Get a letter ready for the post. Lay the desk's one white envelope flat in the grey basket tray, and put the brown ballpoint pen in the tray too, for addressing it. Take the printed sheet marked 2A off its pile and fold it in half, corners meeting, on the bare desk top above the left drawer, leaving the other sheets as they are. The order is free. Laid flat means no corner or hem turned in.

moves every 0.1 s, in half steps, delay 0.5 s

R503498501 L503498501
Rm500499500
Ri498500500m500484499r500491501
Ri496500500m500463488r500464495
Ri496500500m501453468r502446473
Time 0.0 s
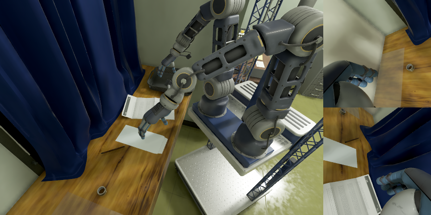C544 R510644471500600500410500456081t513490603i518589604m503590605r489590602e565543436 L493623346500600500590500544081t513510603i518411604m503411605r489410602e591542359

Ri497500500m502464463r502457456
Rm501484473r502480460
Rm501496488
Rm500499494
Rt500501500i500499500m500500496r500500498
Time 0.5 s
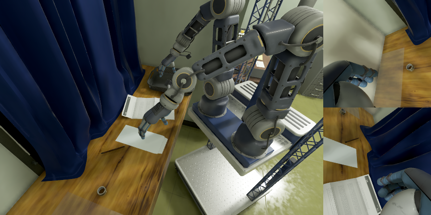C544 R510644471500600500410500456073t513490603i515589604m503562599r489566601e565543436 L493623346500600500590500544081t513510603i518411604m503411605r489410602e591542359

R495504491500504500500t500508501i499491500m500500497 L500504496500504500500
R484512479500510500500t500512496i500487494 L497510490500510500500
R466522460500520500500t500515490i500485488 L492520482500520500500
R448532442501528502500t500513487i501489488 L487528473500528500500
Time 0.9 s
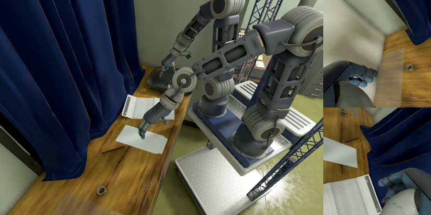C544 R510644471500600500410500456061t513490603i513589604m505537566r491534557e565543436 L493623346500600500590500544081t513510603i518411604m503411605r489410602e591542359

R437536437501534502500t500510490i500490493 L484534468500532500500
R431534440500534500500t501511495i501490498 L483534466500534500500
R437530446498530501500t501510498i501494499 L486530467500532500500
R448524454498526501500t500505499i501493498m500500499r500500499 L490524474499526503500
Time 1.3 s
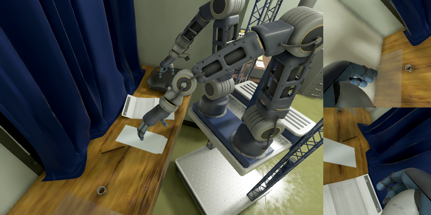C544 R507646468500600500408500461044t513500603i513576602m505537562r491534556e564543435 L492625345501600500592499539081t513510603i518411604m503411605r489410602e590542359

R457520460500522500500i500498500m501500500 L491522480499522503500
R461518465501520502500m500500501 L492520482500522500500
R468520463499518503500t501501500m500500501e457506476 L493518483500520500500
R475520464498518501500t501504499i501494498m500500499 L493516483500518500500
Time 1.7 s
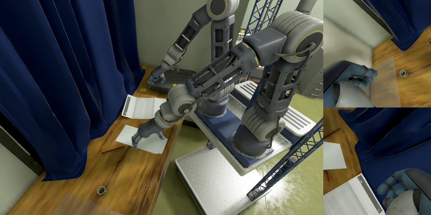C544 R492654454500600500401500484023t514514591i514563592m505537562r491534556e560543434 L488633338501600500599499516081t513510603i518411604m503411605r489410602e583543354

R477518465500518500500t501511497i502487495m500500497r500500498 L494514485500516500500
R477518465501518502500t500500501i500501500m500500499r500500501 L494514485500516500500
R481518467501516502500t500497501m500500501r500500501 L494514485500516500500
R484516472500514500500 L495512487500512500500
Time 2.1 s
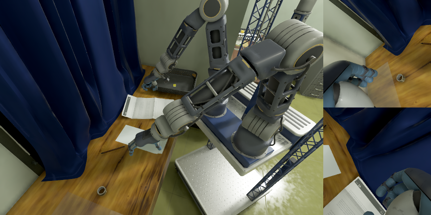C544 R482660445500600500400500501018t513518590i514560592m505537563r491534555e552545435 L485638333500600500600500499081t513510603i518411604m503411605r489410602e578546344

R483512475500512500500 L496510489500512500500
R483512475500510500500 L497510490500512500500
R485512474500512500500 L497510490500510500500
R486512476500512500500 L496510489498510501500
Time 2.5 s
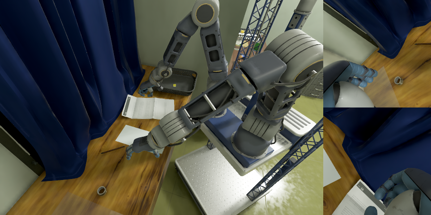C544 R477664437500600500401500514010t514523590i515554590m505537561r491533555e543546427 L484641329500600500599500486081t513510603i518411604m503411605r489410602e575549336

R477518467500516500500 L494514485499516503500
R459530452500524500500 L490524478501524502500
R445536437501530502500 L485532469500530500500
R440538431501534502500 L482534469500534500500
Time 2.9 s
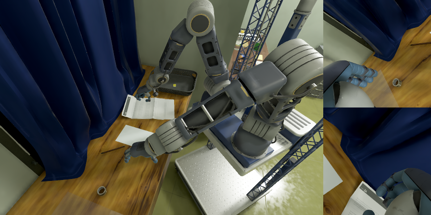C544 R473668432501600500403501523016t514519590i514559591m505537562r491534556e535549414 L482644327501600500597500477081t513510603i518411604m503411605r489410602e573552329

R436540428501536502500 L482534469500536500500
R435542427501538502500 L483536466500534500500
R435542427500538500500 L483536466500534500500
R436542428498536501500 L484534468500532500500
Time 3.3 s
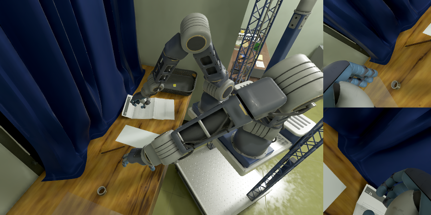C544 R466673423501600500407501538017t514519590i514559591m505537562r491534556e529557395 L480649322500600500593500463081t513510603i518411604m503411605r489410602e571556321

R437542430498536501500 L487528473500528500500
R438546432500536500500e452566493 L492520482500520500500
R443550436500534500500e444568507 L497510490500512500500
R455558450498534501500e443572514 L500502496
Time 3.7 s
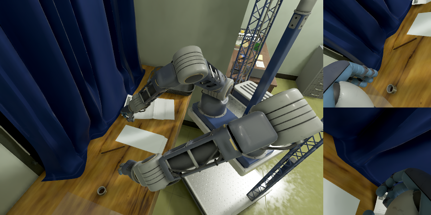C544 R453681409500600501419500559017t514519590i514559591m505537562r491534556e524574371 L476656316500600500582500442081t513510603i518411604m503411605r489410602e565568308

R470564467499534503500e447574516
R486558483501528502500e457562518 L501498502
R497544495500520500500e471544514
R501522502498510501500
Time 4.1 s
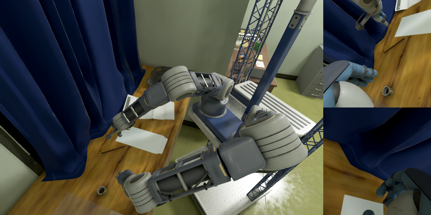C544 R439692392501600500438500579017t514519590i514559591m505537562r491534556e515588366 L473663310500600501568500426081t513510603i518411604m503411605r489410602e559579301

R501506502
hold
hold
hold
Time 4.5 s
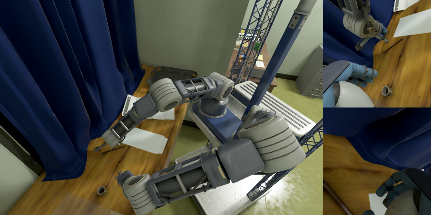C544 R431706384500600501461499592017t514519590i514559591m505537562r491534556e504603369 L472663309500600500566500425081t513510603i518411604m503411605r489410602e559580300

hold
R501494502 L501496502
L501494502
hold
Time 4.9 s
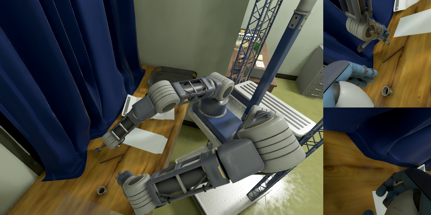C544 R431708384500600500464500593017t514519590i514559591m505537562r491534556e502606370 L472663309500600500566500425081t513510603i518411604m503411605r489410602e558580300

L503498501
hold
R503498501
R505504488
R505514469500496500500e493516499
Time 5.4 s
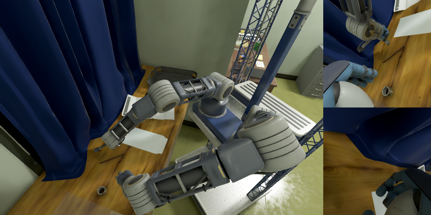C544 R431708384500600500464500593017t514519590i514559591m505537562r491534556e502606370 L472663309500600500566500425081t513510603i518411604m503411605r489410602e558579300

R506522455500494500500e490520503
R506526450500494500500e490524503
R506526455500494500500e489528501
R505524465500494500500e494524501
R504526479e489528504
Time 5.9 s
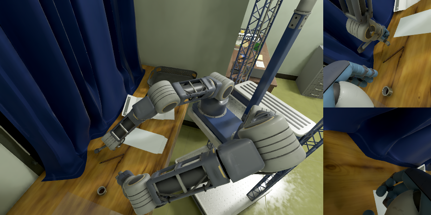C544 R432709382500600500463500593017t514519590i514559591m505537562r491534556e503606369 L472663309500600500566500425081t513510603i518411604m503411605r489410602e559579300

R502526492
R502516499
R503506501
hold
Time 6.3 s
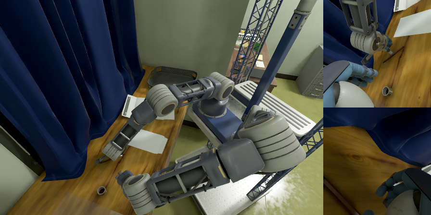C544 R432714373500600500459500591017t514519590i514559591m505537562r491534556e501611370 L472663309500600500566500425081t513510603i518411604m503411605r489410602e559579300

R501498502
hold
R501500502
R501506502
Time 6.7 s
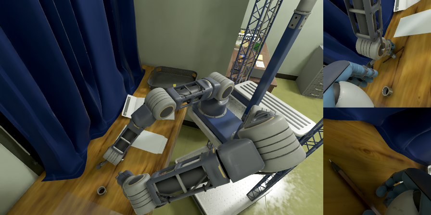C544 R433720370500600500458500591017t514519590i514559591m505537562r491534556e499615370 L472663309500600500566500425081t513510603i518411604m503411605r489410602e559579300

R501508502
R503510501
R502510499
R501498502
R503498501
hold
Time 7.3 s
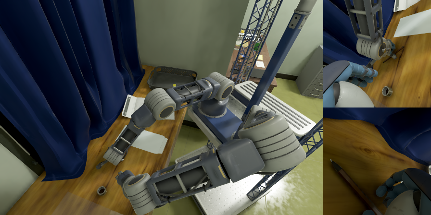C544 R433720370500600500458500591017t514519590i514559591m505537562r491534556e499616371 L472663309500600500566500425081t513510603i518411604m503411605r489410602e559579300

hold
hold
Ri500500501
Rt500501500
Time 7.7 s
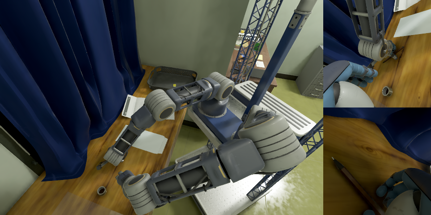C544 R433721370500600500458500591017t514519590i514559591m505537562r491534556e499617371 L472663309500600500566500425081t513510603i518411604m503411605r489410602e559579300

Rt500505500i500496501
Ri500495500
hold
Ri500495500
Rt500501500i500495500
Rt500497500
Ri501496500
Ri501496500
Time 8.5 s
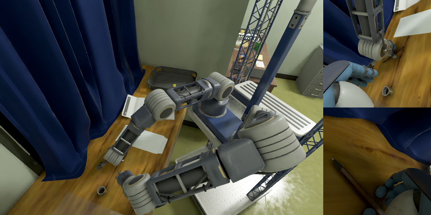C544 R433721370500600500458500591012t514522590i514557591m505537562r491534556e499617371 L472663309500600500566500425081t513510603i518411604m503411605r489410602e559579300

Ri500496501
Ri500496501
Ri500496500
Ri501495500
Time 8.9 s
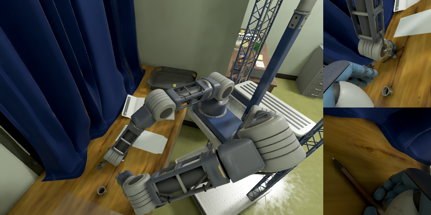C544 R433721370500600500458500591008t514524590i515552591m505537562r491534556e499617371 L472663309500600500566500425081t513510603i518411604m503411605r489410602e559579300

Rt500502500i500499500
R500500500t500505499i500498499m500500498r500500498
Rt501506498i501497498m500500497
Rt501505498r500500497
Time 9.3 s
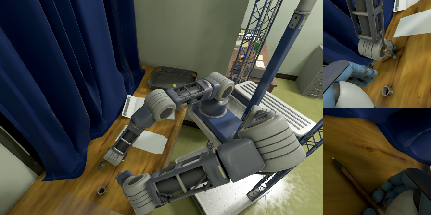C544 R433721370500600500458500591008t514521590i515547591m505537562r491534556e499617371 L472663309500600500566500425081t513510603i518411604m503411605r489410602e559579300

Rt500503499m500500497
Rt500502500i500497499r500500498
Rm500500497r500500498
Ri500496499r500500498
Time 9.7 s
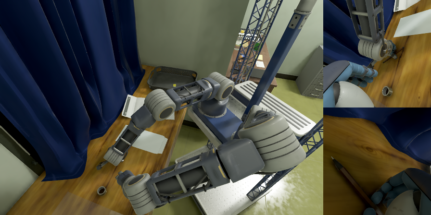C544 R433722370500600500458500591005t514523590i516544591m505537562r491534555e499617371 L472663309500600500566500425081t513510603i518411604m503411605r489410602e559579300

hold
R503494501
R503486501m500501499r500501499
R501470502t500504498i501495497
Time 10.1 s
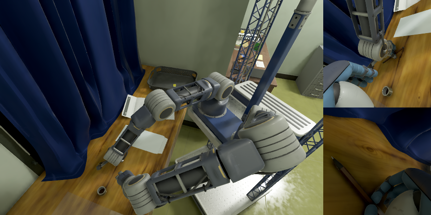C544 R433722370500600500458500591001t515527590i517543591m505537558r491534552e499617371 L472663309500600500566500425081t513510603i518411604m503411605r489410602e559579300

R501456502
R502438508
R506420519500502500500
R512422546500506500500
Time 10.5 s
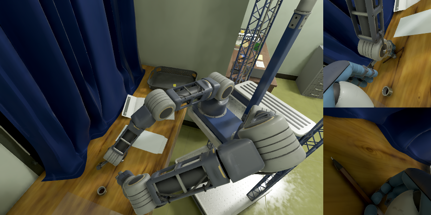C544 R433721370500600500458500591001t515526590i516543591m506537556r491534550e499617371 L472663309500600500566500425081t513510603i518411604m503411605r489410602e559579300

R519444574500510500500e511434528
R523464593500510500500e508446530
R525476601500512500500e504454535
R526482602500512500500e500462537
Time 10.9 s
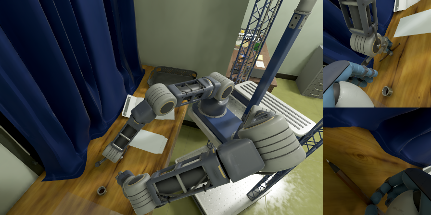C544 R433714370500600500458500591001t514527590i517542591m505538555r491535550e500609372 L472663309500600500566500425081t513510603i518411604m503411605r489410602e559579300

R526484602500512500500e500466537
R526482602500512500500e498470538
R525482601500512500500e499472539
R525484601499510498500e499476539
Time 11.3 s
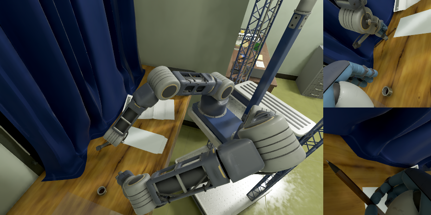C544 R436699385500600500463500593001t514527590i517542591m505538555r491535550e502594378 L472663309500600501566500425081t513510603i518411604m503411605r489410602e559579300

R526484602500510500500e499478542
R530482600500512500500e499480542
R533484599500512500500
R536486599502512499500
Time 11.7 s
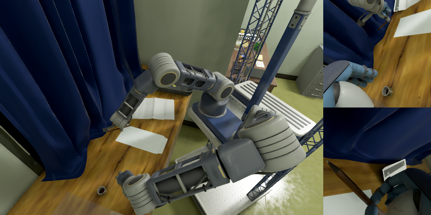C544 R442696408500600500472500596001t514527590i517542591m505538555r491535550e503585386 L472663309500600500566500425081t513510603i518411604m503411605r489410602e559579300

R540488599502512499500
R543488595500512500500
R547488595500512500500
R551490593500512500500e500492532
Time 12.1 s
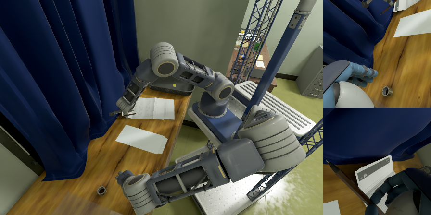C544 R448693430500600500480500598001t514527590i517542591m505538555r491535550e503580396 L472663309500600500566500425081t513510603i518411604m503411605r489410602e559579300

R554492591500510500500
R559494588500510500500
R563496586500512500500
R564496583500512500500
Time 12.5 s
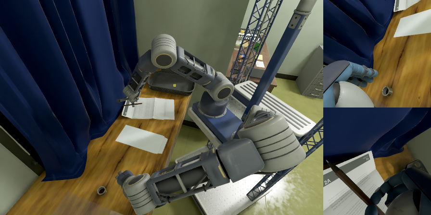C544 R456690452500600500490500599001t514527590i517542591m505538555r491535550e503576405 L472663309500600500566500425081t513510603i518411604m503411605r489410602e559579300

R567498581500510500500
R571500579500510500500
R571500579501510502500
R571498579501510502500
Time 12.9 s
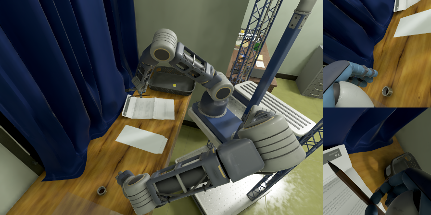C544 R468689472500600500498500600001t514527590i517542591m505538555r491535550e503575413 L472663309500600500566500425081t513510603i518411604m503411605r489410602e559579300

R571498579500512500500
R571500579500512500500t501504499i500494497r500501499
R570500578502510499500
R570498578502510499500
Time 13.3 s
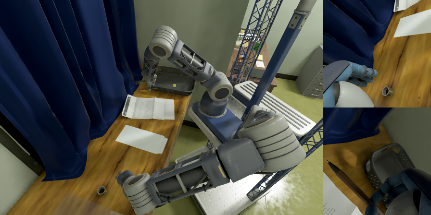C544 R483688490500600499506500600001t514527590i517542591m505538555r491535550e502575422 L472663309500600500566500425081t513510603i518411604m503411605r489410602e559580300

R571498579500510500500e509510573
R569506576500510500500e510514575
R562518568500510500500e502532564
R544532549e485550543
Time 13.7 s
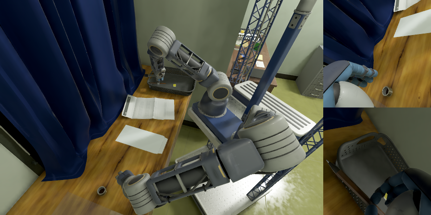C544 R498689508500600500515500599001t514527590i516542591m505538555r491535549e500579431 L472663309500600500566500425081t513510603i518411604m503411605r489410602e559580300

R521542525e473560518
R507534508e473550501
R503514501501502502500e486524496
hold
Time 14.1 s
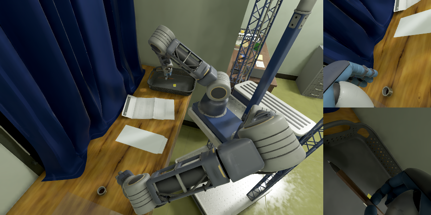C544 R513689525500600500522500597001t514526591i516542592m506538555r491536549e501583445 L472663309500600500566500425081t513510603i518411604m503411605r489410602e558579300

R502500499500500500500
hold
hold
hold
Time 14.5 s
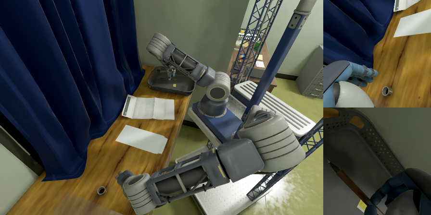C544 R519697532501600500525500597001t514526591i516542592m506538555r491536549e497594451 L472663309500600500566500425081t513510603i518411604m503411605r489410602e558580300

R502500499
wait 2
R503504501
R502526503500502500500
R499550507500506500500
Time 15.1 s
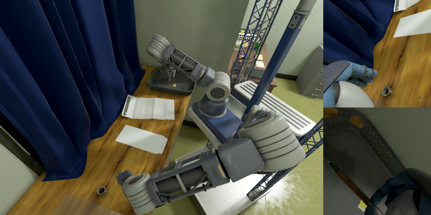C544 R519697532500600500525500597001t514526591i516542592m506538555r491536549e496594451 L472663309500600500566500425081t513510603i518411604m503411605r489410602e558579300

R499572507
R501580506500502500500
R500564504
R501542502
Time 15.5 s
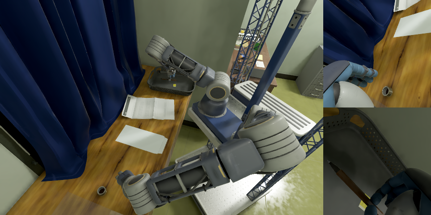C544 R519699532500600500526500597001t514526591i516542592m506538555r491536549e496595451 L472663309500600500566500425081t513510603i518411604m503411605r489410602e558579300

R502526499
R502518499
R500510500
hold
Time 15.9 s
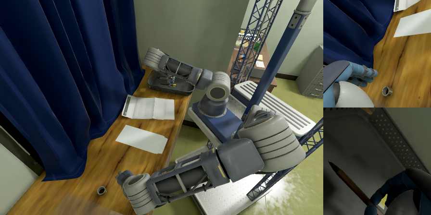C544 R519715533501600500528500596001t514526591i516542592m506538555r491536549e491611453 L472663309500600500566500425081t513510603i518411604m503411605r489410602e558580300

R503500501
hold
Rt501503499i501496497
Rt500501500i500499499
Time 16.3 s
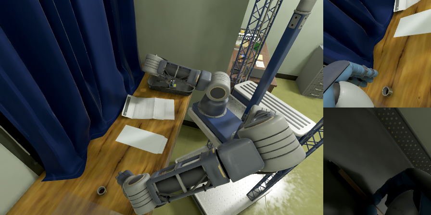C544 R519720533500600500528500596001t514526591i516542592m506538555r491536549e489619452 L472663309500600500566500425081t513510603i518411604m503411605r489410602e558579300

Rt500499500i500501500
Rt500497500i500503501
Rt500494501i499505501
Rt499490501i498515500m500499503r500499503
Rt499493500i497516499m500499504r500499504
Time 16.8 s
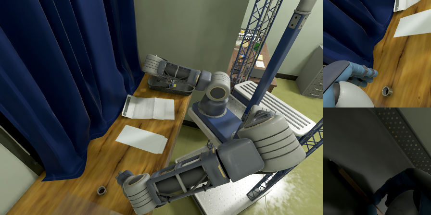C544 R519721533500600500528500596001t515526591i516542591m506538555r491536549e489620452 L472663309500600500566500425081t513510603i518411604m503411605r489410602e558579300

Ri498514499m500498504r500499504
Rt500498499i500504500m500500504r500499504
Rt500499499i500498500
Rt500504500i500496501m500501502
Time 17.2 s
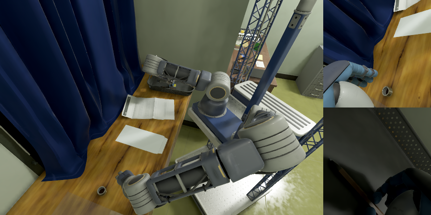C544 R519721533500600500528500596005t514523591i516544592m506538555r491536549e489620452 L472663309500600500566500425081t513510603i518411604m503411605r489410602e558580300

Rr500500501
hold
Rt501503500i500499500
R502492499t500494500i499512500
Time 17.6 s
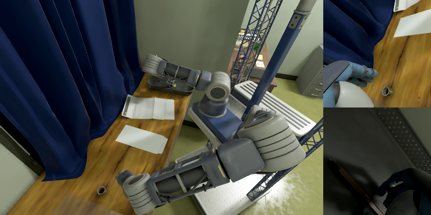C544 R519721533500600500528500596019t514516590i514560591m506536561r491534554e489620452 L472663309500600500566500425081t513510603i518411604m503411605r489410602e558580300

R502470499t499485506i498526508e508464507
R501444502t499480511i498529512
R501418502t499477512i500519510
R498402497t501482507
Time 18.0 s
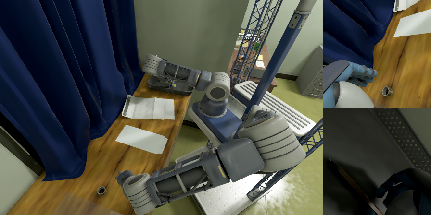C544 R519721533500600500528500596014t514520591i514556592m506537562r491534555e489620452 L472663309500600500566500425081t513510603i518411604m503411605r489410602e558579300

R489398488t500490501i501502500
R474408475500496500500t499495499
R453438453500488500500t499498499
R434470436500482500500
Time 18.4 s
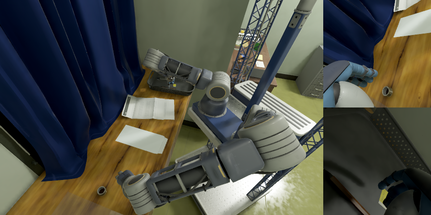C544 R519712533500600500528500596044t513505599i512585603m506537562r491534555e491612453 L472663309500600500566500425081t513510603i518411604m503411605r489410602e558579300

R425488430500480500500i500503499
R424496428498480501500
R423498426498482501500
R423500426500482500500
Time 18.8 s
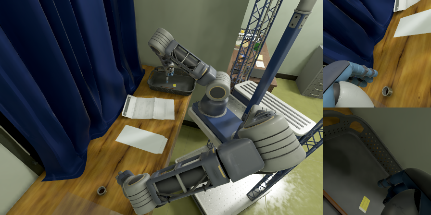C544 R514691529500600500526500597059t513490603i513586605m506537562r491534555e500587450 L472663309500600500566500425081t513510603i518411604m503411605r489410602e558579300

R424500428500482500500
R427500424500480500500
R431500420498480501500e503496445
R438502416498480501500e503500441
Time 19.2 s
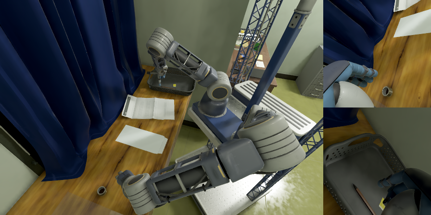C544 R499689515500600500513500599060t513490603i513587605m506537562r491534555e499582435 L472663309500600500566500425081t513510603i518411604m503411605r489410602e558579300

R448506410500480500500e502504435
R457508405500480500500e501508426
R467512401500480500500e504514417
R476514401500480500500
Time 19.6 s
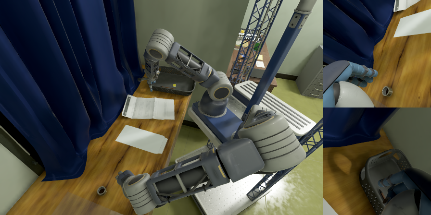C544 R480689496500600500496500600060t513490603i513588604m506537562r491534555e499579424 L472663309500600500566500425081t513510603i518411604m503411605r489410602e558579300

R487516397500480500500
R496516396498482501500
R501518396498482501500
R505518396500482500500
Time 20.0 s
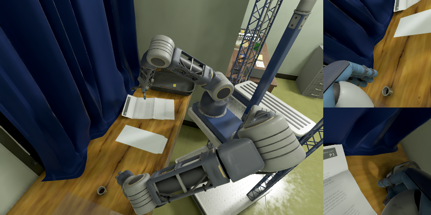C544 R469691475500600500481500598060t513490603i513588604m506537562r491534555e500580409 L472663309500600500566500425081t513510603i518411604m503411605r489410602e559579300

R508520397500482500500
R506520398500482500500
R506520398500480500500
R508518397500480500500
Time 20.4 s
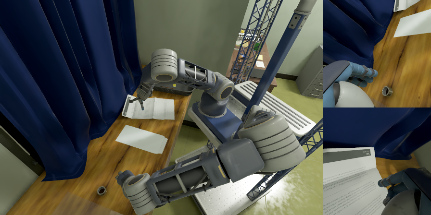C544 R466695452500600499467501594060t513490603i513588604m506537562r491534555e503584389 L472663309500600500566500425081t513510603i518411604m503411605r489410602e559580300

R508518397500482500500
R505522400498484501500
R505530412498484501500
R503540429500486500500
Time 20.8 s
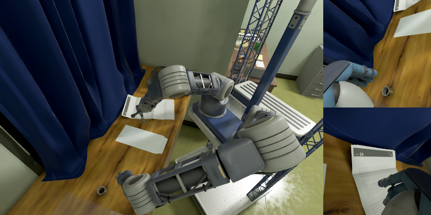C544 R467700429500600500454500589060t513490603i513588604m506537562r491534555e511589369 L472663309500600500566500425081t513510603i518411604m503411605r489410602e559580300

R503546461
R502542487
R501524497
hold
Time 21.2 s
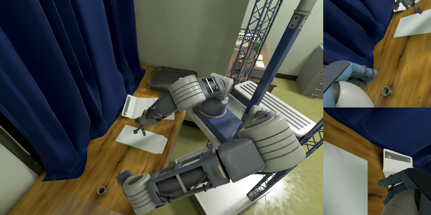C544 R468705407500600500442500581060t513490603i513588604m506537562r491534555e522592357 L472663309500600500566500425081t513510603i518411604m503411605r489410602e559579300

hold
hold
hold
hold
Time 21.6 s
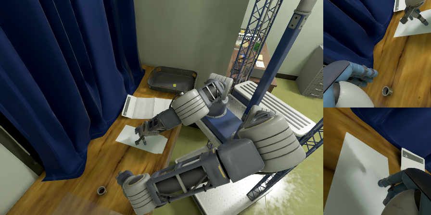C544 R469713399500600500438500579060t513490603i513588604m506537562r491534555e524601350 L472663309500600500566500425081t513510603i518411604m503411605r489410602e559580300

R500496504
hold
hold
hold
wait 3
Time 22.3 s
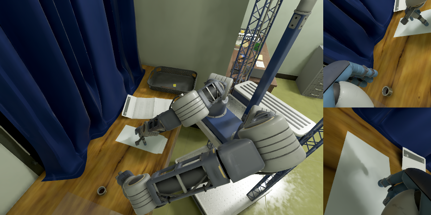C544 R469714399500600500438500579060t513490603i513588604m506537562r491534555e524602350 L472663309500600500566500425081t513510603i518411604m503411605r489410602e559580300

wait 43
R503502501
R503506501
R501510502
R501510502
R501510502
R500510500
R500510500
R503510501
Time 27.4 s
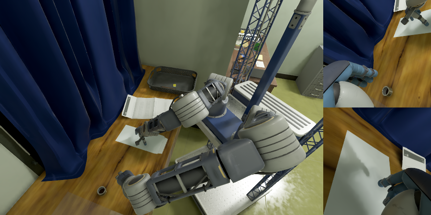C544 R469715399500600500438500579060t513490603i513588604m506537562r491534555e524603350 L472663309500600500566500425081t513510603i518411604m503411605r489410602e559580300

R503508501
R501498502
hold
hold
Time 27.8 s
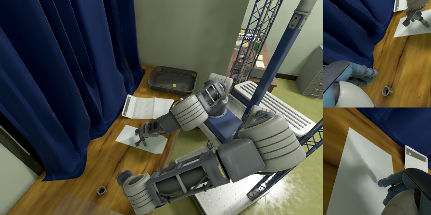C544 R469717399500600500438500579060t513490603i513588604m506537562r491534555e524606349 L472663309500600500566500425081t513510603i518411604m503411605r489410602e559580300

hold
hold
Ri500502499
hold
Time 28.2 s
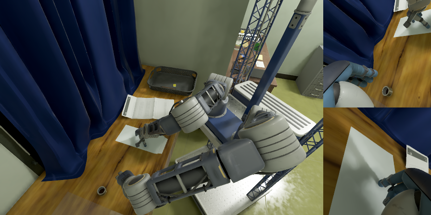C544 R468718399500600500438500579060t512490603i513588604m506537562r491534555e524607348 L472663309500600500566500425081t513510603i518411604m503411605r489410602e559580300

hold
R503502501
Ri500503499
R507504496498506501500
R509504488497512499500
R514502476499522498500i499502499
R519502469500530500500
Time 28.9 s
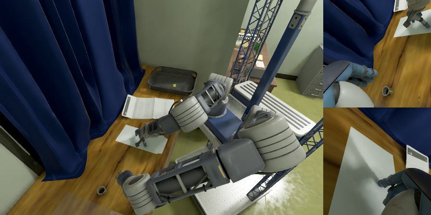C544 R468718399500600500438500579060t512490603i513587604m506537562r491534555e524607348 L472663309500600500566500425081t513510603i518411604m503411605r489410602e559580300

R520502463500534500500t502498500
R520502463500534500500i500501500
R520502463500536500500t502498499
R522502462500536500500
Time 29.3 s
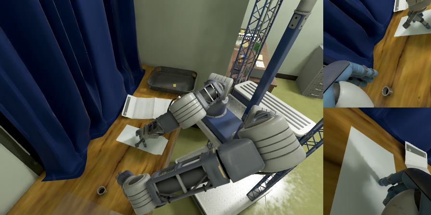C544 R470718398500600499444501583060t512491603i513590603m506537562r491534555e523605350 L472663309500600500566500425081t513510603i518411604m503411605r489410602e559580300

R522502462500536500500t501498499
R522502462500536500500t501498499i501499500e480504518
R523502464500536500500t502498499e474504524
R522500462499536498500e474508524
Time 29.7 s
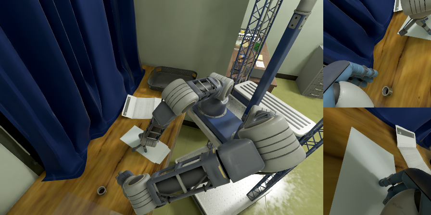C544 R473718391500600499463500593060t512490603i512589604m506537562r491534555e516597359 L472663309500600500566500425081t513510603i518411604m503411605r489410602e559580300

R522500462499536498500i500499501e476508523
R520500463500536500500t500500501e475514521
R521500465500536500500t499501501i499497501e477514520
R520500466498536501500t499501501e477514520
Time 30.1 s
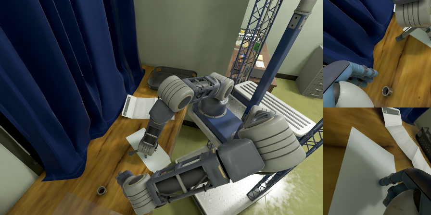C544 R477718383499600500490500599061t513490603i513590603m506537562r491534555e513596363 L472663309500600500566500425081t513510603i518411604m503411605r489410602e559580300

R521502465498536501500t497502501i499497501e477516520
R521500465499536498500e479518519
R521500465499536498500e479520519
R520502466500536500500i500497501e479520519
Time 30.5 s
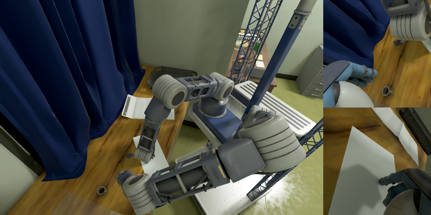C544 R482718374500600500520500598063t515488603i513591603m506537562r491534555e508598368 L472663309500600500566500425081t513510603i518411604m503411605r489410602e559579300

R521502465500536500500t499502501i500497501e480520518
R521502465500534500500e481520520
R518502467498532501500i500497501e481520520
R516502472498528501500e483518519
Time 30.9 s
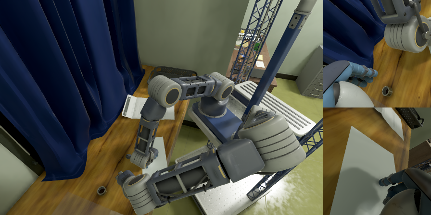C544 R487718366500600500546501589062t513489603i512590603m506537562r491534555e503601372 L472663309500600500566500425081t513510603i518411604m503411605r489410602e559580300

R512502481500520500500t499502501e487516514
R507502489500512500500e490514510
R504502495
hold
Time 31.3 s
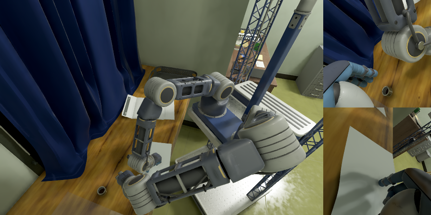C544 R490718359500600500566500575062t513489603i513589604m506537562r491534555e499604376 L472663309500600500566500425081t513510603i518411604m503411605r489410602e559580300

hold
R503488501e495496512
R503478501t500502500e490492527
R501482502t501500500i500501500e480508537
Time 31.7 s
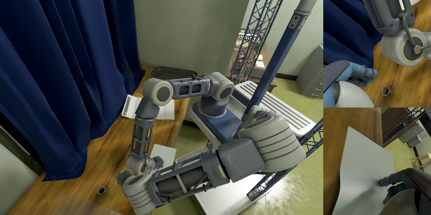C544 R493718354499600500577500564061t512489603i513589604m506537562r491534555e496607379 L472663309500600500566500425081t513510603i518411604m503411605r489410602e559580300

Rt501499500e473524545
Rt501498500e470536549
Rt500499500i500501500e472542548
R501500502500502500500e475546549
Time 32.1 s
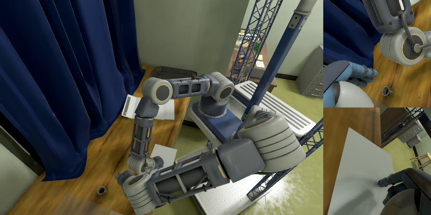C544 R493717354499600500577501564059t512491603i513587604m506537562r491534555e496607380 L472663309500600500566500425081t513510603i518411604m503411605r489410602e559580300

Re477552545
Re480556546
Re484562544
Re488564539
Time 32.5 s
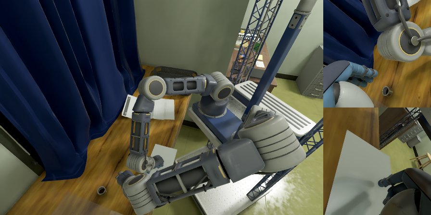C544 R493715354499600500577501564060t513490603i513588604m506537562r491534555e490611390 L472663309500600500566500425081t513510603i518411604m503411605r489410602e559579300

Re491566537 Le496502500
R500498500e497570534
Re501574530
Re506576527
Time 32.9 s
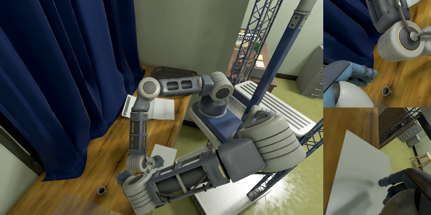C544 R493715354499600500577500563061t513489603i513589604m506537562r491534555e485622400 L472663309500600500566500425081t513510603i518411604m503411605r489410602e559579300

R504494500498500501500t500511501i500485501e506558519
R507486501498502504500t500512501i500484501e501512513
R515484498496508509500t500512501i500486501e495476507
R525486495493516516500i500488500e495470515
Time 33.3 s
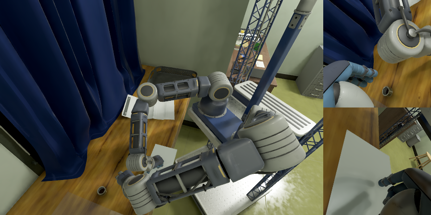C544 R493715354500600500577500563061t513489603i513589604m506537562r491534555e483636409 L472663309500600500566500425081t513510603i518411604m503411605r489410602e558579300

R531490494491522521500t500504499i500487500e496476521
R534492495491524524500t500503498i500489500
R535494494491524524500t500508499i500495500
R535494494491524524500t500510500i500498500
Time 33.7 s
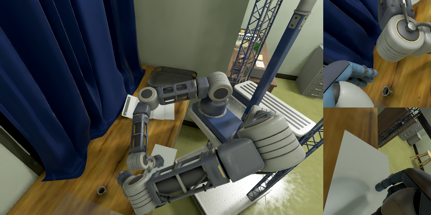C544 R494714354497600499578503562045t512498604i513575605m506537562r491534555e484647413 L472663309500600500566500425081t513510603i518411604m503411605r489410602e559579300

R534494492491524524500t500511500i500499500
R536492491491522524500t500501500i500496499e498486501
R537494493491522524500t500504499i500492498m500500498r500500498e500494496
R534494492489524525500t500501500i500499500m500500501r501500500
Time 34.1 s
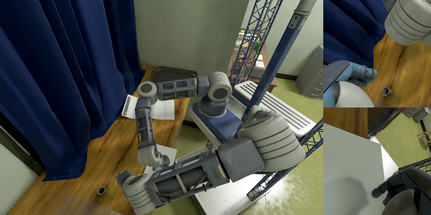C544 R500712352480598494586520548031t513505605i513561605m506537562r491534555e483641417 L472663309500600500566500425081t513510603i518411604m503411605r489410602e558579300

R533496493488524523500t500505500i500498500m499500500r500500499
R531502494490524522500t500503500i500504501m500500501r500500501
R528506493492526523500t500503500i500499500
R524508493495526524500i500503500m500500501
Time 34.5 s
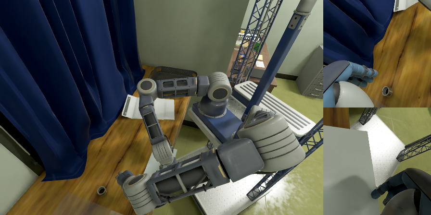C544 R507711350461592492587539530021t513514605i513558605m506537562r491534555e483637419 L472663309500600500566500425081t513510603i518411604m503411605r489410602e559580301

R518512495499526523500
R514516497501528522500e506516455
R512518498502528520500e508528461
R511520496502528520500e511536459
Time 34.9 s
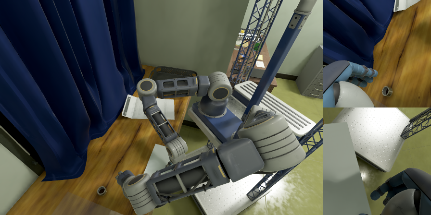C544 R513711349444583494582556511017t513518604i513557605m505537562r492534555e483635416 L472663309500600500566500425081t513510603i518411604m503411605r489410602e558579300

R509518495502524520500e510530462
R508514498502518515500
R504508500500512509500
hold
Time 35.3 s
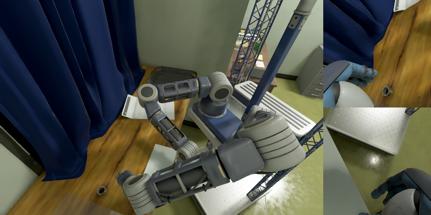C544 R516713348432573505573568496017t513519604i513559605m505537563r492534555e484636406 L472663309500600500566500425081t513510603i518411604m503411605r489410602e558579300

R500500500
hold
hold
R495508499501504502500
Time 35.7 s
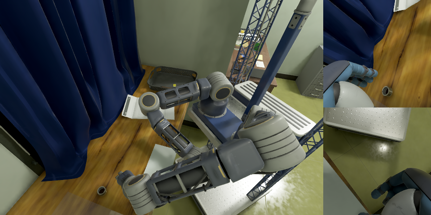C544 R517717347424562520560578485017t513519604i513560605m505537563r492534555e486642398 L472663309500600500566500425081t513510603i518411604m503411605r489410602e558579300

R486516499501506502500
R482512501500504500500
R481506504
R481502504
R481500506
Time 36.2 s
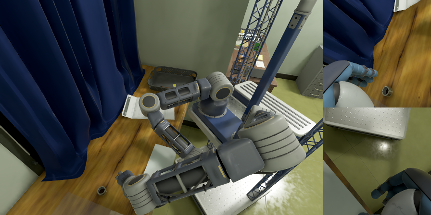C544 R517717347424562520560579484017t513519604i513560605m505537563r492534555e486643397 L472663309500600500566500425081t513510603i518411604m503411605r489410602e559579300

R481498506
R482498505
R490498506
hold
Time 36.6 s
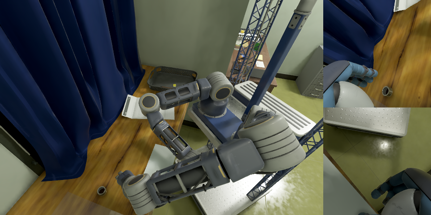C544 R513720347425562523559579482017t513519604i513560605m505537563r492534555e486644398 L472663309500600500566500425081t513510603i518411604m503411605r489410602e558579300

hold
hold
hold
hold
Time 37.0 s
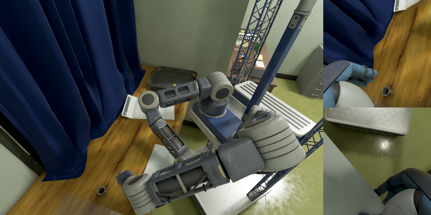C544 R509720348425561523559579482017t513519604i513560605m505537563r492534555e485642401 L472663309500600500566500425081t513510603i518411604m503411605r489410602e559579300

R503500498
hold
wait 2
Rt500505500i500497500
hold
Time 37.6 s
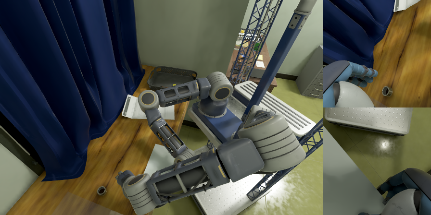C544 R508720349425562523559579482017t513519604i513560605m505537563r492534555e485642402 L472663309500600500566500425081t513510603i518411604m503411605r489410602e558579300

Ri500497500
Rt500504500i500497500
Ri500497500
Rt500503500i500497500
Rt500504500i500497500
Ri500497500
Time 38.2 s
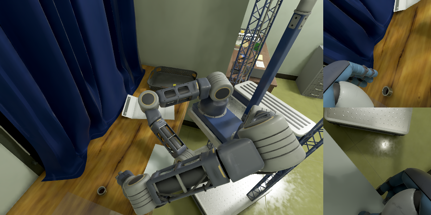C544 R509721348425562523559579482012t513522604i513558605m505537563r492534555e485642402 L472663309500600500566500425081t513510603i518411604m503411605r489410602e558579300

Rt500504500i500496500
Rt499504500i500496500
Rt499504500i500496500
Rt499504500i500496500
Rt500504500i500496500
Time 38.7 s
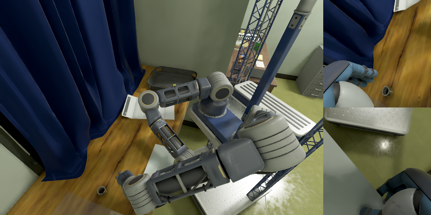C544 R509721348425562523559579482005t513528604i513553605m505537563r492534555e485642402 L472663309500600500566500425081t513510603i518411604m503411605r489410602e558579300

Rt500505500i500496500
Rt500505500i500495500
Rt500506500i501495500
Rt500507499i501493498
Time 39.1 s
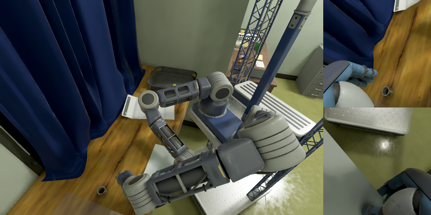C544 R509721348425562523559579482000t513532604i513549605m505537563r492534555e485642402 L472663309500600500566500425081t513510603i518411604m503411605r489410602e558579300

Ri501492498
Rt501509497i502491497m500500499
Rt501513496i502486496m500500497r500500498
Rt502516494i503483493
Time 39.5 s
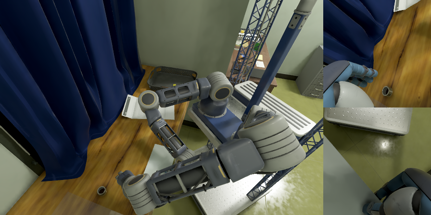C544 R509721348425562523559579482000t512534605i513547606m505537563r492534555e485642402 L472663309500600500566500425081t513510603i518411604m503411605r489410602e558579300

Rm500500497r500500497
Ri503483494m500500497
Rr500500498
Rm500500497r500500498
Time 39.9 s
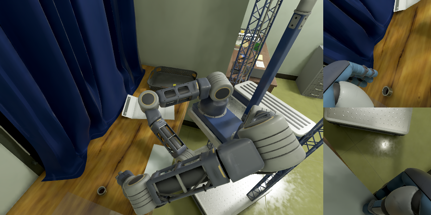C544 R509721348425562523559579482000t513535606i514546606m505537562r492534555e485642402 L472663309500600500566500425081t513510603i518411604m503411605r489410602e558579300

Rr500500498
Rm500500498r500500498
R497484502m500500498r500500498
R491460505499502498500m500500498r500501498e493478520
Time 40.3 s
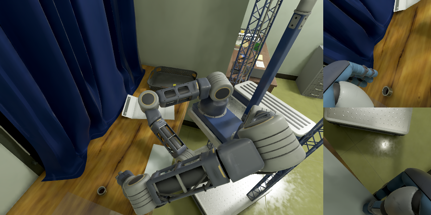C544 R509721348425562523559579482000t512535606i514545606m505537558r492534552e485642402 L472663309500600500566500425081t513510603i518411604m503411605r489410602e558579300

R479436507497502495500m500500498e490464538
R463420512498500492500m500501498r500501499e489452553
R450416517497500490500r500501499
R438420521496500489500
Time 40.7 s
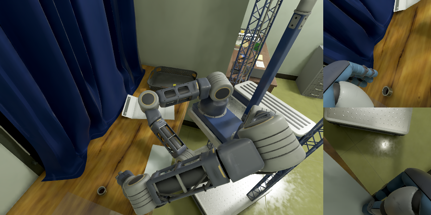C544 R509720348425562523559579482000t513534606i514544606m505537555r492534550e485642402 L472663309500600500566500425081t513510603i518411604m503411605r489410602e558579300

R431426524496500489500r500501499
R431430524499500489500e502468564
R440440520497500490500
R456454516498500492500
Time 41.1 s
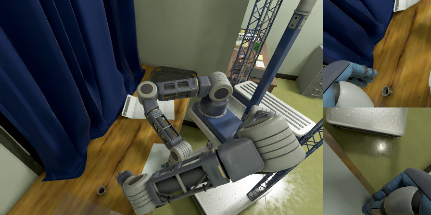C544 R502706350428565522563576481000t513534606i514544606m505538553r492535548e483635409 L472663309500600500566500425081t513510603i518411604m503411605r489410602e558579300

R474470510t501518494
R489486504
hold
hold
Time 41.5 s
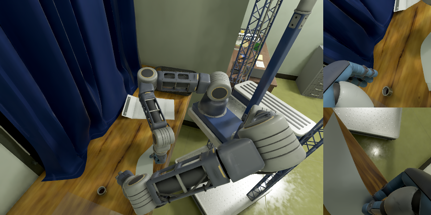C544 R488690355434572520569569479000t513534606i514544606m505538553r492536547e483624424 L472663309500600500566500425081t513510603i518411604m503411605r489410602e558579300

R503500501
hold
hold
hold
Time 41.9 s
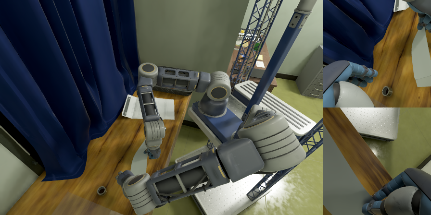C544 R482685357436574520571567478000t513534606i514544606m505538553r492536547e484621430 L472663309500600500566500425081t513510603i518411604m503411605r489410602e558579300

hold
hold
hold
hold
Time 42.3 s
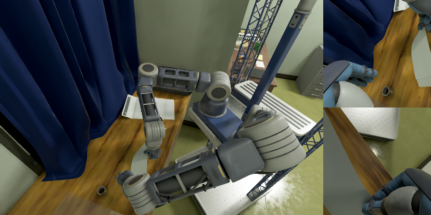C544 R482685357436574520571567478000t513534606i514544606m505538553r492536547e484621429 L472663309500600500566500425081t513510603i518411604m503411605r489410602e558579300

Re502484496
Re507450489
Re513426486
Re517422481
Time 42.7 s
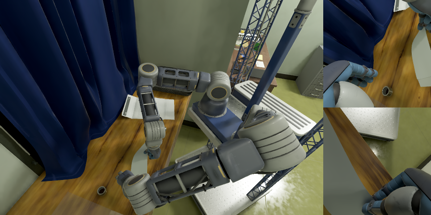C544 R482685357436574520571567478000t513534606i514544606m505538553r492536547e484621429 L472663309500600500566500425081t513510603i518411604m503411605r489410602e558579300

Re520424475
Re524426473
Re526432469
Re528436468
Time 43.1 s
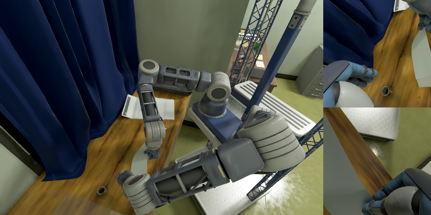C544 R482685357435574520571568478000t513534606i514544606m505538553r492536547e484616428 L472663309500600500566500425081t513510603i518411604m503411605r489410602e559580300

Re530440464
R503498501499500498500e531446462
Re531450462
Re533456461
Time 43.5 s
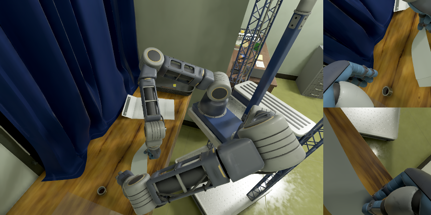C544 R482685357435574520570568478000t513534606i514544606m505538553r492536547e489599423 L472663309500600500566500425081t513510603i518411604m503411605r489410602e559579300

Re533462461
Re533466461
Re533468461
Re533474461
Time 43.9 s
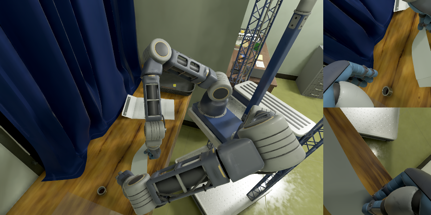C544 R483685357436574520571567478000t513534606i514544606m505538553r492536547e496585415 L472663309500600500566500425081t513510603i518411604m503411605r489410602e559579300

R501498511e526478476
R502494529500496500500e514482504
R503492554500490500500
R503490581500486500500
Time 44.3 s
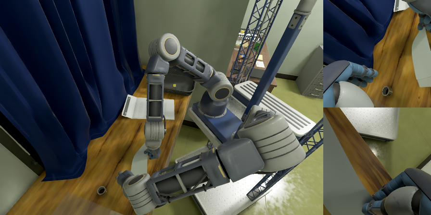C544 R482685357436574520571567478000t513534606i514544606m505538553r492536547e503576407 L472663309500600500566500425081t513510603i518411604m503411605r489410602e558579300

R504486599501484497500
R503484606501482497500
R504486608501480497500
R504486608501480497500
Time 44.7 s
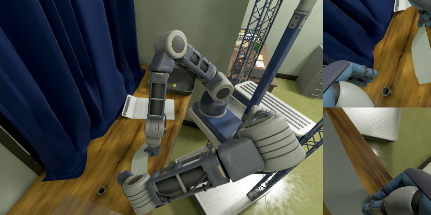C544 R483685361436574518571567480000t513534606i514544606m505538553r492536547e509570403 L472663309500600500566500425081t513510603i518411604m503411605r489410602e558579300

R503486606501482497500
R503486606500482500500
R504486608500482500500
R503484606501482497500
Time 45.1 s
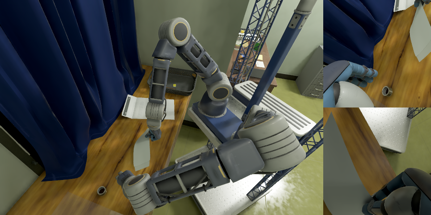C544 R483682379435575511574566488000t512534606i514544606m505538553r492536547e513564417 L472663309500600501566500425081t513510603i518411604m503411605r489410602e558579300

R501484607501482497500
R504486608501480497500e549502582
R503486606502480499500e553506580
R503486606500482500500e556508574
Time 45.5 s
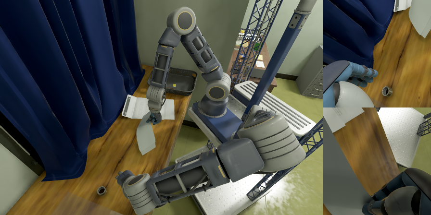C544 R483679406435576500576565500000t512534606i514544606m505538553r492536547e520559434 L472663309500600501566500425081t513510603i518411604m503411605r489410602e558579300

R504486608499482498500e557510567
R507486609501480497500e556512562
R510486607502480499500
R512486606502480499500
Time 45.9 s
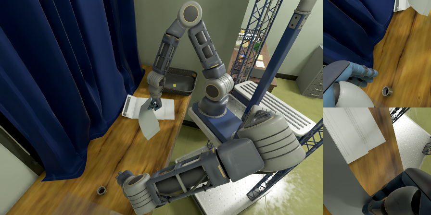C544 R484676429437577491576563512000t512534606i514544606m505538553r492536547e531558452 L472663309500600501566500425081t513510603i518411604m503411605r489410602e558579300

R517488606501480497500
R521490605499480498500
R525490605500480500500
R529490603502478499500e547518531
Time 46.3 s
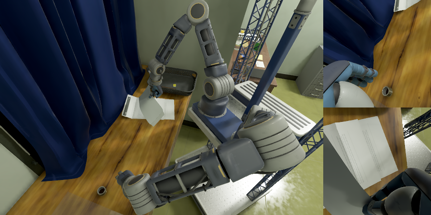C544 R485674452440578482575563522000t512534606i514544606m505538553r492536547e544560467 L472663309500600501566500425081t513510603i518411604m503411605r489410602e558580300

R531490602503476498500e543518526
R534492600503476498500e534514520
R539492600502476499500e527508510
R540494599502476499500e521508509
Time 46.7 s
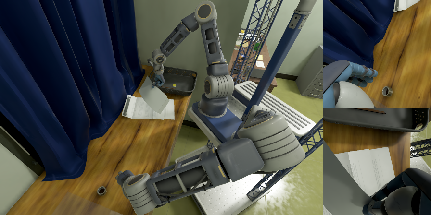C544 R489671476445579473571562533000t512534606i514544606m505538553r492536547e556564479 L472663309500600500566500425081t513510603i518411604m503411605r489410602e558580300

R544494597502476499500e517510509
R546494596502476499500e518514515
R546494596502476499500e514518517
R546494596502476499500e515524522
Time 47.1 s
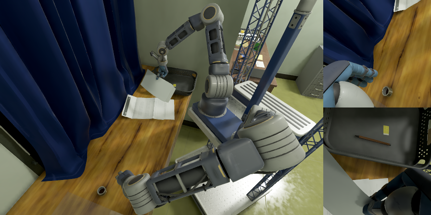C544 R496670498451580465565560547000t511534606i514544606m505538553r492536547e566568485 L472663309500600500566500425081t513510603i518411604m503411605r489410602e558580300

R545494594502476499500
R546494596503478498500
R546494596503478498500
R545494594502476499500
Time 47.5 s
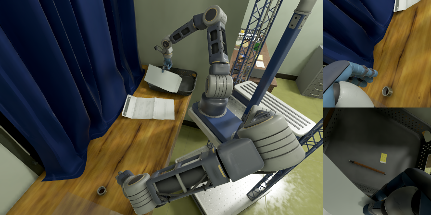C544 R506669519459581458556559558000t511534606i514544606m505538553r492536547e571571488 L472663309500600500566500425081t513510603i518411604m503411605r489410602e558580300

R545500594502476499500
R542514589502476499500
R534530572502478499500
R524548546
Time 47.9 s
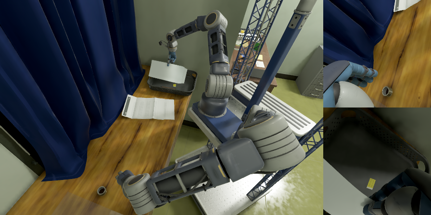C544 R516667541468582452546557568000t511534606i514544606m505538553r492536547e575578493 L472663309500600500566500425081t513510603i518411604m503411605r489410602e558580300

R514560524
R506566510
R502568503
R503570501
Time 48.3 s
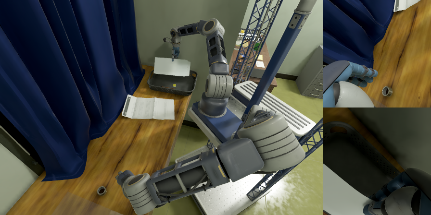C544 R525670560478582448533557576000t510534606i514544606m505538553r492536547e576591501 L472663309500600500566500425081t513510603i518411604m503411605r489410602e558580300

R503566501
R503556501
R503538501
R500518500
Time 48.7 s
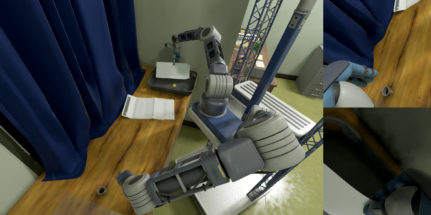C544 R527683565480583447531556577000t510534606i514544606m505538553r492536547e575602506 L472663309500600500566500425081t513510603i518411604m503411605r489410602e558580300

hold
hold
hold
hold
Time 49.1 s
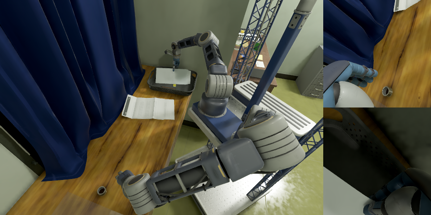C544 R528697565480583447531556577000t510534606i514544606m505538553r492536547e575610508 L472663309500600500566500425081t513510603i518411604m503411605r489410602e558580300

R508512498503508501500
R514528497504516500500
R517538497505522497500
R514542497505524497500
R511538499507518496500
R509532500507510496500e487502501
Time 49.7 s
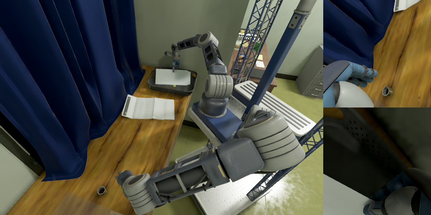C544 R527698565479583448531556577000t510534606i514544606m505538553r492536547e574611509 L472663309500600500566500425081t513510603i518411604m503411605r489410602e558580300

R505528501507504496500e478498498
R504526502507500496500e476498498
R504516502e484502500
R503504501e493500499
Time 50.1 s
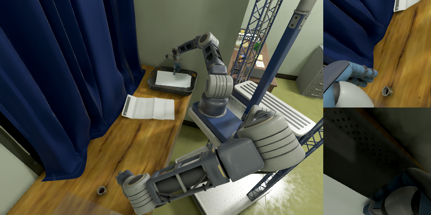C544 R530706565473585454543553573000t511534606i514544606m505538553r492536547e575612509 L472663309500600500566500425081t513510603i518411604m503411605r489410602e558580300

hold
hold
hold
Rt503511497i502492497m500499502r500499502
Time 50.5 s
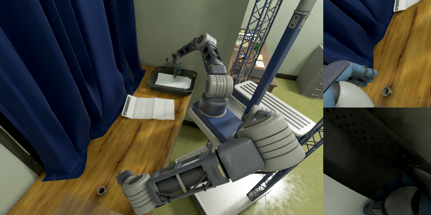C544 R531713565474588460548547574000t511534606i514544606m505538553r492536547e571613509 L472663309500600500566500425081t513510603i518411604m503411605r489410602e558580300

Rt502498499i500503500m500498506r500499504
Rt502490499i498511500m500499506r500497506
Rt502490498i497514500m500499507r500498506
Rt501490498i498512498m500500505r500499505
Rt500495499i499505499m500500503
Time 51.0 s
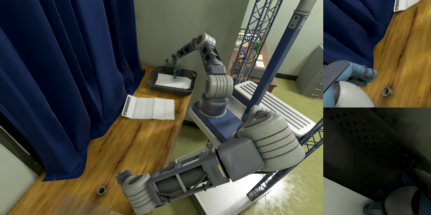C544 R531714565475588461548547574000t511534606i514544606m505538553r492536547e570613509 L472663309500600500566500425081t513510603i518411604m503411605r489410602e558580300

Rt500498500i500501500
Rt500500501
hold
hold
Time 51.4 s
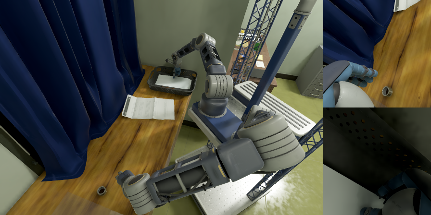C544 R531714565475588461548547574006t513526605i513553606m505536560r492533554e570613509 L472663309500600500566500425081t513510603i518411604m503411605r489410602e558580300

hold
R507492517503500498500
R511482531507500496500
R508462526510500494500
R503440514512498493500t500495500i500505500
R501424502514488492500t500483500i500517500
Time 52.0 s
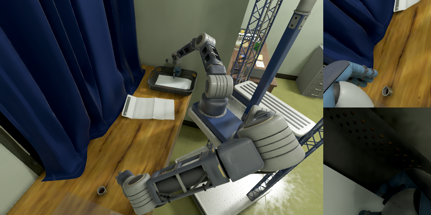C544 R531714565475588461548547574011t513523605i513556605m505536562r492533556e570613509 L472663309500600500566500425081t513510603i518411604m503411605r489410602e558580300

R500418491514476492500t500472500i500528500
R495422480515470494500t500472498i500524499e492412466
R491432473513466495500i500517497e484416461
R486450464510466497500e483428462
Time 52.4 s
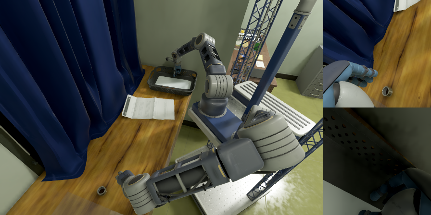C544 R532712570476590464549543576011t513523605i513556605m505536562r492533556e569611508 L472663309500600500566500425081t513510603i518411604m503411605r489410602e558580300

R485468453506466499500e489442465
R480482445504464500500e497454470
R476492438503464501500e497462474
R476496433501464502500e495466475
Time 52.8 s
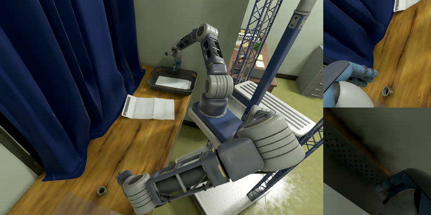C544 R532693569487595473539530587049t513498605i512583606m505536562r492533556e568594503 L472663309500600500566500425081t513510603i518411604m503411605r489410602e558580300

R476498433501464502500
R476500433503464501500
R476498433503464501500
R476498433503464501500
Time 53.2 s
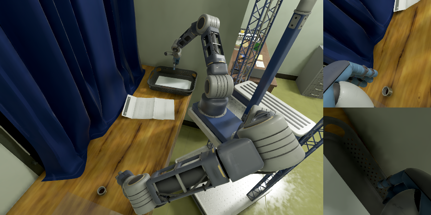C544 R528686559496597476514524596059t513490603i512586605m505536562r492533556e565581495 L472663309500600500566500425081t513510603i518411604m503411605r489410602e558580300

R477500435503464501500
R475500436501464502500
R476498433501464502500
R476500431502464499500
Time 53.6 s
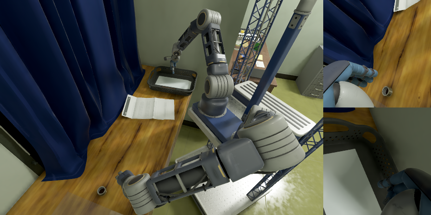C544 R522685544501597478487522597059t513490603i512586605m505536562r492533556e563573489 L472663309500600500566500425081t513510603i518411604m503411605r489410602e558580300

R476502431502464499500
R477502435503464501500
R476504438504464502500
R477510439502464503500
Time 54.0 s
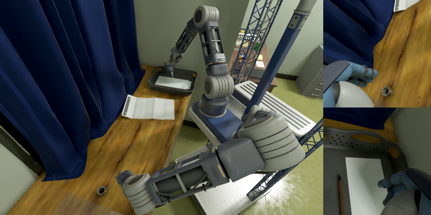C544 R517685529507598481460520590059t513490603i512586605m505536562r492533556e557567482 L472663309500600500566500425081t513510603i518411604m503411605r489410602e558580300

R479516443501464502500
R482522448501464502500
R484524452501464502500
R484528456501464502500e507536533
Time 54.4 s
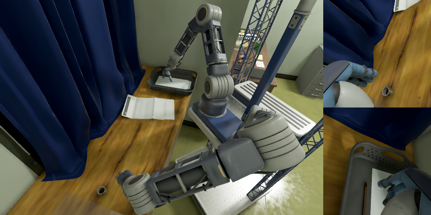C544 R511686514512598485437519576059t513490603i512587605m505536562r492533556e561566482 L472663309500600500566500425081t513510603i518411604m503411605r489410602e558580300

R484532456501464502500
R484542452499464503500
R481550446499464503500
R484548452501464502500
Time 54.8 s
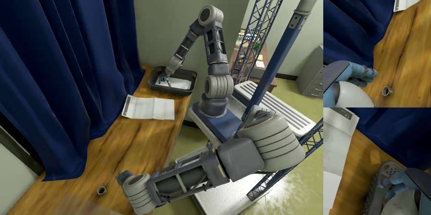C544 R506689502514599490419517556059t513490603i512587605m505536562r492533556e565570486 L472663309500600500566500425081t513510603i518411604m503411605r489410602e558580300

R488542463501466502500
R494534478501474502500
R499528489501484502500
R500514496498492501500
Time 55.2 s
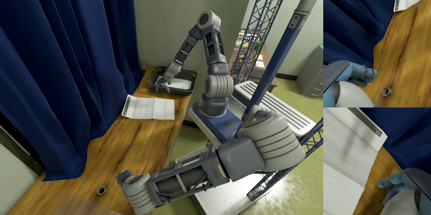C544 R502697491515599495406515531060t513490603i512587604m505536562r492533556e565579494 L472663309500600500566500425081t513510603i518411604m503411605r489410602e558580300

R500504500
hold
hold
hold
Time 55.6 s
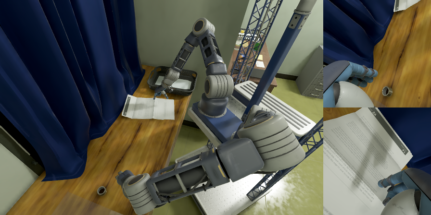C544 R499707483514599499401514507060t513490603i512587604m505536562r492533556e561590500 L472663309500600500566500425081t513510603i518411604m503411605r489410602e558580300

hold
hold
hold
hold
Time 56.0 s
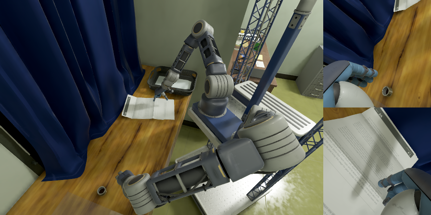C544 R499709483514599499401514504060t513490603i512588604m505536562r492533556e561592501 L472663309500600500566500425081t513510603i518411604m503411605r489410602e558580300

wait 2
R502508499
R503520498e502528512
R504524500e503532514
R502522499e502528512
R502516492
R502508483
R502502478
R501500477
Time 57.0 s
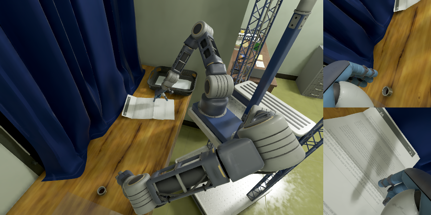C544 R499711482514599499401514504060t513490603i512588604m505536562r492533556e561595502 L472663309500600500566500425081t513510603i518411604m503411605r489410602e558580300

hold
hold
R502498499
hold
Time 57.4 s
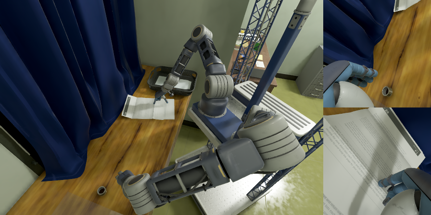C544 R499715481514599499401514504060t513490603i512588604m505536562r492533556e561600504 L472663309500600500566500425081t513510603i518411604m503411605r489410602e558580300

hold
hold
hold
hold
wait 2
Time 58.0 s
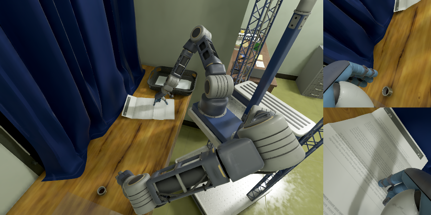C544 R499715477514599499401514504060t513490603i512588604m505536562r492533556e560600504 L472663309500600500566500425081t513510603i518411604m503411605r489410602e558580300

hold
R501500495
R502500487
R500500484
R500500484
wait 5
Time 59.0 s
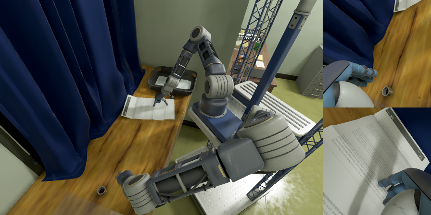C544 R499716475514599499401514504060t513490603i512588604m505536562r492533556e559601505 L472663309500600500566500425081t513510603i518411604m503411605r489410602e558580300

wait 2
R501498490
R501498481
R501498477
R502498478
R502498487
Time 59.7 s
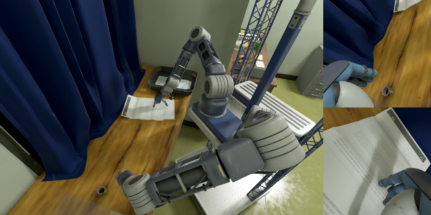C544 R499716474514599499401514504060t513490603i512588604m505536562r492533556e559602505 L472663309500600500566500425081t513510603i518411604m503411605r489410602e558580300

hold
hold
hold
hold
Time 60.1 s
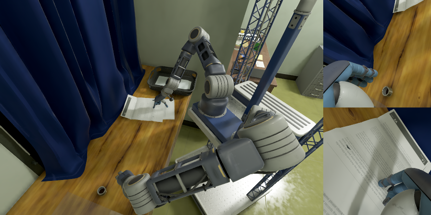C544 R499716470514599499401514504060t513490603i512588604m505536562r492533556e558602505 L472663309500600500566500425081t513510603i518411604m503411605r489410602e558580300

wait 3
R501500493e499508503
R501500486e495510503
R502498483e494508501
R500498484e494506501
hold
R502498496
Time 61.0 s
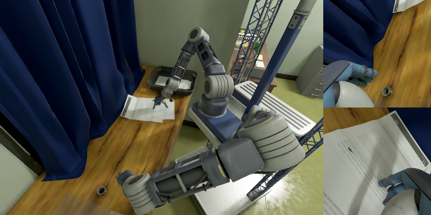C544 R499716469514599499401514504060t513490603i512588604m505536562r492533556e557603505 L472663309500600500566500425081t513510603i518411604m503411605r489410602e558580300

hold
hold
hold
hold
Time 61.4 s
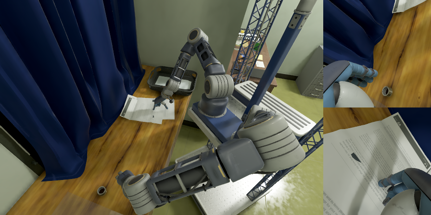C544 R499716466514599499401514504060t513490603i512588604m505536562r492533556e556605505 L472663309500600500566500425081t513510603i518411604m503411605r489410602e558580300

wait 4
R495486496501500493500
R486474483500502488500
R471480450501508497500
R462496421501512506500e440544495
R455504406501514511500e426570496
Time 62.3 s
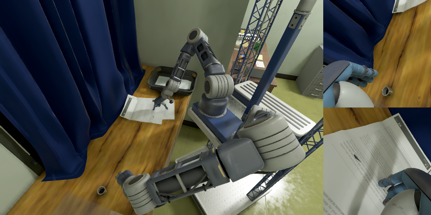C544 R499716465514599499401514504060t513490603i512588604m505536562r492533556e556605505 L472663309500600500566500425081t513510603i518411604m503411605r489410602e558580300

R456506407501514513500e422576489
R466512428503510517500e436578488
R478518450504506519500e459582493
R491520473502504515500e482564501
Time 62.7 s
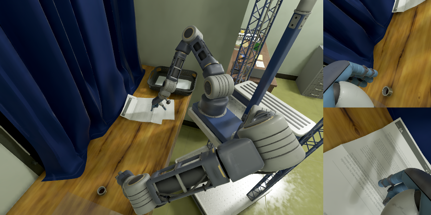C544 R494712457517599499402517508060t513490603i512588604m505536562r492533556e547600501 L472663309500600500566500425081t513510603i518411604m503411605r489410602e558580300

R500520488500502509500
R504512486500500504500
R506504474
R507500468i501501500
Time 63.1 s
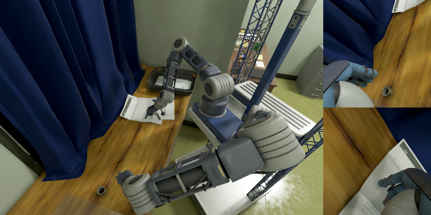C544 R485715440506600499402506517060t513490603i512588604m505536562r492533556e532616499 L472663309500600500566500425081t513510603i518411604m503411605r489410602e558580300

R507500468e476520486
R505500481
hold
hold
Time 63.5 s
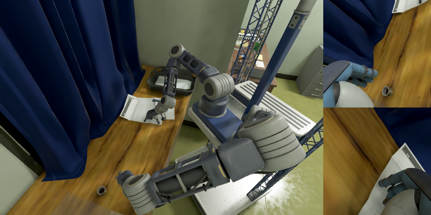C544 R484718435500600500402500518060t513490603i512589604m505536562r492533556e528626499 L472663309500600500566500425081t513510603i518411604m503411605r489410602e559579300

hold
R501500477500494500500
R500500452500490500500e462518473
R499500438500488500500t501500500e455526466
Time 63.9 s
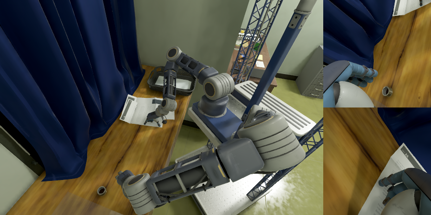C544 R485718430500600500402500518061t512490603i513589604m505536562r492533556e524630496 L472663309500600500566500425081t513510603i518411604m503411605r489410602e558579300

R500500436500486500500e452522461
R500500436501484502500i501499500e452518461
R501500437500482500500t501500499e456512459
R502500439500474500500e462504462
R502500439500466500500t502500499e467496466
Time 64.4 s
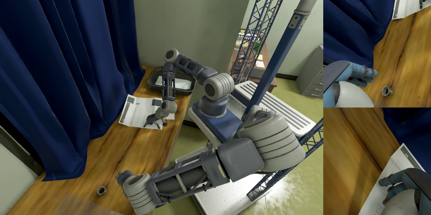C544 R485719423500600500401500513061t512490603i512590604m505536562r492533556e520631493 L472663309500600500566500425081t513510603i518411604m503411605r489410602e558580300

R503500441498464501500t500500501e470492468
R503500441498464501500e472494467
R502498439500462500500e471490466
R502500439500462500500e471490461
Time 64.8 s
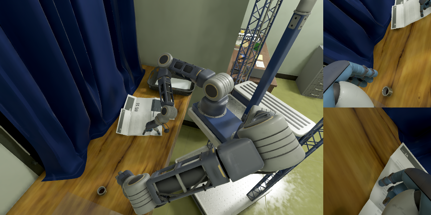C544 R485718409500600500400500500060t513490603i513589604m505536562r492533556e510635485 L472663309500600500566500425081t513510603i518411604m503411605r489410602e558580301

R502500439500464500500i500499500e471490461
R503498441498464501500t502502500
R503500441498464501500
R502500443500466500500i500498501
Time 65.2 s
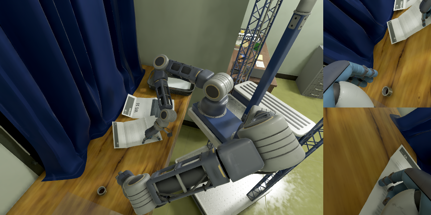C544 R485719396500600500404500473062t512488603i513589603m505536562r492533556e503633477 L472663309500600500566500425081t513510603i518411604m503411605r489410602e559580301

R501500458500474500500t502503501i500499501e482490469
R503500473498482501500t501503501i500498501e491498484
R502500487t501504501i501497501e497504495
R501500497500498500500t501505501i501496501
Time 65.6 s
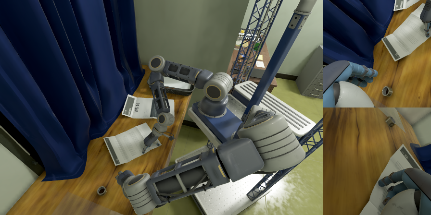C544 R485719382500600500415500447061t512488603i513588603m505536562r492533556e497631469 L472663309500600500566500425081t513510603i518411604m503411605r489410602e558580300

Ri501496501
Rt501504501i501496501
Ri501496501
Ri501495501
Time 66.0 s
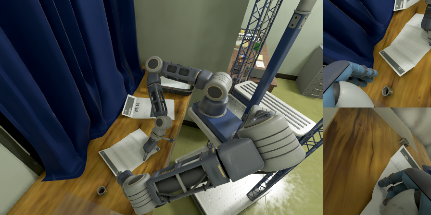C544 R485719374499600500426499433060t513489603i512587604m505536562r492533556e492628461 L472663309500600500566500425081t513510603i518411604m503411605r489410602e558579300

Rt500502500i500495501
Ri500494502
hold
Ri500494502
Ri500494501
R504502502 Lt500502499i500497498m500499499
Ri500496500 Lt500509496i500490495m500493497r500497498
Lt500515491i500484491m500487493r500490494
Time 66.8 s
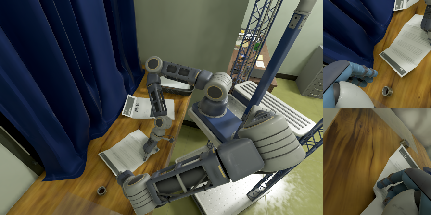C544 R485718374499600500427499432055t514493603i513584605m505536562r492533556e492628461 L472663309500600500566500425081t513510603i518411604m503411605r489410602e558580300

R502502503 Lt499517488i500486490m500486491r500486491
Ri501497501 Lt499513489i500488490m500486489r500486490
Lt500507493m500490492
Rt500500499 Lr500492494
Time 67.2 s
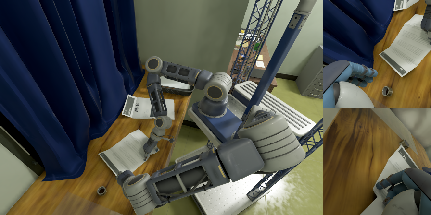C544 R485718373499600499427499432053t513494603i513582606m505536562r492533556e492628461 L472663309500600500566500425081t513511603i518410604m503410605r489410602e558580300

hold
hold
Rt500497501
R502500503t500496501
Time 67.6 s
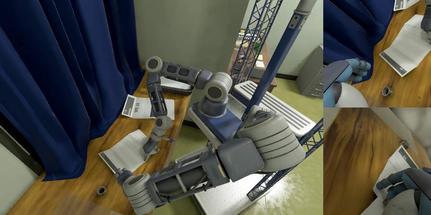C544 R485718373499600499427499432053t513494603i513581606m505536562r492533556e492628461 L472663309500600500566500425081t512529591i518393592m503393594r489395592e558580300

R502488503
R504478502t499499500
R503482501i500505499e493456476
R501492502i500509498e488440459
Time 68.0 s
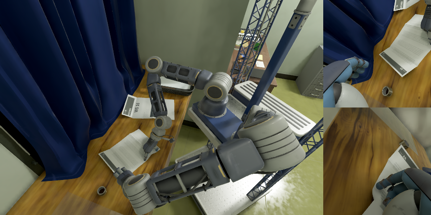C544 R485718373499600499427499432053t513493602i513581606m505536562r492533556e492628461 L472663309500600500566500425081t512531589i518390590m503389591r489389588e558580300

Ri499509498e487434445
Re490438441
Re492446442
Re495452443
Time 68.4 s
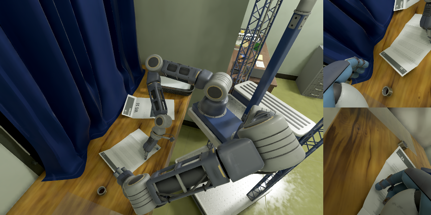C544 R485716374499600500426499432056t513489603i514579606m505536562r492533556e492625461 L472663309500600500566500425081t512531589i518390590m503389591r489389588e558580300

R500492500t500509501i500491501e501450444 L507502508
R495480499502500499500t500511501i500488501e507448457 L517516522
R481470499504500495500t500515501i500488501e514446469 L529528539
R452468497508498491500t500512500i500493499 L539540556499498498500
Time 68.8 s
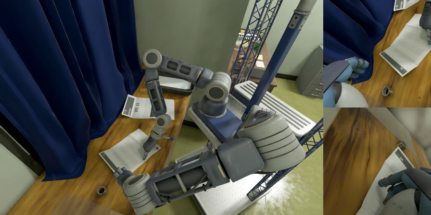C544 R485715374499600500426499432060t512490603i513588604m505536562r492533556e490612450 L472663309500600500566500425081t512531589i518390590m503389591r489389588e558579300

R430470494514498488500t500512500i500493499 L546548568
R415468493518498483500t500505500i500492500 L548552572497498499500
R409466490517498481500t500504500i500496500 L549552569497498499500
R409464485515498482500t501500500i500499500 L549550569499498498500
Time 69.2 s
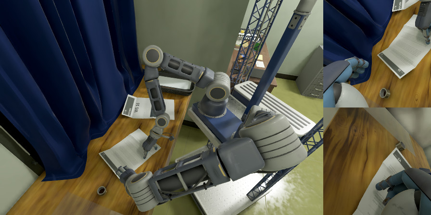C544 R484713374500600501426501432046t512499604i513577607m505536562r492533556e490601439 L475666312500600500566500425081t512531589i518390590m503389591r489389588e559579301

R412466483514496485500t500499500i500498500 L548550567499498498500
R413472476516496484500t500501500i500497500e523518363 L546550568499498498500
R415482468520498479500t500501500i500499500e508554376 L547550570
R426494459524500477500t500504500i500497500e497582394 L550552571499498498500
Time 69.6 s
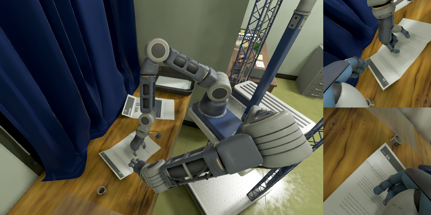C544 R468706373511599512428516432029t512510605i513568606m505536562r492533556e495586425 L484677327501600499568498426081t512531589i518390590m503389591r489389588e561577301

R438504452525500479500t500502500i500500499 L547550570497498499500
R448512454520500482500 L542550566
R455518457516500484500i500501500 L537548562500498500500
R463526464512500489500 L530546557
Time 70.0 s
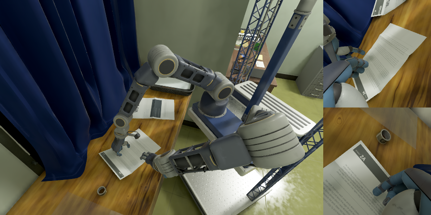C544 R448700368524594523433533434028t513511605i513566606m505536562r492533556e501582395 L495688342502600498569497427081t512531589i518390590m503389591r489389588e558578301

R472528472508500493500 L522544550499498498500
R485516486504500495500 L516542544
L509540541
L505536534
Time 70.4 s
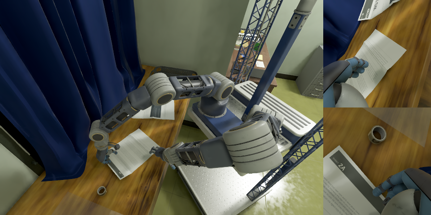C544 R436700360537585536439552440025t513513605i513565605m505536562r492533556e499603377 L503698355503600497570496428081t512531589i518390590m503389591r489389588e551585302

L502532529
L502520520e485530502
hold
hold
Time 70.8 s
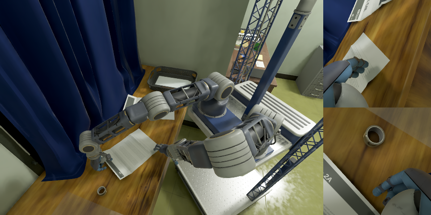C544 R430706353543579543444561444025t513513605i513566605m505536562r492533556e494624376 L509710367504600497571495429081t512531589i518390590m503389591r489389588e542595304

R504508502t500501500i500499500 L502508503
R506518506502500499500t500505499i500495499r500500499 L503518505498502501500
R510520510t500501500i500499500r500501500 L502518503
R514516513t500505500i500496500r500500499 L501512502
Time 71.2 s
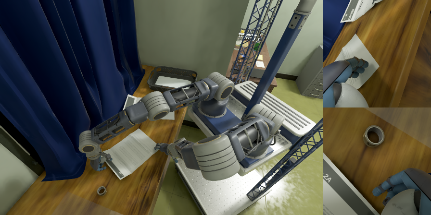C544 R430706353543579543443561444025t513513605i513566605m505536562r492533556e494624376 L509716372504600497570495429081t512531589i518390590m503389591r489389588e536603306

R514512513t500499500i500501500r500500501 L503512501
R514512513 L503512501
R509506508
hold
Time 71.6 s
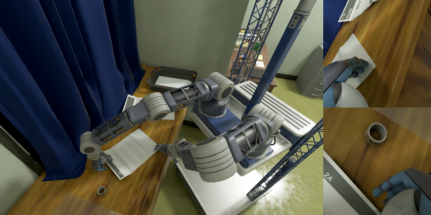C544 R431709354544579543444561445022t513515604i513563605m505536562r492533555e494626376 L509718373504600496570494429081t512531589i518390590m503389591r489389588e535606306

Lm500502501
Rr500500499
Rt500505500i500496500 Lm500502502
Lm500503502
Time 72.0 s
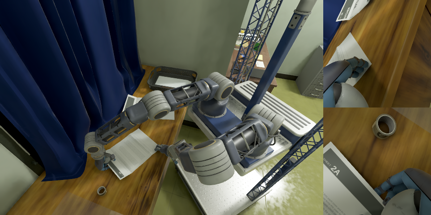C544 R434712357544579543444561445022t513515604i513563605m505536562r492534556e495623376 L509721373503600496570495429081t512531589i518390590m503388590r489389588e534609305

Ri500496500
Rt500504500i500496500 Lm500503502
Ri500496500
Rt500503500i500496500 Lm500503503
Rt500504500i500496500 Lm500504503
Ri500496500
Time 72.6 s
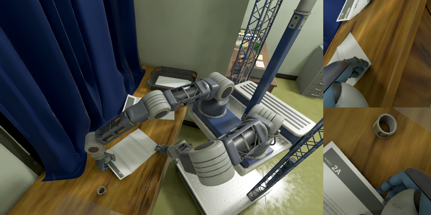C544 R434712357544579543444561445018t513518604i513561605m505536562r492534555e495622376 L509721373503600496570495429081t513531589i518390590m503388590r489389588e534610305

Rt500504500i500496500 L503502501499500498500
Rt499504500i500496500
Ri500496500 Lm500504503
Rt500504500i501496500
Rt500504500i500496500
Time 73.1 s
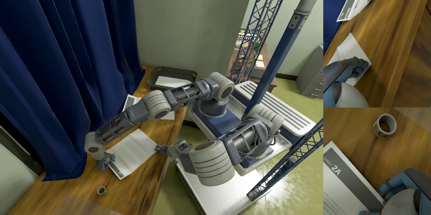C544 R434712357544579543444561445011t513522604i513556605m505536562r492534555e495622376 L509721373503600496570496429081t513531589i518390590m503388590r489389588e534610305

Rt500504500i500496500 Lm500505503
Rt500504500i500496500
Rt500504500i501495500
Rt500504500i501495500
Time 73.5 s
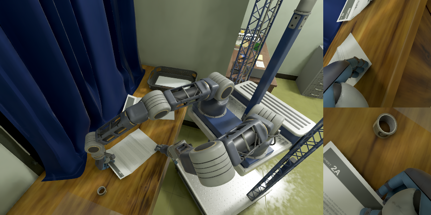C544 R434712357544579543444561445005t513526604i513552605m505536562r492534555e495622376 L509721373502600497570496429081t513531589i518390590m503388590r489389588e535610305

Rt500504500i501495499
Rt500505500i501494498
Rt500507499
Rt500505498 Lm500505503
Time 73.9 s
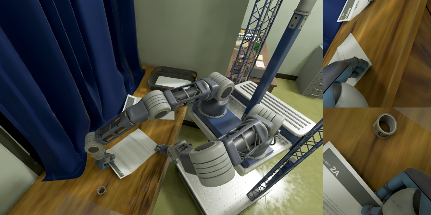C544 R434712357544579543444561445000t513531604i514546605m505536562r492534555e495622376 L509721373502600497570496429081t513531589i518390590m503389591r489389588e535610305

Rt501511496i501490496m500500499r500500499
Rt501513496i502488496m500500497r500500497
Rt501514496
Rm500500497 Lm500506503
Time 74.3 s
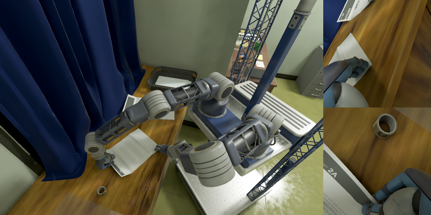C544 R434712357544579543444561445000t513533605i514544606m505536562r492534555e495622376 L509721373502600497570496429081t513531589i518390590m503389591r489389588e535610305

Rm500500497r500500498
Rr500500498
R504496502m500500497r500500498
R508482507492500507500r500500498
R514468513486500515500m500500498r500500498
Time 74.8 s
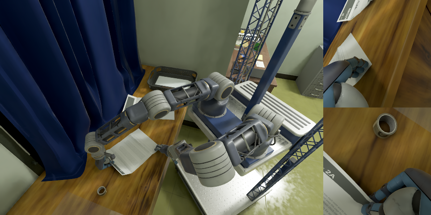C544 R434712357544579543444561445000t513533606i516543606m505536559r492534553e495622376 L509721373502600497570496429081t513531589i518390590m503389591r489389588e535610305

R523454519481500520500m500500498r500501498
R528448525476500523500m500501498
R529448527474500527500r500501499
R530452529475500526500m500501499r500501499
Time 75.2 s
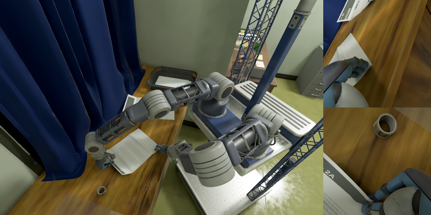C544 R434712357543580543443561444000t514533606i516543606m505536556r492534550e495622376 L509721373502600497570496429081t513531589i518390590m503389591r489389588e535610305

R530456529474500524500
R530458529474500524500r500501499 Lm501505503
R529462527476500523500
R529466527480500521500
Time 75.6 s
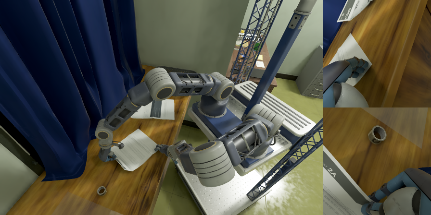C544 R438702361529591528435541436000t514533606i516543606m505537554r492535548e499599380 L509721373502600497570496428081t513531589i518390590m503390591r489389588e535610305

R530470529480500521500 Lm500504503
R531470531478500522500
R532470532474500524500
R534474531473500525500
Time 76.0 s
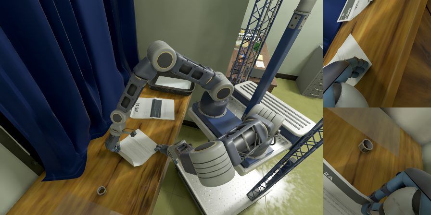C544 R444693367511599511430515431000t513533606i516542606m505538553r492536547e500581403 L509721373502600497570496429081t513531589i518390590m503390591r489389588e535610305

R535480533472500528500
R537488536474500527500
R539494540473500525500
R541502539473500525500
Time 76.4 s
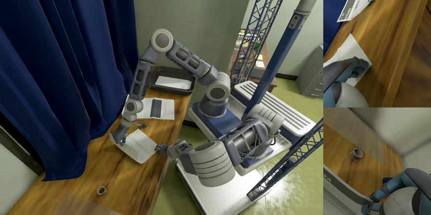C544 R450687373494600495429492430000t513533606i516542605m505538553r492536547e500581437 L509721373502600497570496429081t513531589i518390590m503390591r489389588e535610304

R541512539474500527500
R541522539474500527500
R540532537474500524500
R537538532478500522500
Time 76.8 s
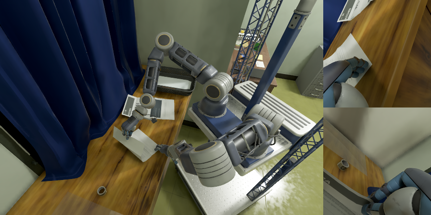C544 R457683380475594476434465434000t513533606i516542605m505538553r492536547e505598469 L509721373502600497570496429081t513531589i518390590m503390591r489389588e535610304

R533542530483500519500
R530546529489498513500 Lm501503502
R528552525493498508500e587588503
R527554524496500505500e576570496
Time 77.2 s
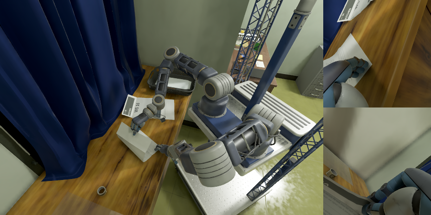C544 R465686388457580458443440444000t512533606i516542605m505538553r492536547e519628493 L509721373502600497570496429081t513531589i518390590m503390591r489389588e535610304

R526554522497500502500e571560492
R522550522497500502500e567554489
R520544519e558544488
R518540515503500498500e535522494
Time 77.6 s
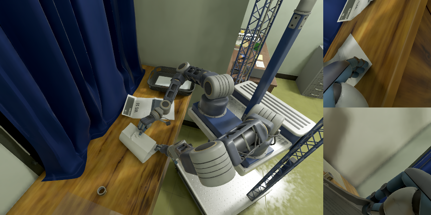C544 R472696394448569449451427452000t512533606i516542605m505538553r492536547e543659501 L509721373502600497570496429081t513531589i518390590m503390591r489389588e535610304

R514534513505500497500e512502500
R509526508503498498500e499494503
R506520506502498496500e491490505
R505516504e489490504
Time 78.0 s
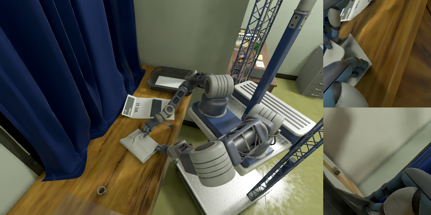C544 R476707399446566448453425454000t512533606i516542605m505538553r492536547e559674499 L509721373502600497570496429081t513531589i518390590m503390591r489389588e535610304

R504512502502500499500e489492504
Re492494502
hold
hold
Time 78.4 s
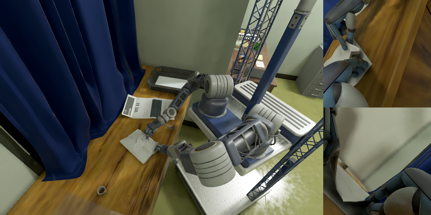C544 R479715401448569449451427452000t512533606i516542605m505538553r492536547e564676498 L509721373502600497570496429081t513531589i518390590m504390591r489389588e535610304

hold
L503496498
L507488496
L514486488m500502502
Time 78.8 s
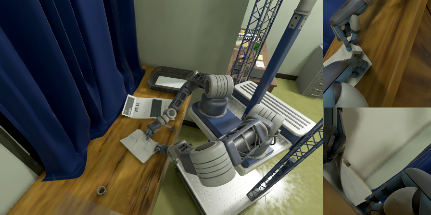C544 R479717402449569450451428451000t512533606i516542605m505538553r492536547e562675499 L509721373502600497570496429081t513531589i518390590m504390591r489389588e535610304

L518484476m499498499
L513480463500500500500m499497498
L502476451
L473466444502500503500
L449460444504500502500
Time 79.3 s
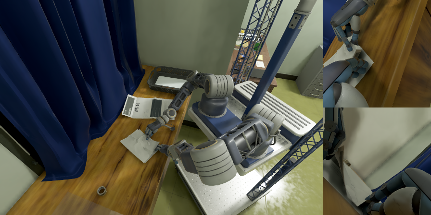C544 R479717402449569450451428451000t512533606i516542605m505538553r492536547e562675499 L510719372503600496570495429081t513531589i518390590m504392593r489389588e535608305

L451464454504500502500
L462474466
L480486481
hold
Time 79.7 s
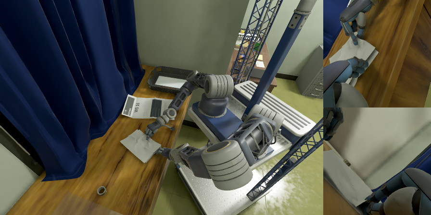C544 R479717402449569450451428451000t512533606i516542605m505538553r492536547e562675499 L511715363503600497570495429081t513531589i518390590m503390591r489389588e541603300

hold
hold
hold
hold
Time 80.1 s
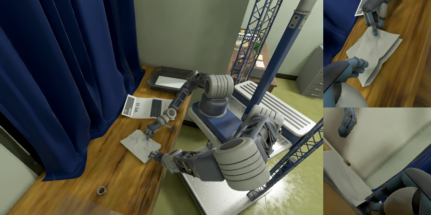C544 R479717402449569450451428451000t512533606i516542605m505538553r492536547e562675499 L501708354501600499570498428081t513531589i518390590m503389591r489389588e547596297

L501500502
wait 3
L474492503501500502500
L445486513504498502500
L429488533503496501500
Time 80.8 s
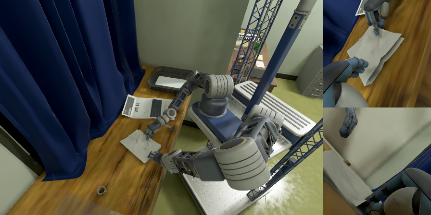C544 R479717402449569450451428451000t512533606i516542605m505538553r492536547e562675499 L500708354501600499570498428081t513531589i518390590m503389591r489389588e548596297

L423494555501496502500
L420496569498494501500
L421498571500494500500
L422498570501494502500
L425502566
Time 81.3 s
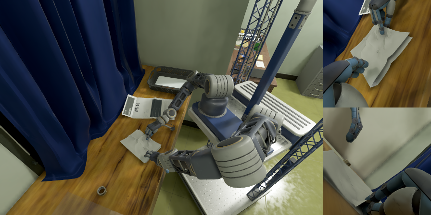C544 R479717402449569450451428451000t512533606i516542605m505538553r492536547e562675499 L494707355500600500570500429081t513531589i518390590m503389591r489389588e545596300

L438512554498496501500
L458526535
L477540516501498502500
L491546500
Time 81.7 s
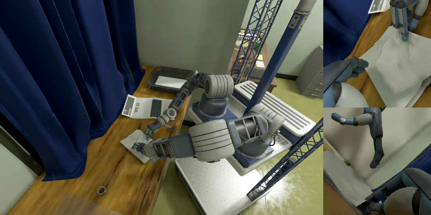C544 R479717402449569450451428451000t512533606i516542605m505538553r492536547e562675499 L476707369500600500573500432081t513531589i518390590m503389591r489389588e532597316

L497540495
L498532497
L501528497
L501524497
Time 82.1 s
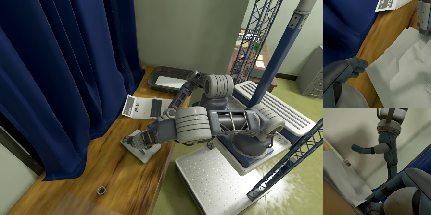C544 R479717402449569450451428451000t512533606i516542605m505538553r492536547e562675499 L463710381500600500575500434081t513531589i518390590m503389591r489389588e523601331

L501512497
hold
hold
R503498501t502511496i500491496r500500501e493492504
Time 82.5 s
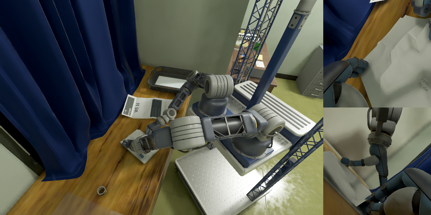C544 R479717402449569450451428451000t512533606i516542605m505538553r492536547e562675499 L461718380500600500575500434081t513531589i518390590m503389591r489389588e520610330

R503496501t501503498i499498499m500499504r500499504e485484506
R502494499t501495499i498507500m500500505r500500506e482484505
R500492500t501492499i498511500m500498507r500498507e482482505
R501492502t502491499i497512499m500500506e482480505 Lt499500501
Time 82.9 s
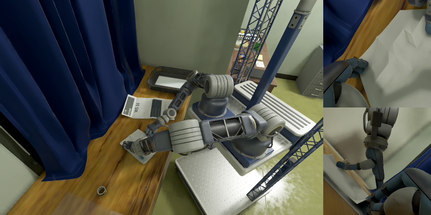C544 R479717402449569450451428451000t512533606i516542605m505538553r492536547e562675499 L460722380499600500575501434081t513531588i518390590m504389590r489389588e520613329

R504492502t500494500i497507500e482476508
R515492510502500496500t500498500i499503500m500500502r500500501e481460515
R525492520506500494500m500500501e481442520 Lm499500501
R528490525508500493500i500499500e480430521
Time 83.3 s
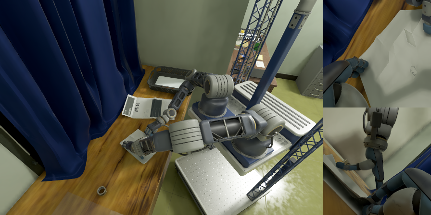C544 R479717402449570450451428451000t511532605i516543605m505537556r492535550e559672500 L460722380499600500575501434081t513531588i518390590m504389590r489389588e520613329

R526484525508500491500t500494500i500506500e476422518 Lt498499500
R522468522510500490500t500481500i500518500e471410514
R519448517514500488500t500479500i500521500e467390512 L503502498m499501501
R511428515516500484500 L503486498
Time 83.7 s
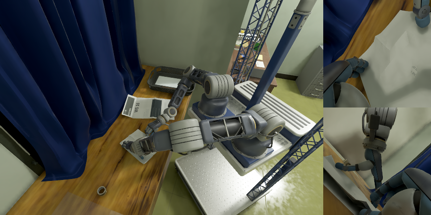C544 R481715403450571451449430450008t513524604i513554605m505536562r492534555e555666502 L460722380499600500575501434081t514532589i518390590m504389590r489389588e520613329

R503420514516500484500 L503466498t499500501
R493434516514500485500 L505452497t500500501
R483456514510500490500 L508446493t501500500m500500499
R489478509506500494500 L518444476500502500500
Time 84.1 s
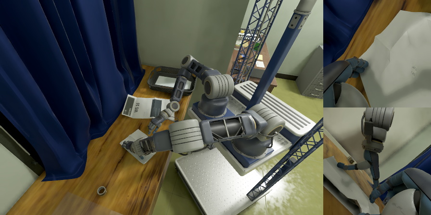C544 R486710409456578456444438445024t513514605i513565606m505536562r492534555e550648506 L460722380499600500575501434081t513531588i518390590m504389591r489389588e520613329

R498492504 L530440460500504500500
L538438446500506500500
L544436440500506500500m501499500
L547438437500506500500
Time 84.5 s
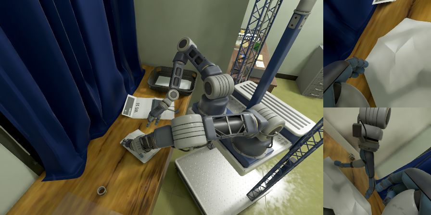C544 R486696412465587466438451439041t513503604i513576605m505536562r492534555e541618504 L461714380499600500575501434081t512531589i518390590m503390591r489389588e521607329

L544440440499506498500
L535452452499506498500e546458476
L525466467e533472486
L513482483e517486493
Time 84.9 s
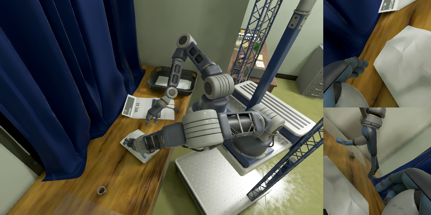C544 R485694413467589467437453438041t513503604i513576605m505536562r492534555e540612502 L468701370499600500573501432081t513531589i518390590m503390591r489389588e529596322

Le503496498
hold
hold
hold
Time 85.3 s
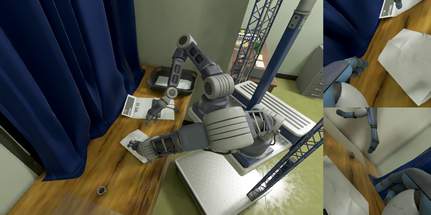C544 R485694413467588467437453438041t513503604i513576605m505536562r492534555e540612502 L475691359500600500570500429081t513531589i518390590m504389591r489389588e541585313

hold
L502498499
hold
hold
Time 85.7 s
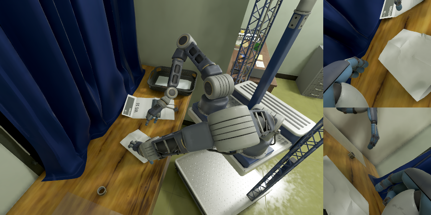C544 R485694413467588467437453438041t513503604i513576605m505536562r492534555e540612502 L477689357500600500570500429081t513531589i518390590m504389591r489389588e543583312

hold
hold
hold
hold
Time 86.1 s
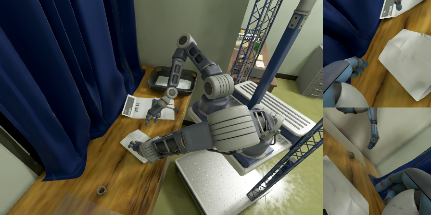C544 R485694413467588467437453438041t513503604i513576605m505536562r492534555e540612502 L477689357500600500570500429081t513531589i518390590m504389591r489389588e543583312

hold
hold
hold
hold
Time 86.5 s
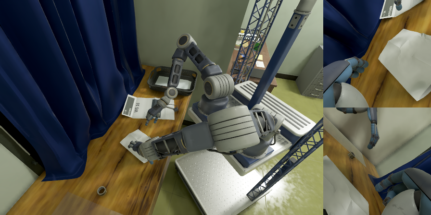C544 R485694413467588467437453438041t513503604i513576605m505536562r492534555e540612502 L477689357500600500570500429081t513531589i518390590m504389591r489389588e543583312

done
